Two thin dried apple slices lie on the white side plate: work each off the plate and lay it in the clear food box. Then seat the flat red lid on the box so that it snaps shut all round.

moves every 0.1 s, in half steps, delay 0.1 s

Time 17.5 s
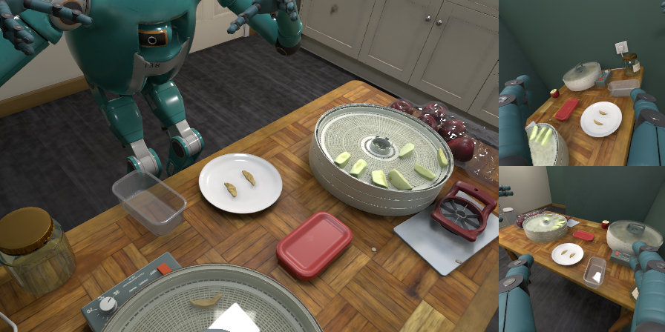C543 R418574415590529466467491406126t500425646i512574647m488574647e340627432 L513579459479507402412542522126t500575645i512426647m488426647e546635556

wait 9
R502502498t500501500i500499500m500499500
R516510486t500509500i500491500m500491500
R535520471t500512500i500488500m500488500e502504502
R551528459508502501500t500511500i500489500m500489500e505500495
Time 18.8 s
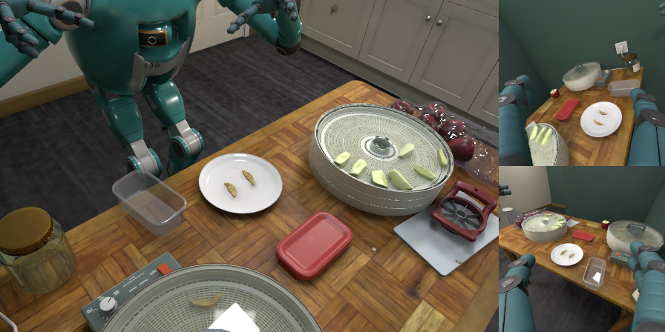C543 R421576413590529466468491406121t500430646i512568647m488568647e340627432 L513579459479507402412542522126t500575645i512426647m488426647e546635556

R562534453516506500500t500508499i500490499m500490499e510494485
R566538453531514499500t500507500i500489500m500489500
R567538458547520497500t500506500i500489500m500489500
R564536463557524497500t500506500i500488500m500488500
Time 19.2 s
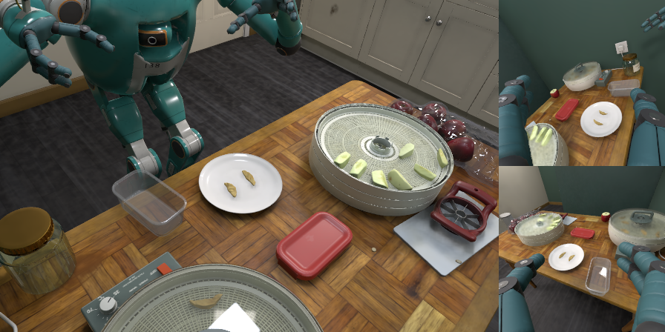C543 R434583403587535466461508408096t500441646i512554647m488554647e341626430 L513579459479507402412542522126t500575645i512426647m488426647e546635556

R561536469563528498500t500507500i500489497m500489497
R560534477567532498500t500508500i500489492m500489492
R558532480567536498500t500508500i500488486m500488486
R555532482565540498500t500509497i500488487m500488487
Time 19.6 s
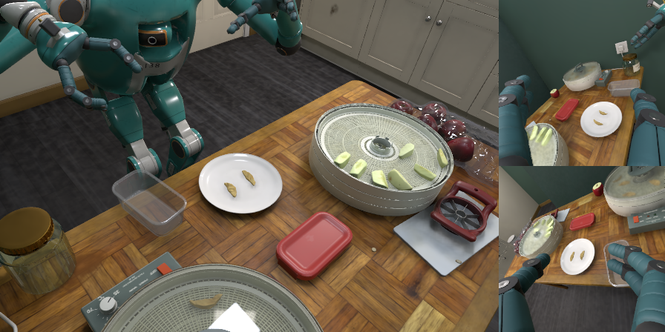C543 R448591397581550469444549433073t500450646i512540642m488540642e344614421 L513579459479507402412542522126t500575645i512426647m488426647e546635556

R555534486563542499500t500509493i500489491m500489491
R554534488561544499500t500509490i500490496m500490496
R552532492559546499500t500511487i500498499m500498499
R552534494559548501500t500511490i500496500m500496500e560460465
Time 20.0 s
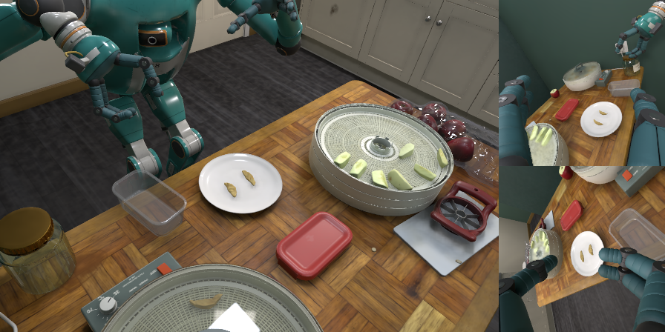C543 R460599394571564472430570483048t500461638i512526631m488526631e351598412 L513579459479507402412542522126t500575645i512426647m488426647e546635556

R551536496557550501500t500509494i500497500m500497500e572492465
R551538500554552502500t500506498e584514466
R550536502552554504500t500505500
R550536504548556503500t500496502i500498499m500498499
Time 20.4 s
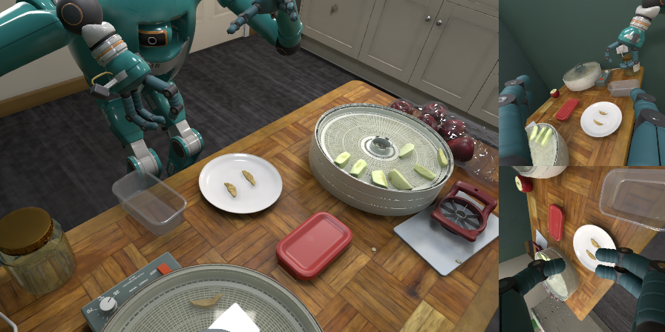C543 R471607394560577477433564539034t500472630i512524631m488524631e366595405 L513579458479507402412542522126t500575645i512426647m488426647e546635555

R548536505546560505500t500503500i500499500m500499500
R543536507543562507500i500501500m500501500
R543536507542562506500i500501500m500501500
R542536506539562508500
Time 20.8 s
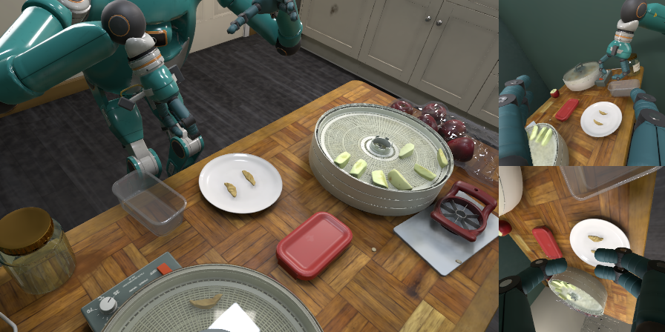C543 R481615395546587481459539583031t500475630i512523631m488523631e386600401 L513579459479507402412542522126t500575645i512426647m488426647e546635555

R538534506535562509500
R535532507531560509500e560500503
R531532507527558508500e550490504
R528530504523556510500e542482502
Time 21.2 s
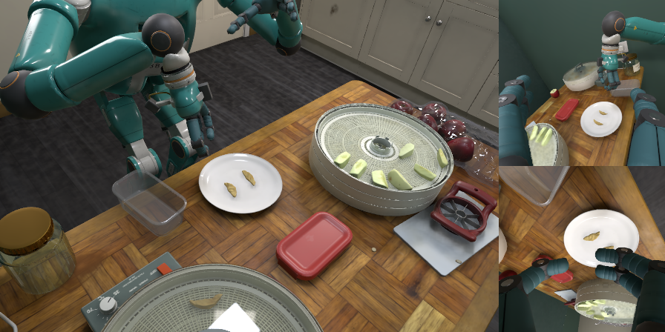C543 R489623396532594487501513599031t500476630i512523630m488523630e402602401 L513579459479507402412542522126t500575645i512426647m488426647e546635555

R526528504521554509500e540484504
R523526506519552509500e542494506
R521524505515550510500e539492508
R518526503513548510500e535490507
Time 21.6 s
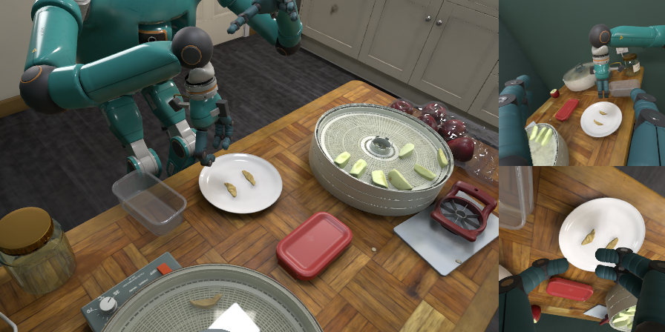C543 R494630398519598492540500592031t500476630i512523630m488523630e411599402 L513579459479507402412542522126t500575645i512426647m488426647e546635556

R518522503513548510500e535488507
R518526503511546510500e533488507
R518526503509544509500e533490509
R516528500509542509500
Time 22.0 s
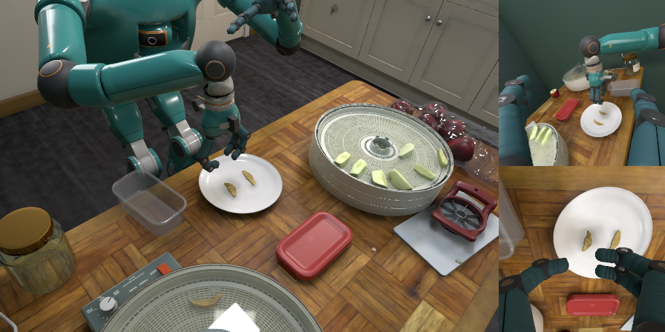C543 R498635398509600496570497572031t500476630i512523630m488523630e419596404 L513579459479507402412542522126t500575645i512426647m488426647e546635555

R516532502507540509500
R514532502505532509500
R510522500503522507500
R504512499501512504500
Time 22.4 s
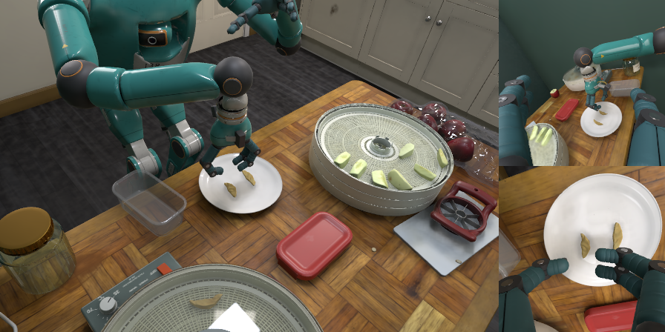C543 R501642399501600500587499550031t500476630i512523630m488523630e427597407 L513579459479507402412542522126t500575645i512426647m488426647e546635556

hold
R500500500
hold
R500502500
R502514500500492500500
R504530503500484500500
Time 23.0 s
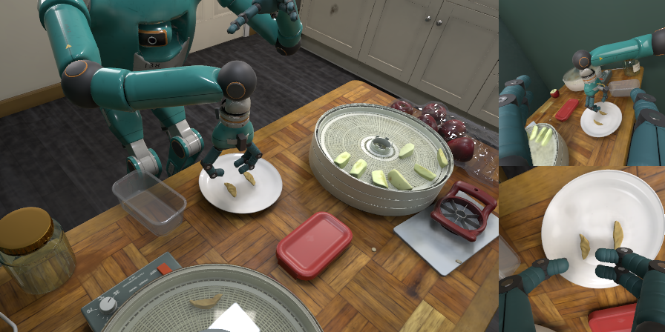C543 R501643399500600500588500547031t500476630i512523630m488523630e428598408 L513579459479507402412542522126t500575645i512426647m488426647e546635556

R506542503500478500500
R508548503500478500500
R506544501500484500500
R502538500500492500500
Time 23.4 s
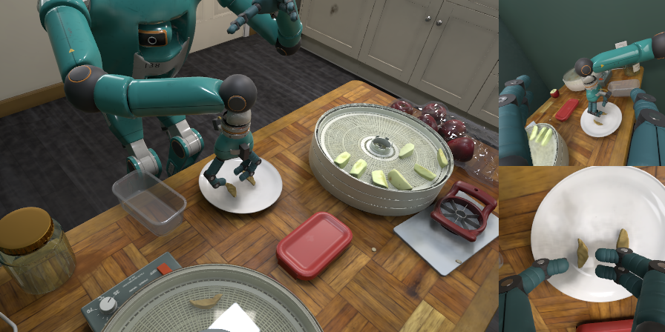C543 R502651399500600500580500559031t500476630i512523630m488523630e429601409 L513579459479507402412542522126t500575645i512426647m488426647e546635556

R500530500
R500522500
R500516500
R500516500i500500501
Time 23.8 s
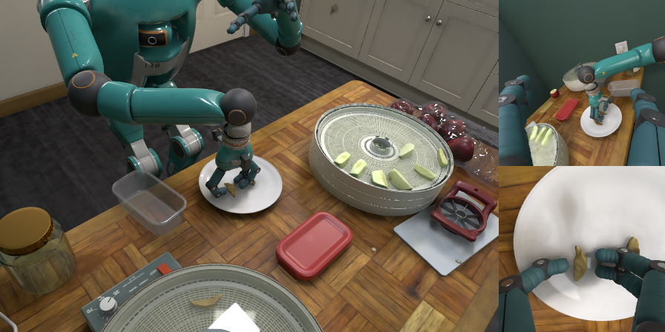C543 R503657399500600500578500562030t500476630i512523630m488523630e429604410 L513579459479507402412542522126t500575645i512426647m488426647e546635556

Rt500503500i500497501m500497501
Rt500504500i500496501m500496501
hold
Rt500503501i500496501m500496501
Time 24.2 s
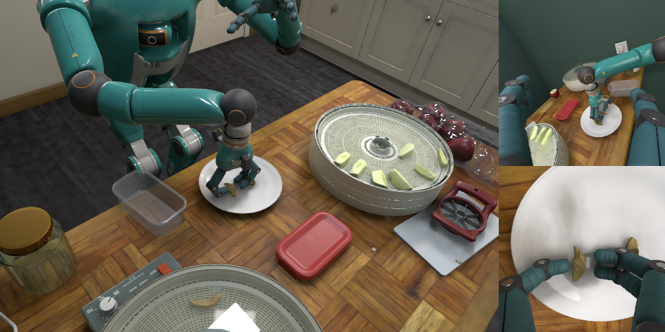C543 R503658399500600500578500562026t500478629i512521629m488521629e429605410 L513579459479507402412543522126t500575645i512426647m488426647e546635556

Rm500496501
Rt500502501i500497501
Rt500503501i500497501m500496501
Rt500503501i500497501m500496501
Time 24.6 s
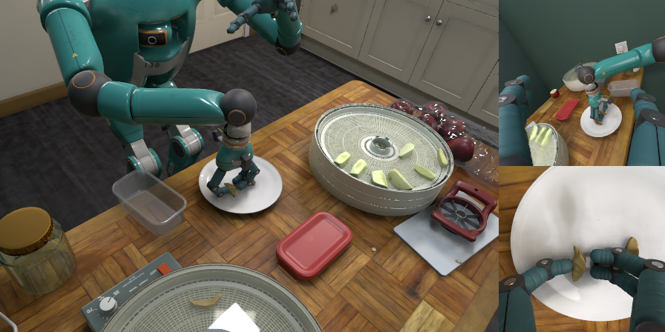C543 R503658399500600500578500562019t500480629i512517629m488517629e429605410 L513579459479507402412542522126t500575645i512426647m488426647e546635556

Rt500503501i500497501
Rt500503501i500497501m500496501
Rt500503501i500497501
Rt500498501i500497501m500501501
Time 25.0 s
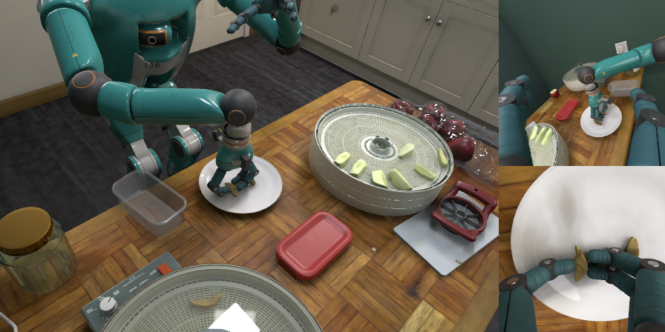C543 R503658399500600500578500562013t500484629i512514629m488513629e429605410 L513579459479507402412542522126t500575645i512426647m488426647e546635556

Ri500496501
hold
Rt500500501i500502501
Rt500503500i500501501m500500501
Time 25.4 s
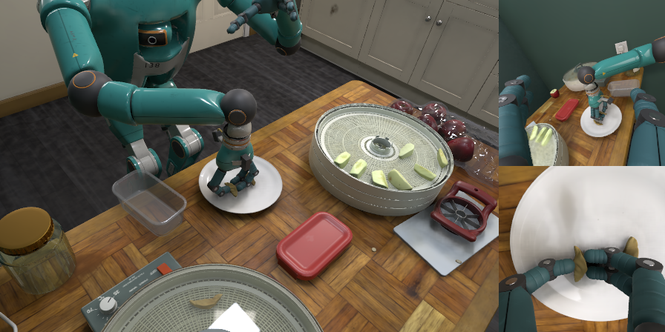C543 R503658399500600500578500562011t500483628i512510629m488512629e429605410 L513579459479507402412542522126t500575645i512426647m488426647e546635556

Rt500505499i500499500m500498500
R496514499t500505498i500498499m500496499
Ri500497499
Rt500505498
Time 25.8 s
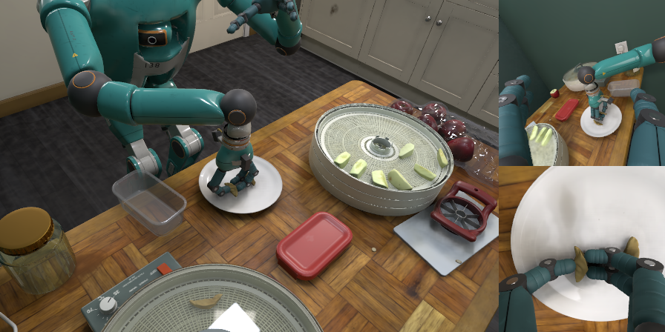C543 R503658399500600500578500562010t500484628i512511629m488512629e429605410 L513579459479507402412543522126t500575645i512426647m488426647e546635556

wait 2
R498510500
R498506500
R498502500
R498496500
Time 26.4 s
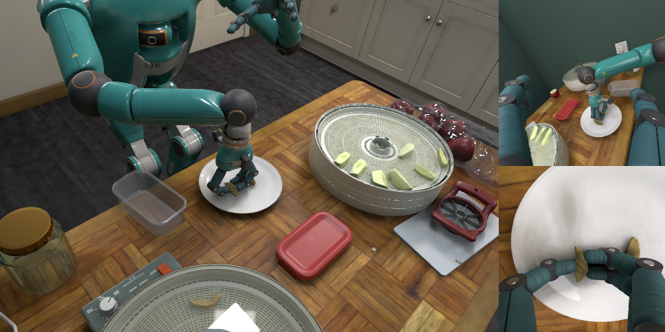C543 R503658399500600500578500562009t500485628i512510628m488512629e429605410 L513579459479507402412542522126t500575645i512426647m488426647e546635556

R498490500
R500486500t500505498i500497500m500495499
R500480500
R500470500500496500500t500505498i500497499
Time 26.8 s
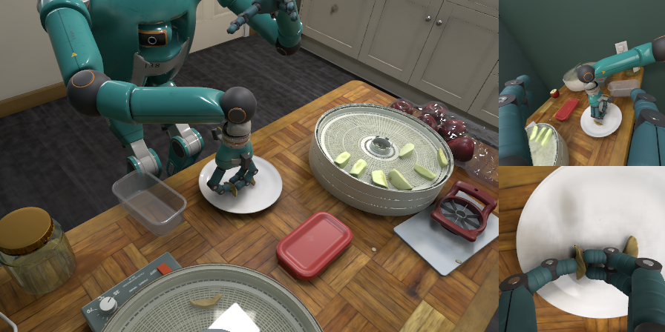C543 R503656399500600500578500562008t500486628i512510629m488511629e429604409 L513579459479507402412542522126t500575645i512426647m488426647e546635556

R498462500500486500500i500497499m500495499
R496456497500474500500t500506497i500497499
R491452495502460500500
R484452496502446500500
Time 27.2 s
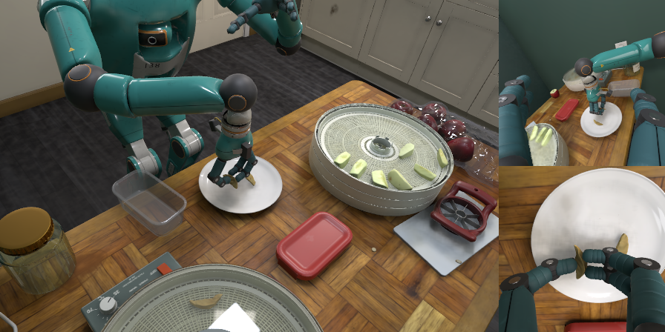C543 R502648399500600500571500570007t500486629i512509630m488511630e429600408 L513579459479507402412542522126t500575645i512426647m488426647e546635556

R477456490500440500500
R472460488500438500500
R464466484502436502500
R456470481502436502500e456468483
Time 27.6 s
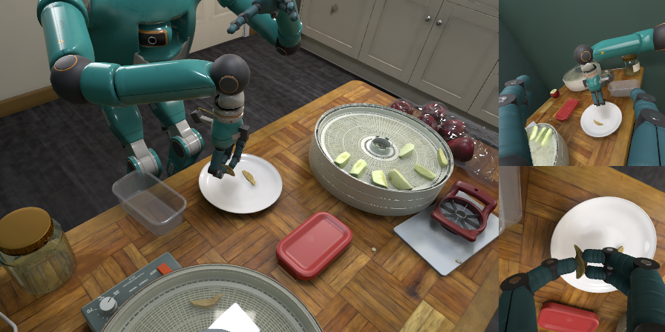C543 R497638397501600500535500594007t500486630i512509630m488511630e424594406 L513579459479507402412542522126t500575645i512426647m488426647e546635556

R451476478500436500500e452468481
R447480478500436500500
R443488477502438502500
R439490475502438502500
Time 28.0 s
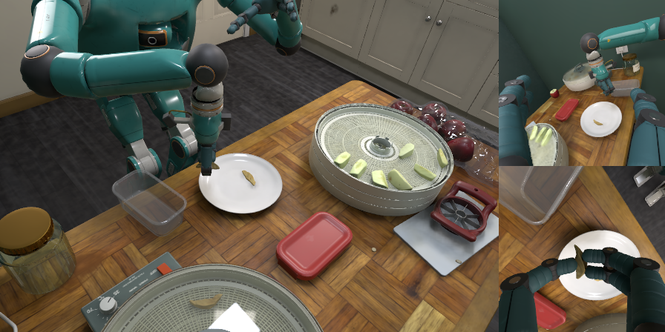C543 R487633393500600500486500599007t500486630i512509630m488511630e414589402 L513579459479507402412542522126t500575645i512426647m488426647e546635555

R439496476502442500500
R441500477500446500500
R445502477500450502500
R449504478502456502500
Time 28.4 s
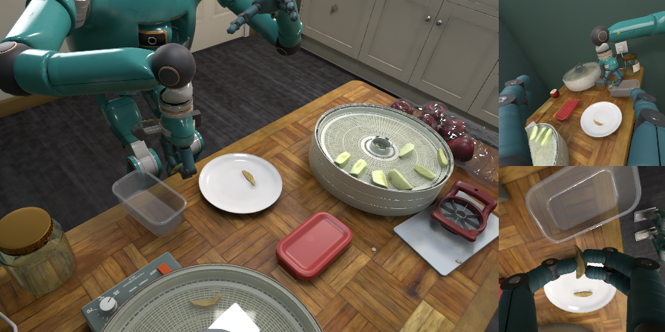C543 R474631387500600500445500584007t500486630i512509630m488511630e401587400 L513579459479507402412542522126t500575645i512426647m488426647e546635555

R449508478502466500500
R451510478500474500500
R458508481500482500500
R468506487500490500500
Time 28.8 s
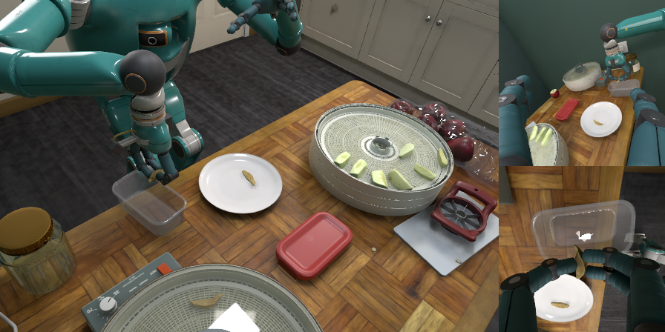C543 R462633382500600500424500565007t500486630i512509630m488511630e391586400 L513579459479507402412542522126t500575645i512426647m488426647e546635555

R483504493
hold
hold
R504510499
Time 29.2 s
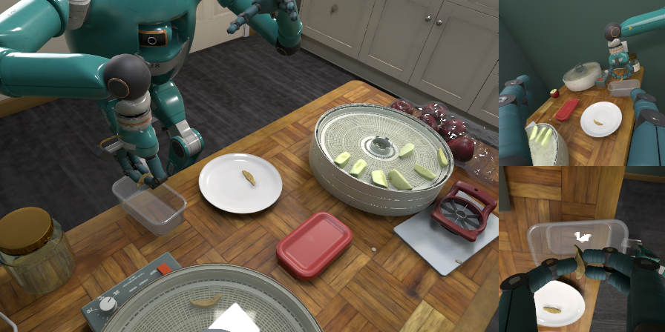C543 R458634381500600500421500562007t500486630i512509630m488511630e386586400 L513579459479507402412542522126t500575645i512426647m488426647e546635555

R507522497
R509534497
R509542497500498500500
R504548499
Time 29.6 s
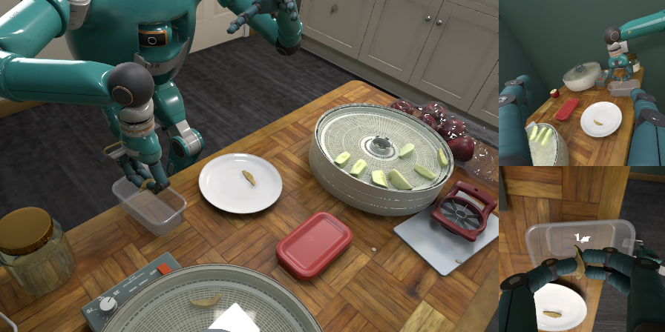C543 R459638380500600500422500562007t500486630i512509630m488511630e388588400 L513579459479507402412542522126t500575645i512426647m488426647e546635555

R502552498
R500550500
R500546500
R500538500
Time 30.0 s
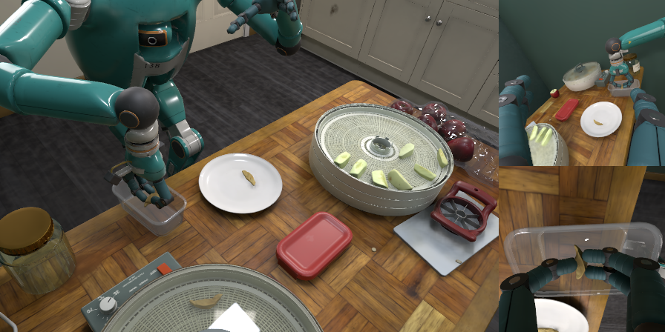C543 R460649380500600500421500561007t500486630i512509630m488511630e388593400 L513579459479507402412542522126t500575645i512426647m488426647e546635555

R500528500
R500518500
R500512500
R500506500
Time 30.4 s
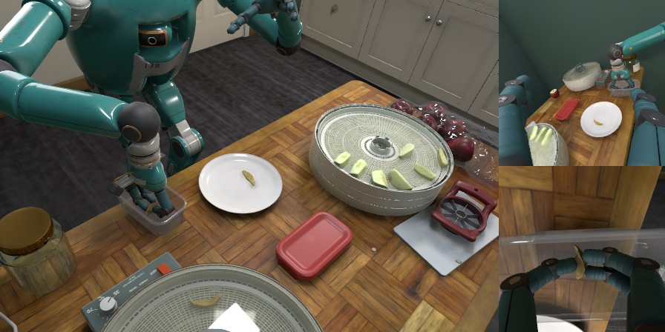C543 R460656380500600500421500562007t500486630i512509630m488511630e388595400 L513579459479507402412542522126t500575645i512426647m488426647e546635555

Rt500507496i500497499
hold
hold
Rt500503498i500498499m500497499
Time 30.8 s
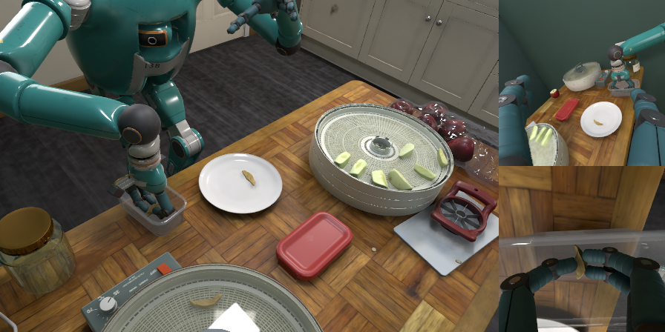C543 R460656380500600500421500561007t500486630i512509630m488511630e388596400 L513579459479507402412542522126t500575645i512426647m488426647e546635555

Rt500500499i500500499m500499500
Rt500498500i500502500m500501500
Rt500497500i500503500m500503500
Rt500496500i500505500m500505500
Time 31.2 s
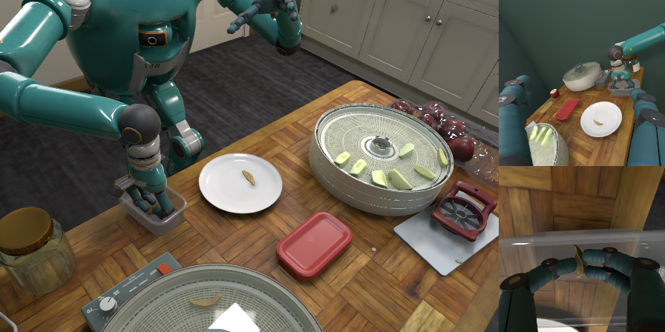C543 R460656380500600500421500561007t500485630i512509630m488511630e388596400 L513579459479507402412542522126t500575645i512426647m488426647e546635555

Ri500506500m500505500
Rt500499500
hold
R500496500i500502501
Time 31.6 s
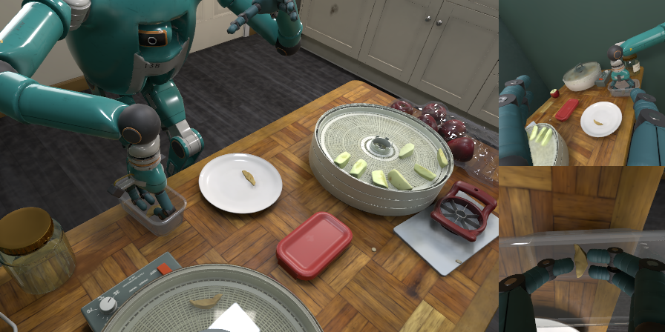C543 R460656380500600500421500561016t500482630i512515630m488515630e388596400 L513579459479507402412542522126t500575645i512426647m488426647e546635555

R500488500
R500474500
R500458500
R502446502500502500500
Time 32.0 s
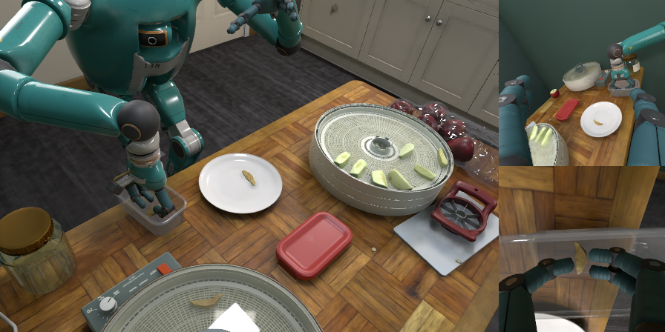C543 R460653380500600500421500561017t500482630i512516631m488516630e388595400 L513579459479507402412542522126t500575645i512426647m488426647e546635555

R506436503500506500500
R509436505500518500500t500494500i500507500m500507501
R515446508500534500500
R524462512500548500500
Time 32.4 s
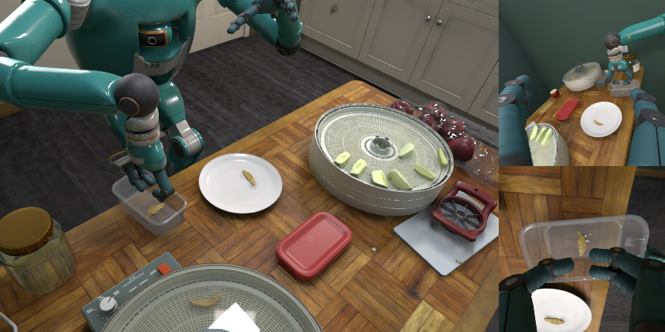C543 R461640380500600500425500566019t500481630i512518631m488517630e389589400 L513579459479507402412542522126t500575645i512426647m488426647e546635555

R532474515500560500500m500503500
R537484520500564500500
R543488523500566500500
R547494525500566500500e542496502
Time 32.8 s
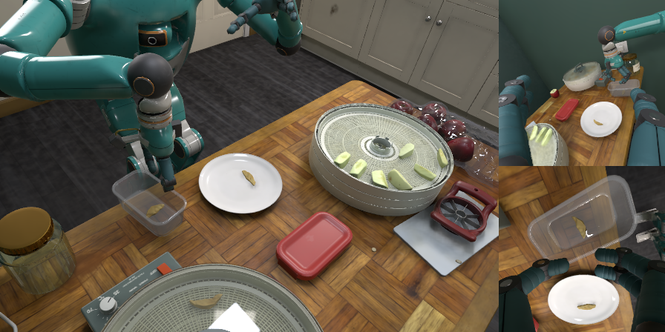C543 R467634384500600500459500591030t500476630i512523631m488523631e396588399 L513579459479507402412542522126t500575645i512426647m488426647e546635555

R554496529498566498500
R558500531498568498500
R562506534500568500500
R564510534500564500500
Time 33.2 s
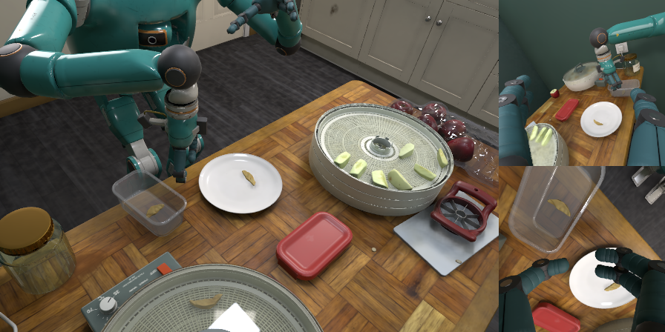C543 R479633390500600500509500600030t500476630i512523631m488523631e406588400 L513579459479507402412542522126t500575645i512426647m488426647e546635556

R566512534498562500500
R562514534498560500500
R560514531500554498500
R556518529500548498500
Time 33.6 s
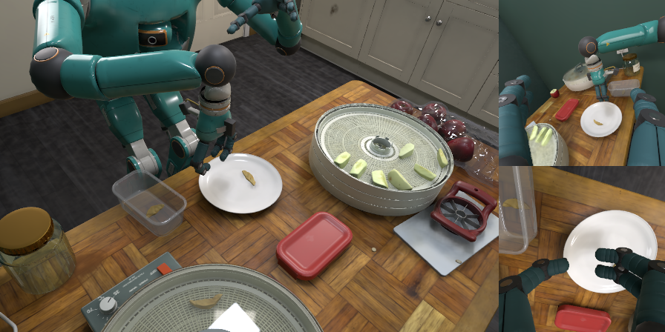C543 R493635398499600500554500584030t500476630i512523631m488523631e420590404 L513579459479507402412542522126t500575645i512426647m488426647e546635556

R552520528498544498500
R552520528498536500500
R550520528500526500500
R545520525500516498500
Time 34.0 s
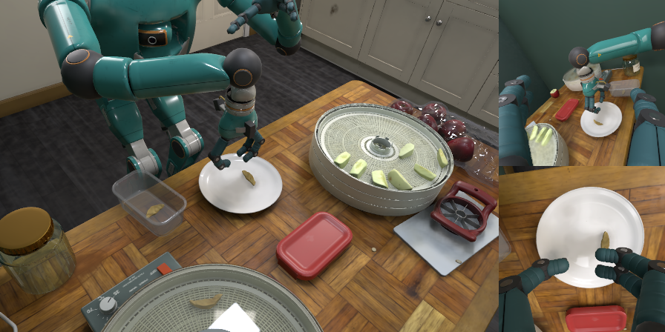C543 R505639404500600500578500562030t500476630i512523631m488523631e432593409 L513579459479507402412542522126t500575645i512426647m488426647e546635556

R538518518498510498500
R524510512
R509504505500502500500
hold
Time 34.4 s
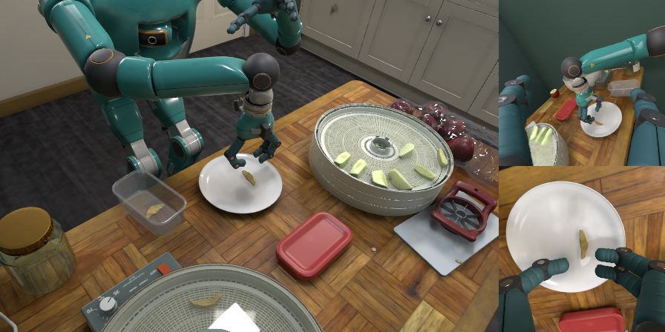C543 R513643408500600500584500555030t500476630i512523631m488523631e439594413 L513579459479507402412542522126t500575645i512426647m488426647e546635556

hold
R500514500
R502530500
R504544499
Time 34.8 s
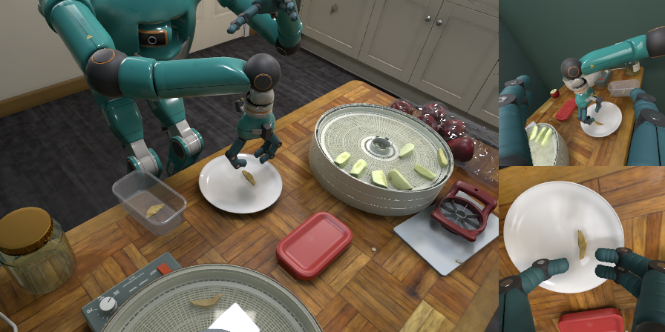C543 R513644409500600500584500555030t500476630i512523631m488523631e439594413 L513579459479507402412542522126t500575645i512426647m488426647e546635556

R504548499
R502544500
R500536500
R500528500
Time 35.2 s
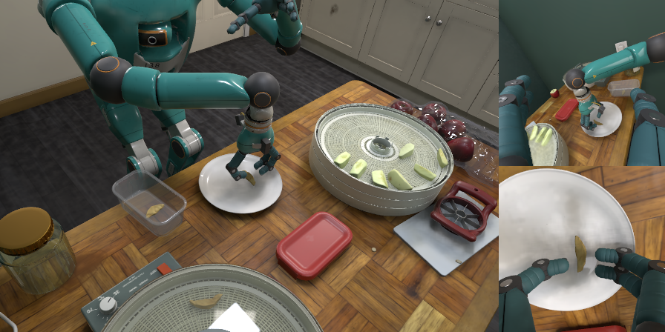C543 R514654409500600500584500555030t500476630i512523631m488523631e440599415 L513579459479507402412542522126t500575645i512426647m488426647e546635556

R500522498
R500516498
R498516500
R498516500t500506501i500496501m500496501
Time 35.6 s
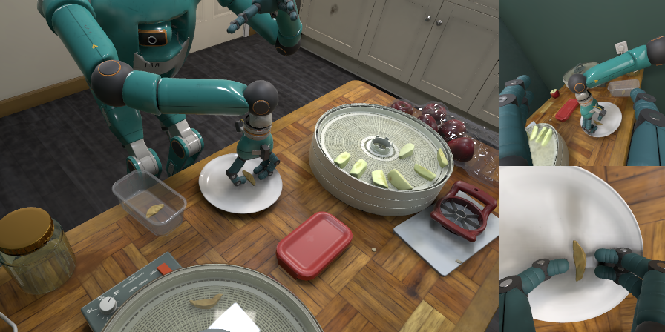C543 R514658409501600500584499555029t500476629i512523630m488523630e440601415 L513579459479506402412543522126t500575645i512426647m488426647e546635556

hold
Rt500505501m500496501
Ri500496501m500496501
Rt500501501i500496501m500496501
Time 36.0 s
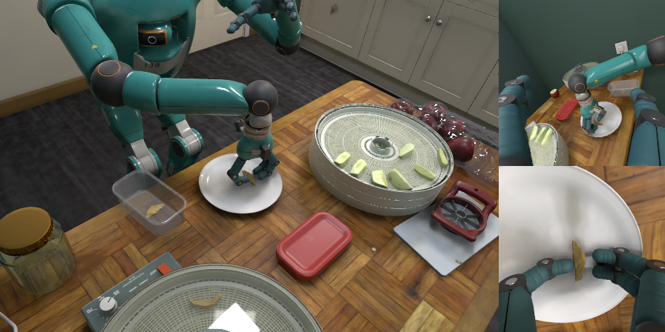C543 R514658409501600500584499555021t500481629i512520630m488519630e440601415 L513579459479507402412542522126t500575645i512426647m488426647e546635556

Rt500497501i500496501m500496501
Ri500496501m500496501
R496516497i500496501m500496501
Ri500496501m500496501
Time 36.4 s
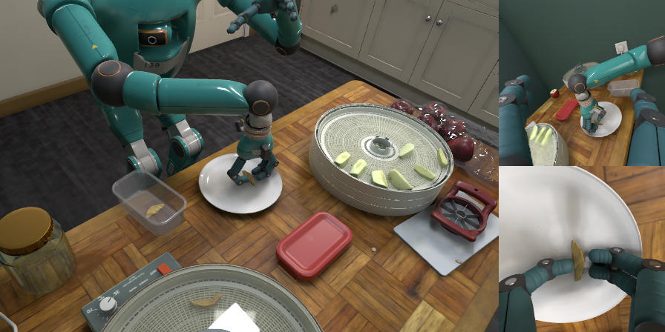C543 R515658409501600500584499555017t500481629i512515629m488515630e440601415 L513579459479507402412542522126t500575645i512426647m488426647e546635556

Ri500496501m500496501
Ri500496501m500496501
Rm500496501
Ri500497501m500496501
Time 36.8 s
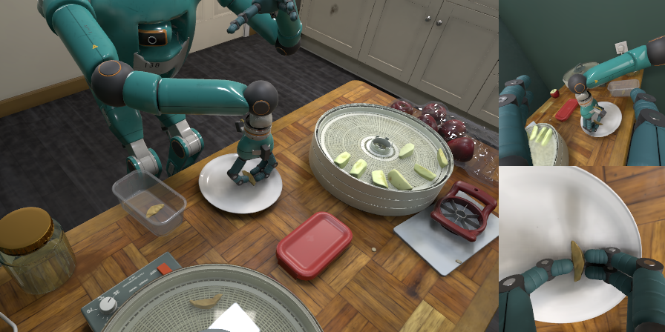C543 R515658409501600500584499555012t500481628i512511629m488510629e440601415 L513579459479507402412542522126t500575645i512426647m488426647e546635556

Ri500497501m500497501
Rm500501501
Rt500502501i500501501m500501501
Rt500504500i500500501m500499500
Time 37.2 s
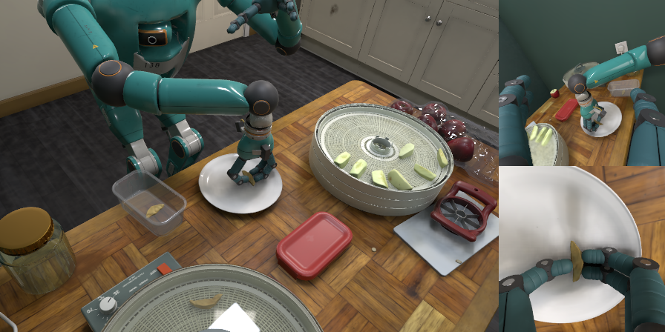C543 R515658409501600500584499555010t500481628i512508629m488507629e440601415 L513579459479506402412542522126t500575645i512426647m488426647e546635556

Rt500506499i500498500m500497500
Rt500506499i500497499m500496499
Rt500506498i500496498m500495498
Ri500496499
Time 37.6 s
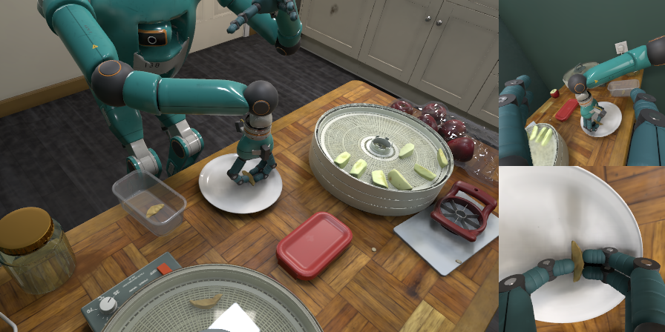C543 R515658409501600500584499555008t500483628i512509629m488507629e440601415 L513579459479507402412543522126t500575645i512426647m488426647e546635556

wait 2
R496512497
R496508497
R496502497
R496498497
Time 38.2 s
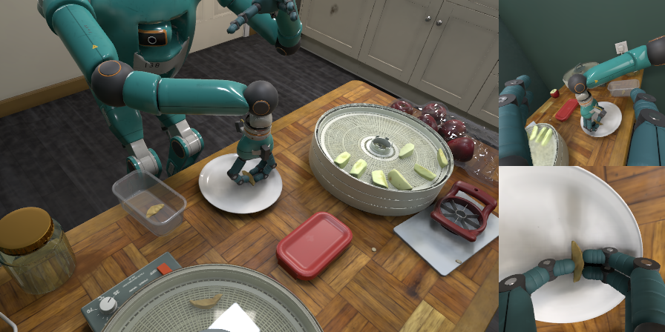C543 R515658409501600500584499555008t500483628i512509629m488507629e440601415 L513579459479507402412542522126t500575645i512426647m488426647e546635556

R498492500
R500484500
R500474500
R498468500500496500500
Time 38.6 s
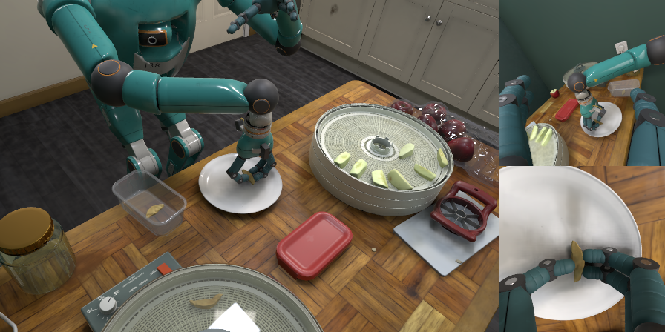C543 R514656409500600500584500555008t500483628i512509630m488508630e440600415 L513579459479507402412542522126t500575645i512426647m488426647e546635556

R496462497500484500500t500506498i500494497m500494497
R494454497500470500500
R489450494502452502500
R479452489502440502500
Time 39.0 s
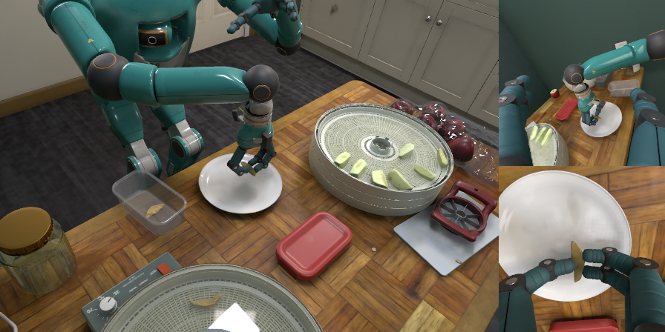C543 R513647408500600500577500564007t500484629i512508630m488507630e439596413 L513579459479507402412542522126t500575645i512426647m488426647e546635556

R472456486500434500500
R463462480500434500500
R453468477502432502500
R446472471502432502500
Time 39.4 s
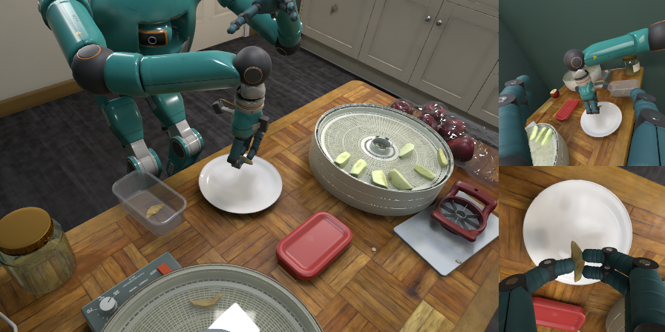C543 R507638405500600500538500593007t500484629i512508630m488507630e433590409 L513579459479507402412542522126t500575645i512426647m488426647e546635556

R438478466502432502500
R431484463502432500500
R427490462502434500500
R427492463500434500500
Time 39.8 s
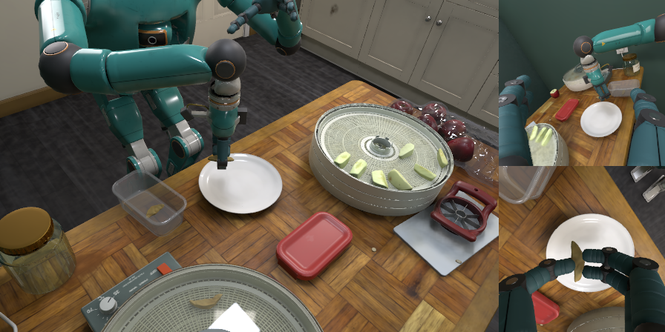C543 R494633398500600500487500599007t500484629i512508630m488507630e421588404 L513579459479507402412542522126t500575645i512426647m488426647e546635556

R429496463500438502500
R431500463500444502500
R434504466502450502500
R436506466502456500500
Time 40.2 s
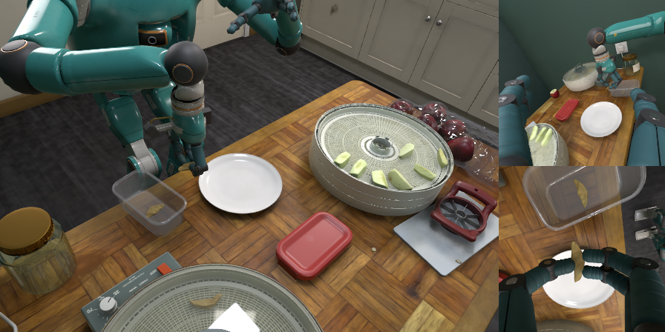C543 R478632389500600500444500583007t500484629i512508630m488507630e405586400 L513579459479507402412542522126t500575645i512426647m488426647e546635556

R440508469500466500500
R444510471500474502500
R453508477500484502500
R464506482500492500500
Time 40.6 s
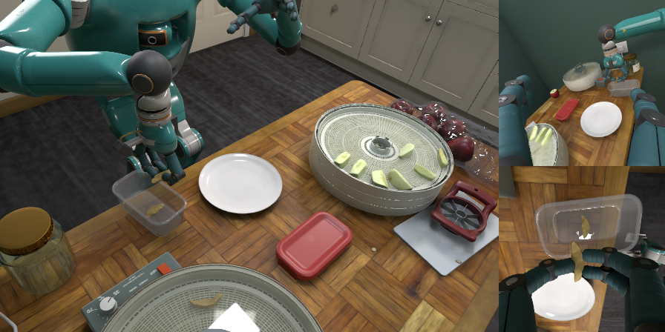C543 R465633382500600500423500564007t500484629i512508630m488507630e393586400 L513579459479507402412542522126t500575645i512426647m488426647e546635556

R481504489
hold
hold
hold
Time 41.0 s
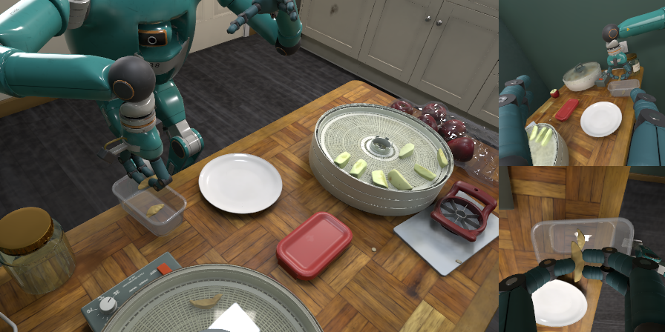C543 R460634380500600500421500561007t500484629i512508630m488507630e388585400 L513579459479507402412542522126t500575645i512426647m488426647e546635556

R500508502
R498520502
R496532501
R496540501
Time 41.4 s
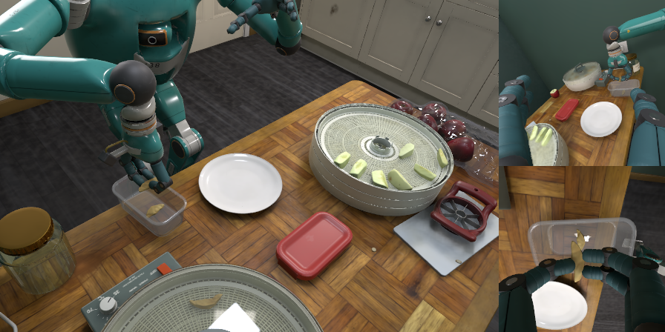C543 R460637380500600500421500561007t500484629i512508630m488507630e388586400 L513579459479507402412542522126t500575645i512426647m488426647e546635556

R498546502
R500548502
R500546500
R500542500
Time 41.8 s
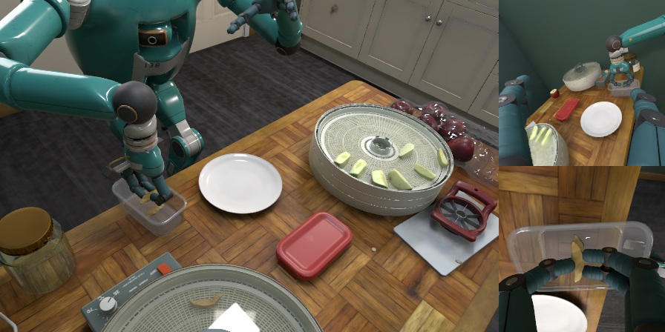C543 R459647380500600500421500562007t500484629i512508630m488507630e387590400 L513579459479507402412542522126t500575645i512426647m488426647e546635556

R500534500
R500526500
R500516500
R500510500
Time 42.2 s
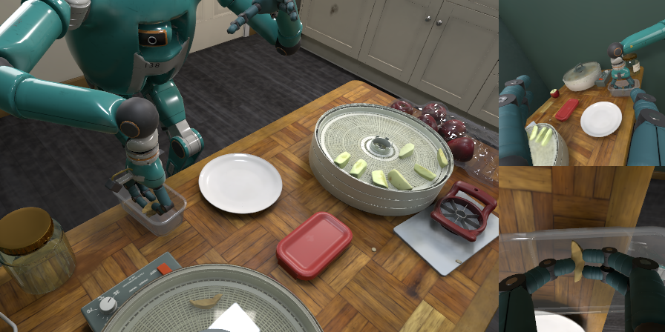C543 R459654380500600500421500562007t500484629i512508630m488507630e387593400 L513579459479507402412542522126t500575645i512426647m488426647e546635556

hold
hold
Rt500505499i500494496
hold
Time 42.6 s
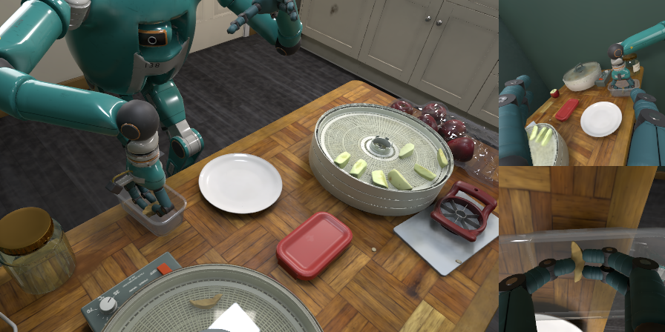C543 R459655380500600500421500562007t500484629i512508630m488507630e387594400 L513579459479507402412542522126t500575645i512426647m488426647e546635556

Rt500504499i500495497m500495498
Rt500502499i500498499m500499499
Rt500499499i500501500m500501500
Rt500498499i500502500m500503500
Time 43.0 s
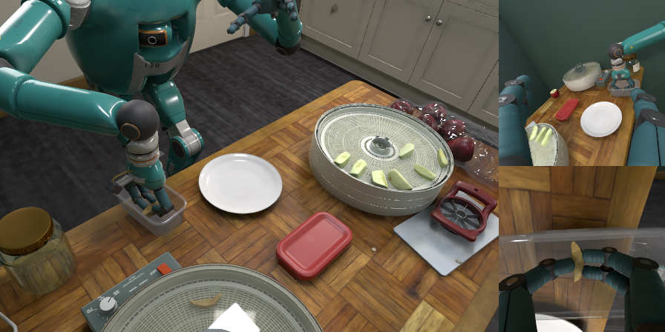C543 R459655380500600500421500562008t500483630i512508630m488507631e387594400 L513579459479507402412542522126t500575645i512426647m488426647e546635556

Rt500497499i500504500m500504500
Rt500496500i500504500m500505500
Rt500498500i500506500m500507500
Rt500502500
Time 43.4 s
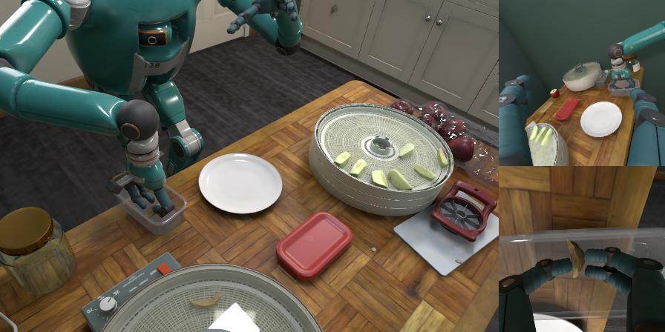C543 R459655380500600500421500562015t500480629i512512631m488511630e387594400 L513579459479507402412542522126t500575645i512426647m488426647e546635556

hold
Ri500502500
Rt500501501
R500492500
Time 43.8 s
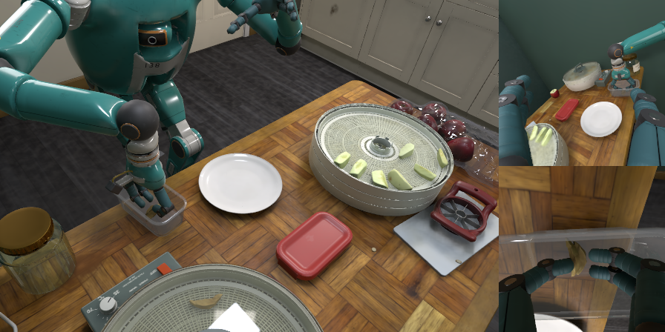C543 R459655380500600500421500562017t500482629i512516631m488516631e387594400 L513579459479507402412542522126t500575645i512426647m488426647e546635556

R500482500
R500466500
R500450500
R502436500498500502500
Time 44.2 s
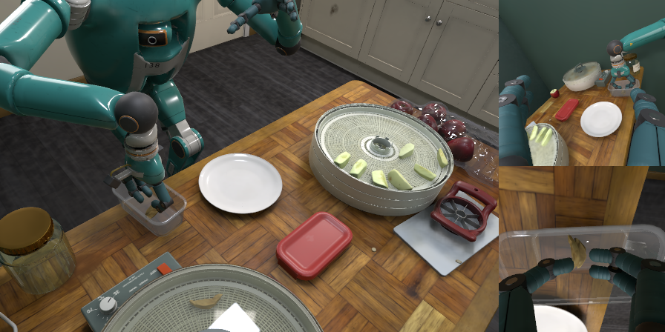C543 R459649380500600500421500562017t500482630i512517631m488516631e387592400 L513579459479507402412542522126t500575645i512426647m488426647e546635556

R502430502495500503500
R508426501484500512500
R514428502472500524500
R530438503458500536500e581444502
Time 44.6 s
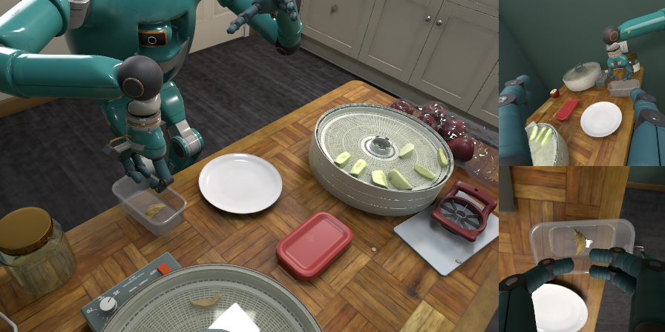C543 R460634380494599491421501562017t500482630i512517631m488516631e390586400 L513579459479507402412543522126t500575645i512426647m488426647e546635556

R542448500447500542500e608430510
R551458498445500542500e620432522
R555470498452500539500e620444533
R547476497461500528500e598462533
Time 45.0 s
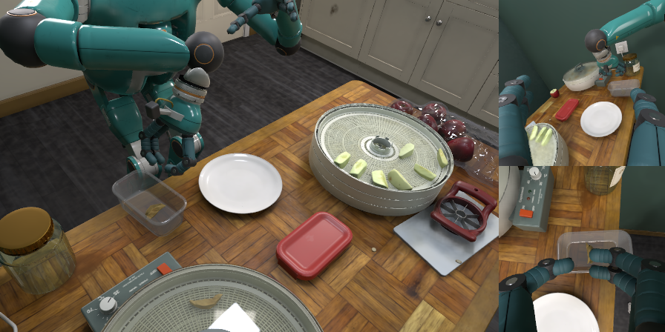C543 R469623379465583456421500561017t500482630i512517631m488516631e411573402 L513579459479507402412542522126t500575645i512426647m488426647e546635556

R535488497473500518500e568478529 Le502500502
R517496496486500510500e536486518
R504500499
hold
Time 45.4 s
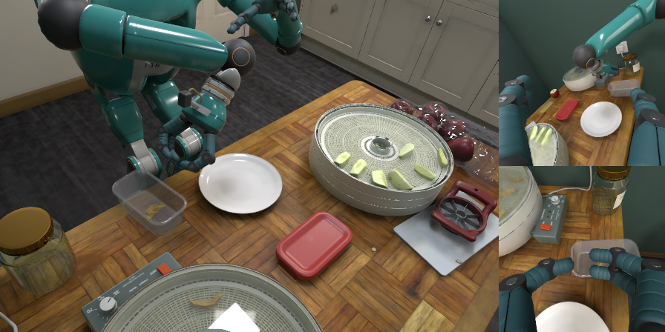C543 R475620378455569443421500562017t500482630i512517631m488516631e427567408 L513579459479506402412542522126t500575645i512426647m488426647e546635556

hold
hold
hold
R500502500
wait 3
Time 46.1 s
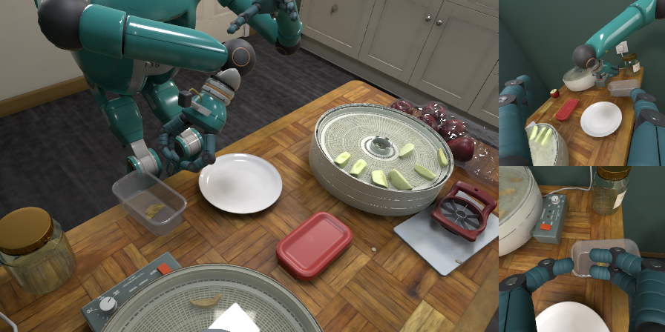C543 R475621378456569443421500562017t500482630i512517631m488516631e427567408 L513579459479507402412542522126t500575645i512426647m488426647e546635556

Rt500497503i500503503m500504503
Rt500477511i500523512m500523512
Rt500446510i500555512m500555512
Rt500427496i500573499m500573499
Rt500438485i500564486m500565486
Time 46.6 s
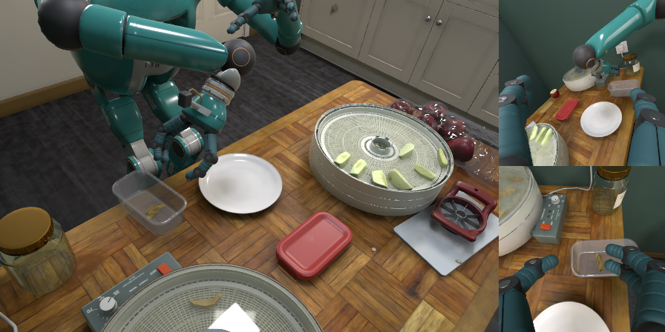C543 R475621378456569443421500562085t500448643i512551645m488550645e427567408 L513579459479507402412542522126t500575645i512426647m488426647e546635556

hold
Rt500485490
hold
hold
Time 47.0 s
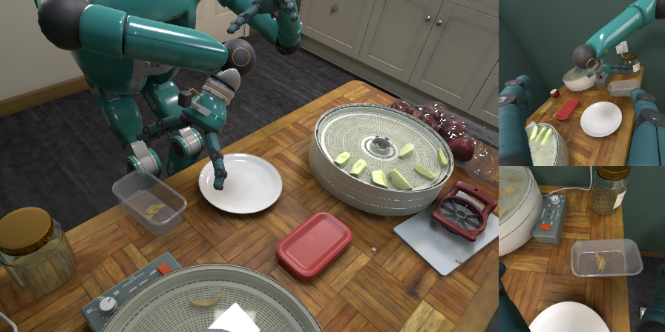C543 R475621378456569443421500562126t500399626i512601630m488602629e427567408 L513579459479507402412542522126t500575645i512426647m488426647e546635556

R510500500500492500500i500501499e501488504
R520502499500482500500e507482507
R532502501500472500500e507476509
R538502502500466500500e505476509
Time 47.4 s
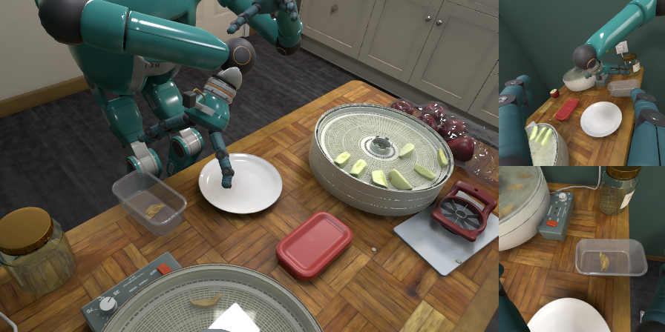C543 R478621378461569439416500554126t500398626i512601629m488602629e428565409 L513580459479507402412542522126t500575645i512426647m488426647e546635556

R542500500500464500500e505482507
R543508498502464500500e502494502
R547508497500464500500
R547512497500462500500
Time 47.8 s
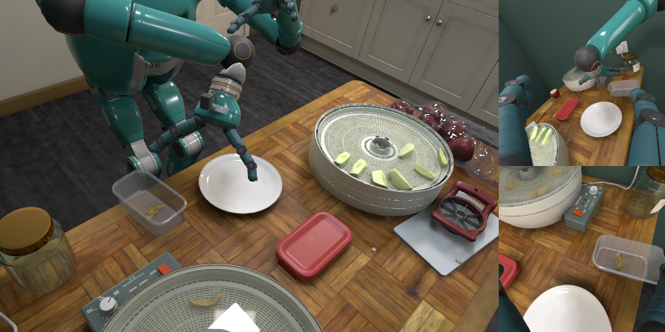C543 R488622378479570431405500530126t500398626i512601629m488602629e429561410 L513579459479507402412542522126t500575645i512426647m488426647e546635556

R547512497500462500500
R547512495500464500500e495516493
R548514493500464500500e495516493
R548518491500462500500
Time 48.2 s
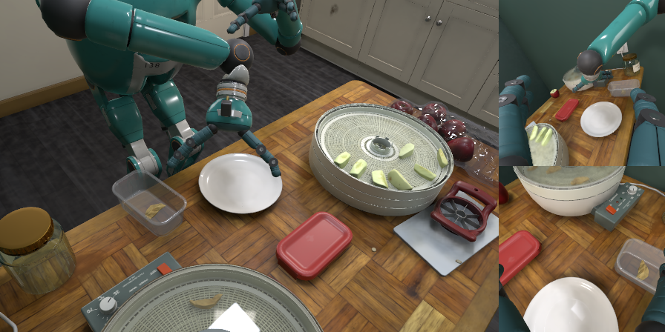C543 R499625377498570428400499502126t500398626i512601629m488602629e429563410 L513579459479507402412542522126t500575645i512426647m488426647e546635556

R550518491500462500500
R550520491500464500500
R550522489500464500500
R550524489500464500500
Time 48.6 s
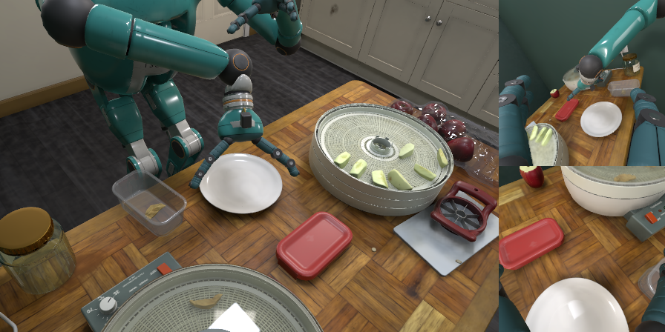C543 R511629376518570431403499474126t500398626i512601629m488602629e429566409 L513579459479507402412542522126t500575645i512426647m488426647e546635556

R548524489500466500500
R544522489500468498500
R542522490500470498500
R540522490500472500500
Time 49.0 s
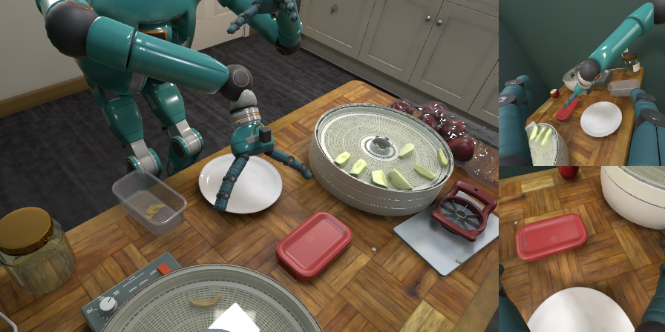C543 R521634373536570438413500451126t500398626i512601629m488602629e429570408 L513579459479507402412542522126t500575645i512426647m488426647e546635556

R540520490500476500500
R538520488500478500500
R540522490500482500500
R540524488500488500500
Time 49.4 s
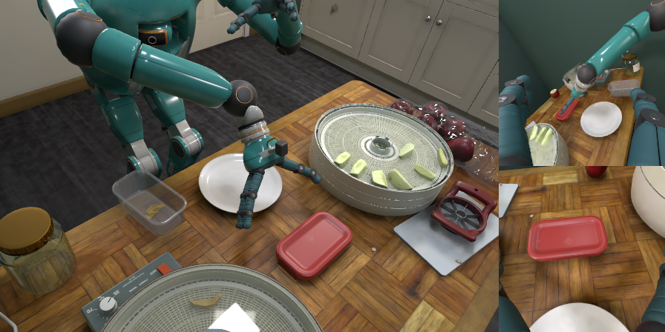C543 R531639371546570445423500436126t500398626i512601629m488602629e432575409 L513579459479507402412542522126t500575645i512426647m488426647e546635556

R536522491500492500500
R527516494498494500500
R515510496
hold
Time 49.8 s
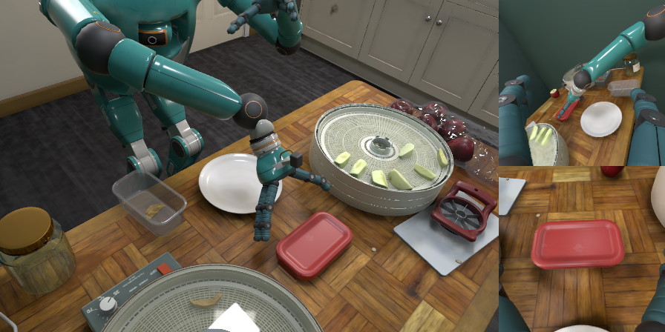C543 R538643370549570448427499431126t500398626i512601629m488602629e438580412 L513579459479507402412542522126t500575645i512426647m488426647e546635556

hold
hold
hold
R509508493
R520520489
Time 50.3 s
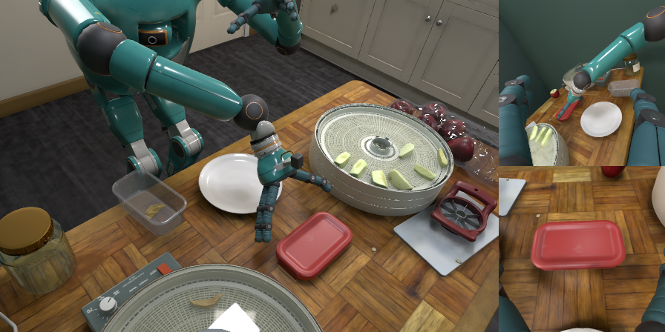C543 R538643369549569447427500431126t500398626i512601629m488602629e439581412 L513579459479507402412542522126t500575645i512426647m488426647e546635556

R528532486
R531536482
R525534484
R518530487
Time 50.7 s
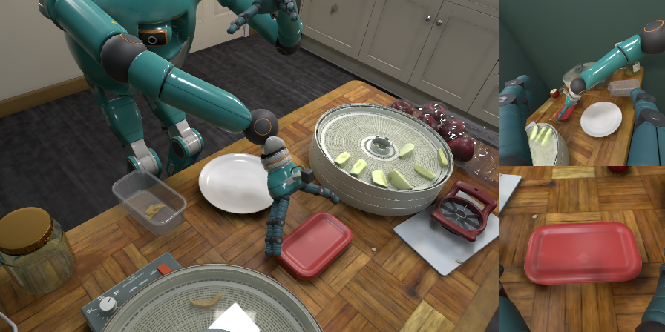C543 R544650366549570448427500431126t500398626i512601629m488602629e446588418 L513579459479507402412542522126t500575645i512426647m488426647e546635556

R512526490
R507522495
R503516496
R502512498
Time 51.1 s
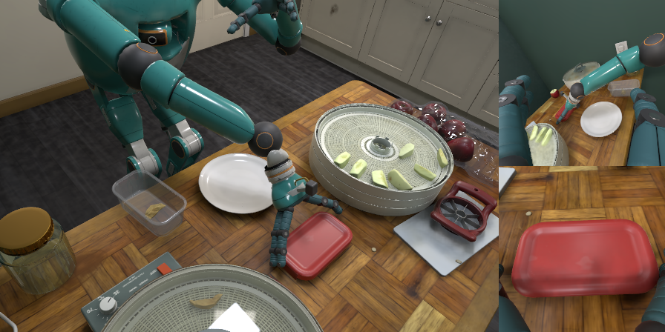C543 R547656364549569448427500431126t500398626i512601629m488602629e452595424 L513579459479507402412542522126t500575645i512426647m488426647e546635556

hold
hold
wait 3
R500498500
hold
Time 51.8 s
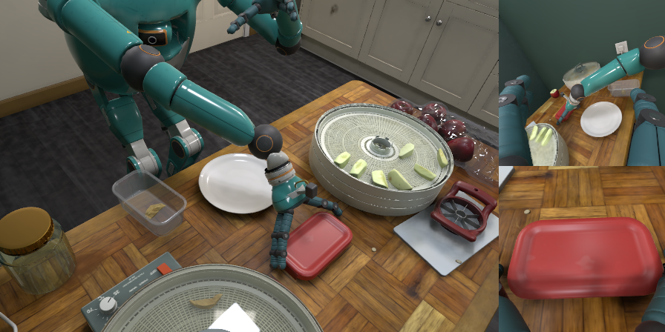C543 R547657364549569447427500431126t500398626i512601629m488602629e452597425 L513579459479507402412542522126t500575645i512426647m488426647e546635556

hold
hold
Rt500505504i500494503m500494503
hold
Rt500505504i500494503
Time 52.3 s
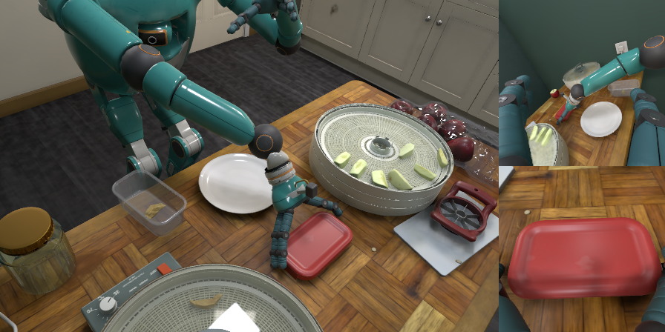C543 R547657364549569447427500431126t500400627i512597632m488599631e452596425 L513579459479507402412542522126t500575645i512426647m488426647e546635556

Rt500504504i500495503m500494503
Ri500494504m500494503
Rt500498499m500499500
Rt500502501i500499500m500499501
Rt500509505i500496502m500495503
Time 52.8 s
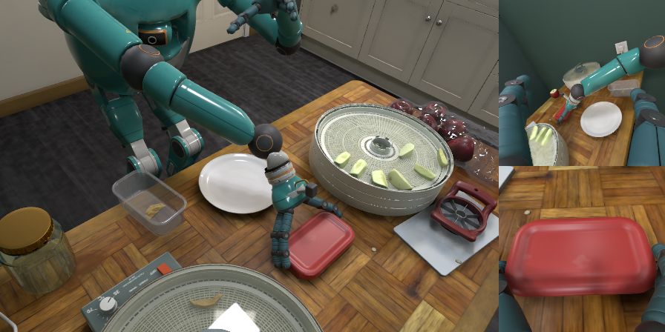C543 R547656364549569447427500431126t500403630i512591636m488593634e452596425 L513579459479507402412542522126t500575645i512426647m488426647e546635556

Rt500515509i500492504m500490505
Rt500515510i500489506m500488507
R500498500i500489506
R498492500t500513508
R496480501500502500500
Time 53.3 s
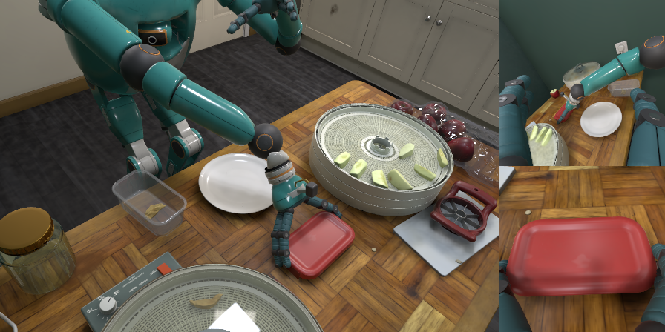C543 R547656364550569448427500431126t500406632i512590636m488592635e452596425 L513579459479507402412542522126t500575645i512426647m488426647e546635556

R489464506500504500500
R476452514502508500500
R460446520504516499500
R450450523504524499500
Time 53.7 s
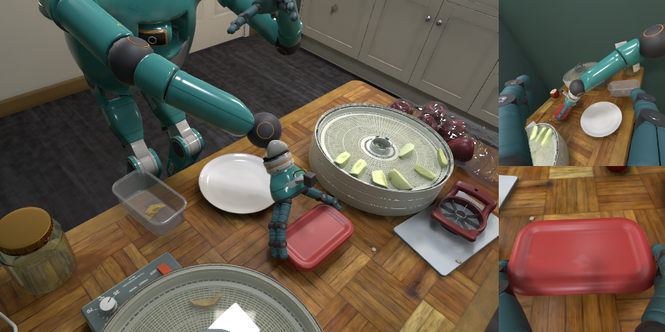C543 R544649365548570446425500434126t500406632i512590636m488592635e447589419 L513579459479507402412542522126t500575645i512426647m488426647e546635556

R448460522504532499500e474446482
R448468520504536499500
R447474518504536499500
R445478518506536499500
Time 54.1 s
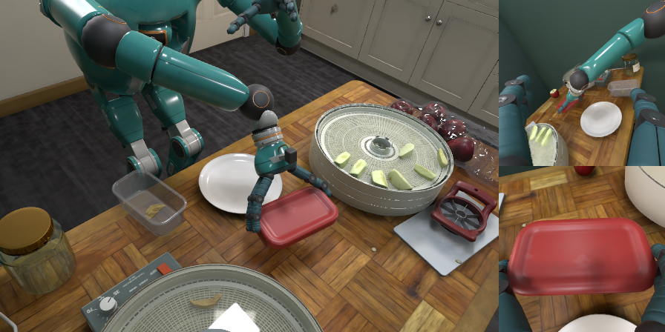C543 R532640370536571439412503452126t500406632i512590636m488592635e440577414 L513579459479507402412542522126t500575645i512426647m488426647e546635556

R441482517506538499500
R437482517505538497500t500512507i500489506m500487507
R435484516505536497500
R431488516504536499500
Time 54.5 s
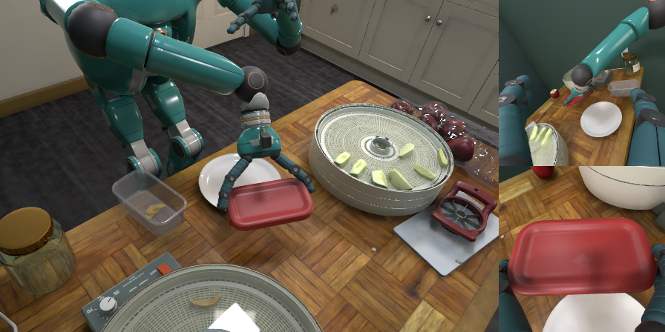C543 R519635374519573434403506478126t500406632i512590636m488592635e436571412 L513579459479507402412542522126t500575645i512426647m488426647e546635556

R429490515504536499500
R429492515505536497500
R427494513505536497500e475482492
R427496511505534497500
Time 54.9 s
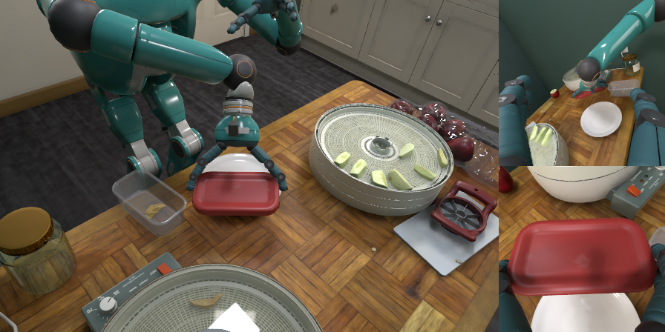C543 R502633377502574433400508506126t500406632i512590636m488592635e430568409 L513579459479507402412542522126t500575645i512426647m488426647e546635556

R431496512502532498500
R436498510502532498500
R438500507503530496500
R443502505503526496500
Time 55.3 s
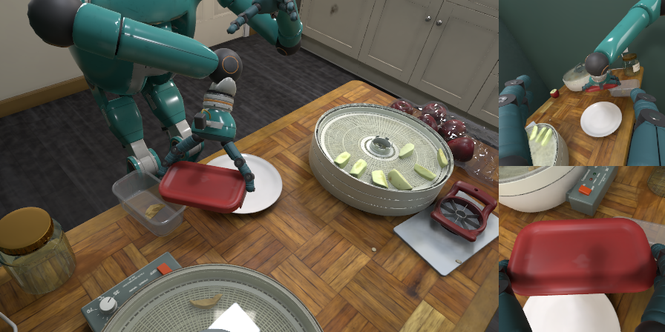C543 R487632379487576436405510531126t500406632i512590636m488592635e423565407 L513579459479507402412542522126t500575645i512426647m488426647e546635556

R445502504502524498500
R447502504502524498500t500511507i500489506
R447504504502522498500
R447504502502520498500
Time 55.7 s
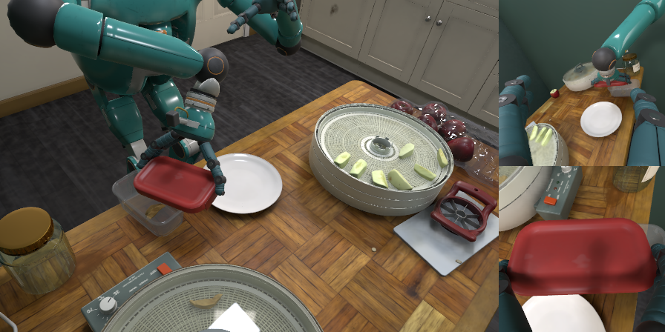C543 R474632381477577441413511548126t500406632i512590636m488592635e416565405 L513579459479507402412542522126t500575645i512426647m488426647e546635556

R447506502500516498500
R451506501500514500500
R462504500502510500500
R476502500502506500500
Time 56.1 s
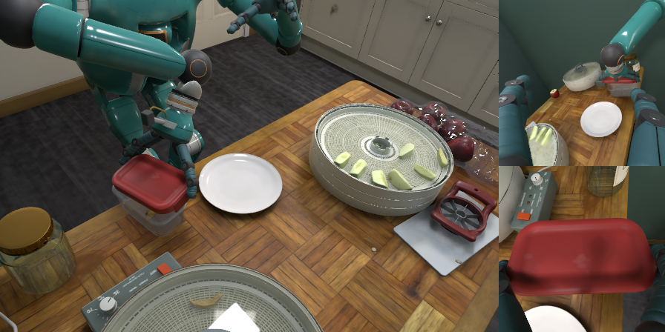C543 R462633381471578445420512559126t500405632i512590636m488591635e409565403 L513579459479507402412542522126t500575645i512426647m488426647e546635556

R490502500
hold
R500500500
hold
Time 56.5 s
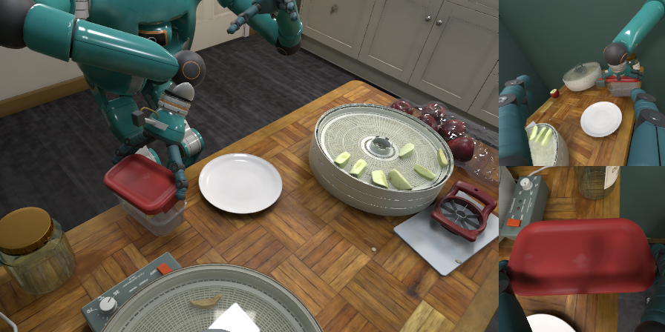C543 R459634381469578446422512561126t500405632i512590636m488591635e406565403 L513579459479507402412542522126t500575645i512426647m488426647e546635556

R500502500498500502500
R498510502497502504500
R497518504497502506500
R499522504497500504500
R502522502498500502500
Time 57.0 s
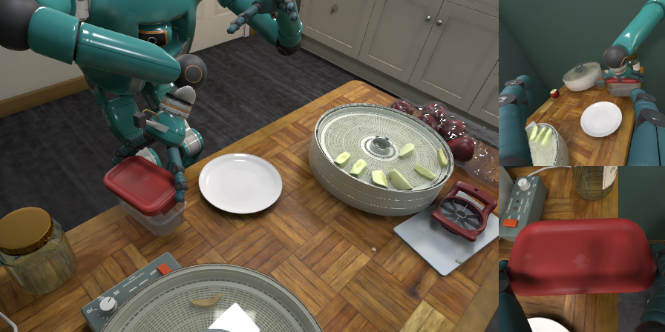C543 R458636381467577445422511562126t500405632i512590636m488591635e408566403 L513579459479507402412542522126t500575645i512426647m488426647e546635556

R502522500e514502502
R505516497e512502502
R507508495
R507504495502500502500
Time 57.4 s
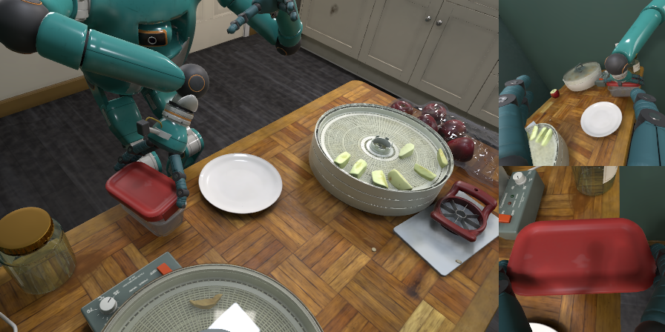C543 R459640381466576444422511562126t500405632i512590636m488591635e411567403 L513579459479507402412543522126t500575645i512426647m488426647e546635556

R509502493503500505500
R509504495505498505500
R506506499507498507500
R504504503505500507500
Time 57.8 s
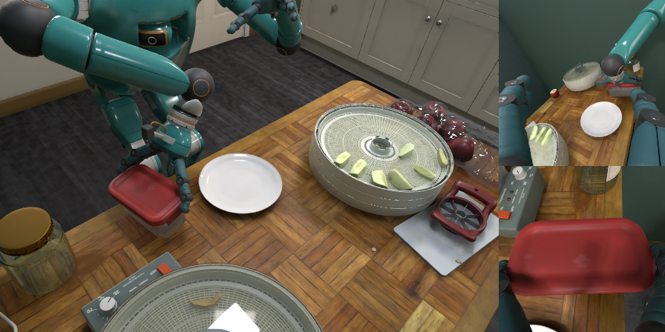C543 R461641380464576446422507562126t500405632i512590636m488591635e413568403 L513579459479507402412542522126t500575645i512426647m488426647e546635556

R505502505501500504500
R507502507499500504500t500512507i500490505
R507504507497500504500
R505506505495500505500
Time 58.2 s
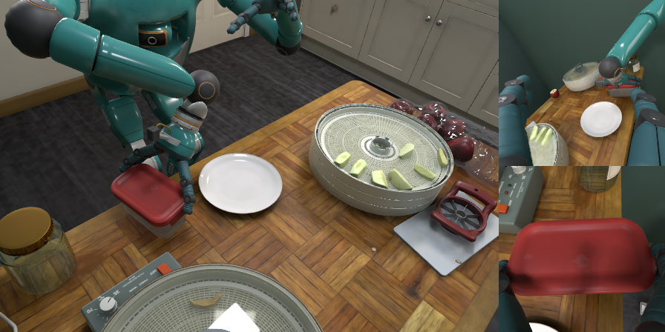C543 R462642381461576448421502562126t500405632i512590636m488591635e416569404 L513579459479507402412542522126t500575645i512426647m488426647e546635556

R504508503492500511500
R502508502492500513500
R504510503492500513500
R502508502493500509500
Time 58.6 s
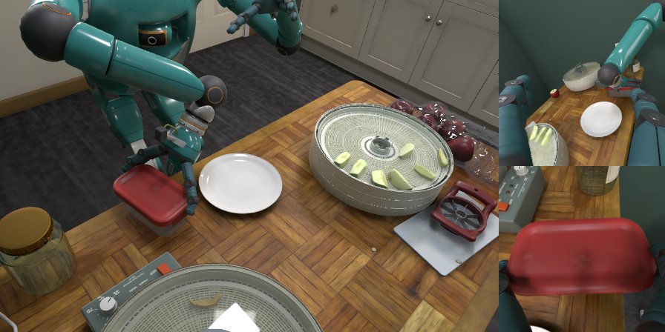C543 R463644382456570444421500562126t500405632i512590636m488591635e421571405 L513579459479507402412542522126t500575645i512426647m488426647e546635556

R502508500
R500506500
hold
hold
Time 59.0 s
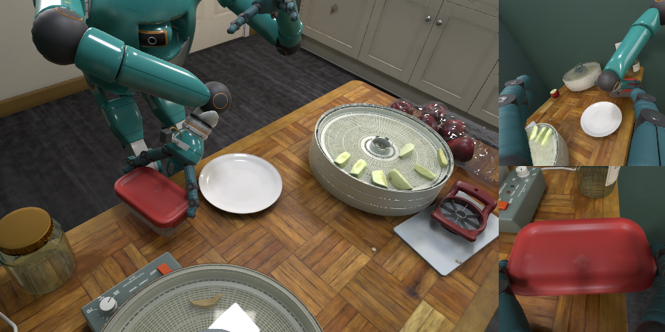C543 R463645382453567442421499562126t500405632i512590636m488591635e424573406 L513579459479507402412542522126t500575645i512426647m488426647e546635556

hold
R500504500
R500506500
R500510500
R500516500
R500518500
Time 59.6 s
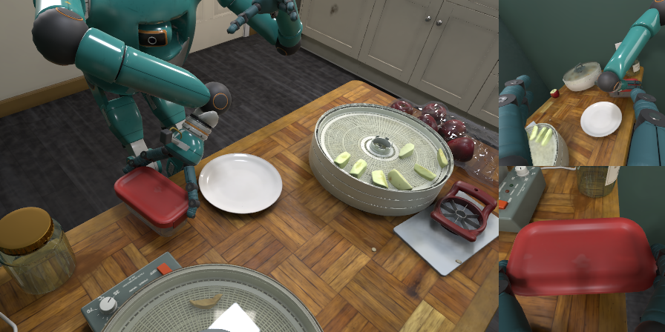C543 R463646382453567442421498562126t500405632i512590636m488591635e424573406 L513579459479507402412542522126t500575645i512426647m488426647e546635556

R500518500
hold
R500514500t500514508i500488506m500489506
R498508500
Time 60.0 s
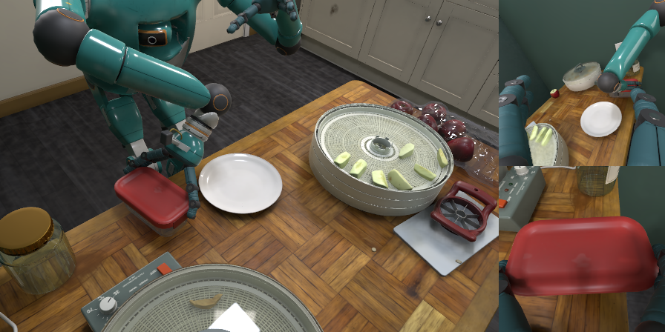C543 R463646382453567442421499562126t500405632i512591636m488592635e424574406 L513579459479506402412543522126t500575645i512426647m488426647e546635556

R498502500
R500496500e502490502
R500490500e503480505
R500486500e507482505
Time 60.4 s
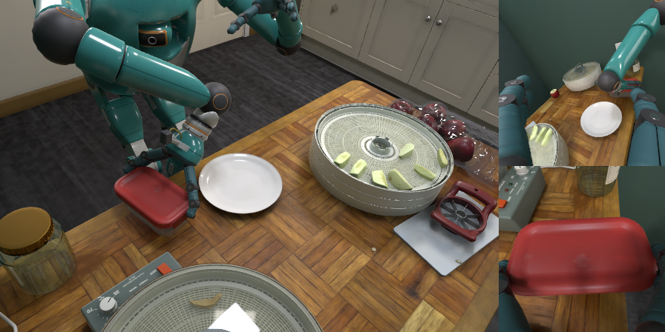C543 R463646382453567442421498562126t500406632i512590636m488592635e424573406 L513579458479507402412542522126t500575645i512426647m488426647e546635556

R500488500e505482505
R500492500
hold
hold
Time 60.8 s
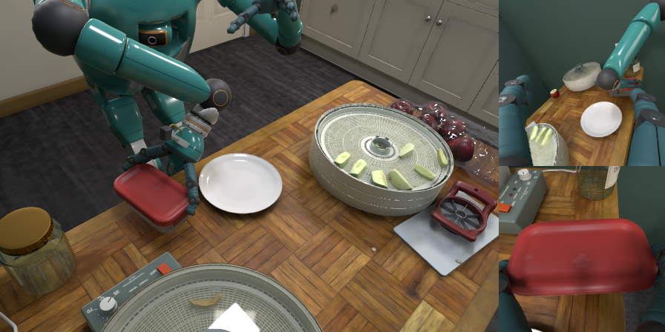C543 R463644382453567442421499562126t500406632i512590636m488592635e425569407 L513579459479507402412542522126t500575645i512426647m488426647e546635556

hold
R500502500m500488507
R500504500
R500506500
R500506500
R500506500
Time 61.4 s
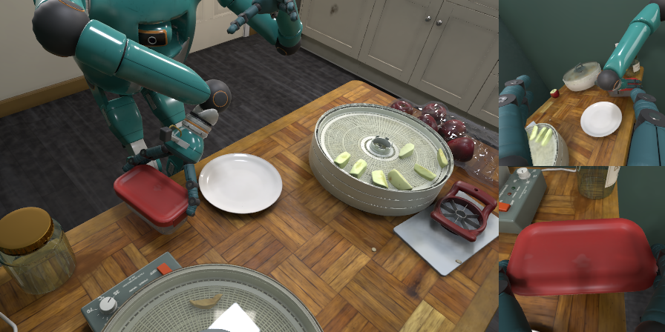C543 R463644382453567442421499562126t500406632i512590636m488592635e425569407 L513579459479507402412542522126t500575645i512426647m488426647e546635556

R500504500t500509506i500492504m500491505
R500502500t500503502i500497502m500497502
Rt500499499i500501499m500501499
Rt500498498i500503498m500502498
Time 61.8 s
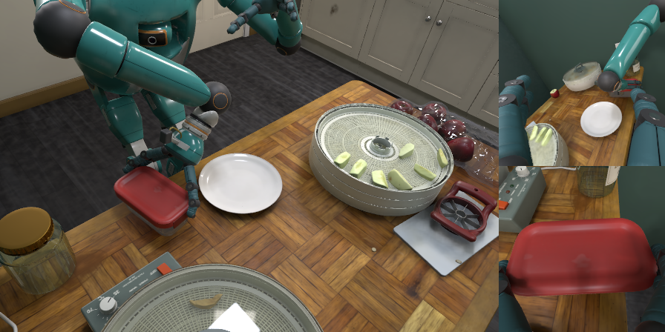C543 R463645382453567442421499562126t500405631i512590636m488592635e425570407 L513579459479507402412542522126t500575645i512426647m488426647e546635556

R500500500t500497498i500504498m500504498
Rt500497497i500505497m500505497
Rt500496497i500509495m500510494
Rt500496497i500508495m500507495
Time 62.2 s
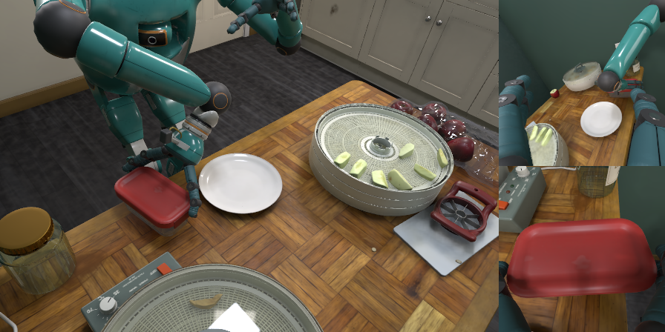C543 R463645382453567442421499562126t500402629i512595633m488597632e425570407 L513579459479507402412542522126t500575645i512426647m488426647e546635556

Rm500504498
hold
Rt500499499
R500494500
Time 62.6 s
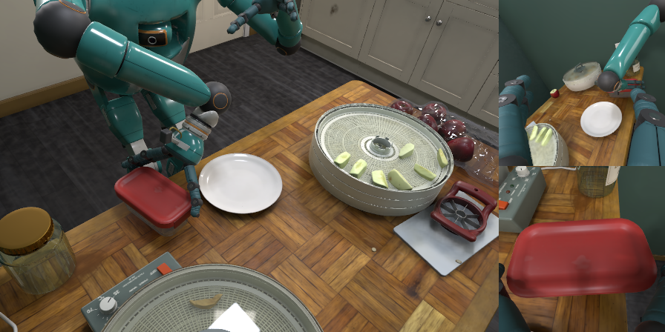C543 R463645382453567442421499562126t500399626i512602629m488604628e425570407 L513579459479507402412542522126t500575645i512426647m488426647e546635556

R500484500m500499500
R500470500
R502456502
R505442507e500452512
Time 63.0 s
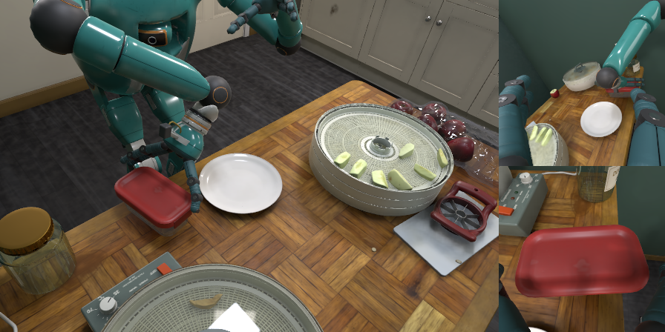C543 R463641382453567442421499562126t500398626i512602629m488602629e424568407 L513579459479507402412542522126t500575645i512426647m488426647e546635556

R508432511e507440519
R515428519e511440524
R520432525e514450524
R524444528e520456527
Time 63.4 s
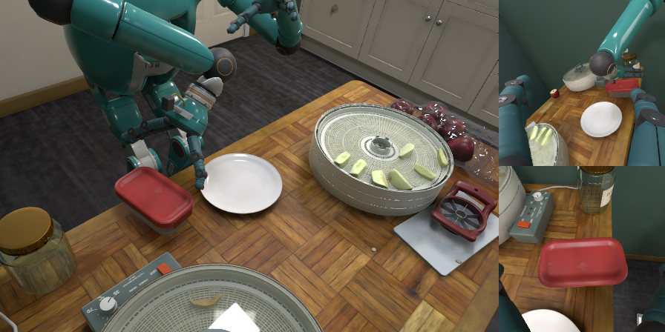C543 R465626385454567442421499561126t500398626i512602629m488602629e425557410 L513579459479507402412543522126t500575645i512426647m488426647e546635556

R524456528e526460530
R520470525e521474523
R515482521
R509492509
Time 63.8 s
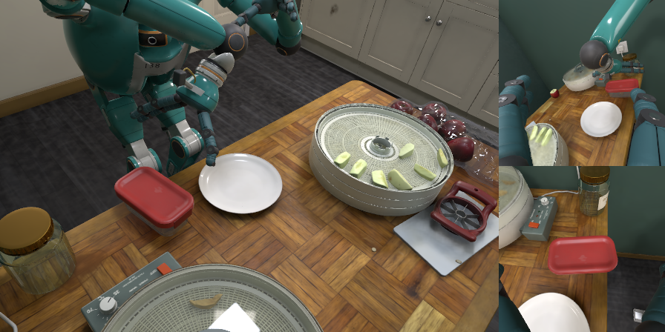C543 R470617391453566442421498561126t500398626i512602629m488602629e429548416 L513579459479507402412542522126t500575645i512426647m488426647e546635556

hold
hold
hold
hold
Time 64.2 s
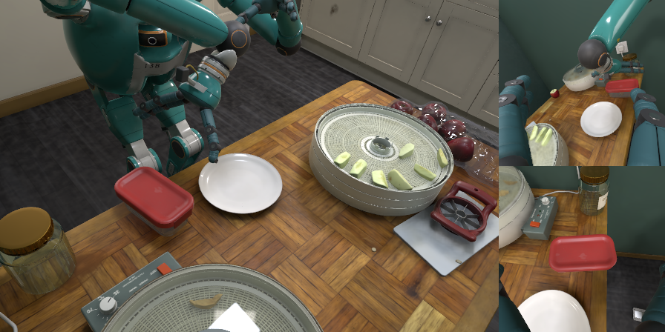C543 R471617392453566442421498561126t500398626i512602629m488602629e430548417 L513579459479507402412542522126t500575645i512426647m488426647e546635556

hold
hold
hold
hold
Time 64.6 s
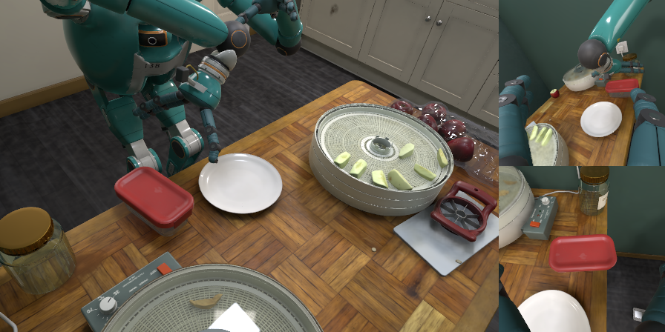C543 R471617392453566442421498561126t500398626i512602629m488602629e430548417 L513579459479507402412542522126t500575645i512426647m488426647e546635556

done
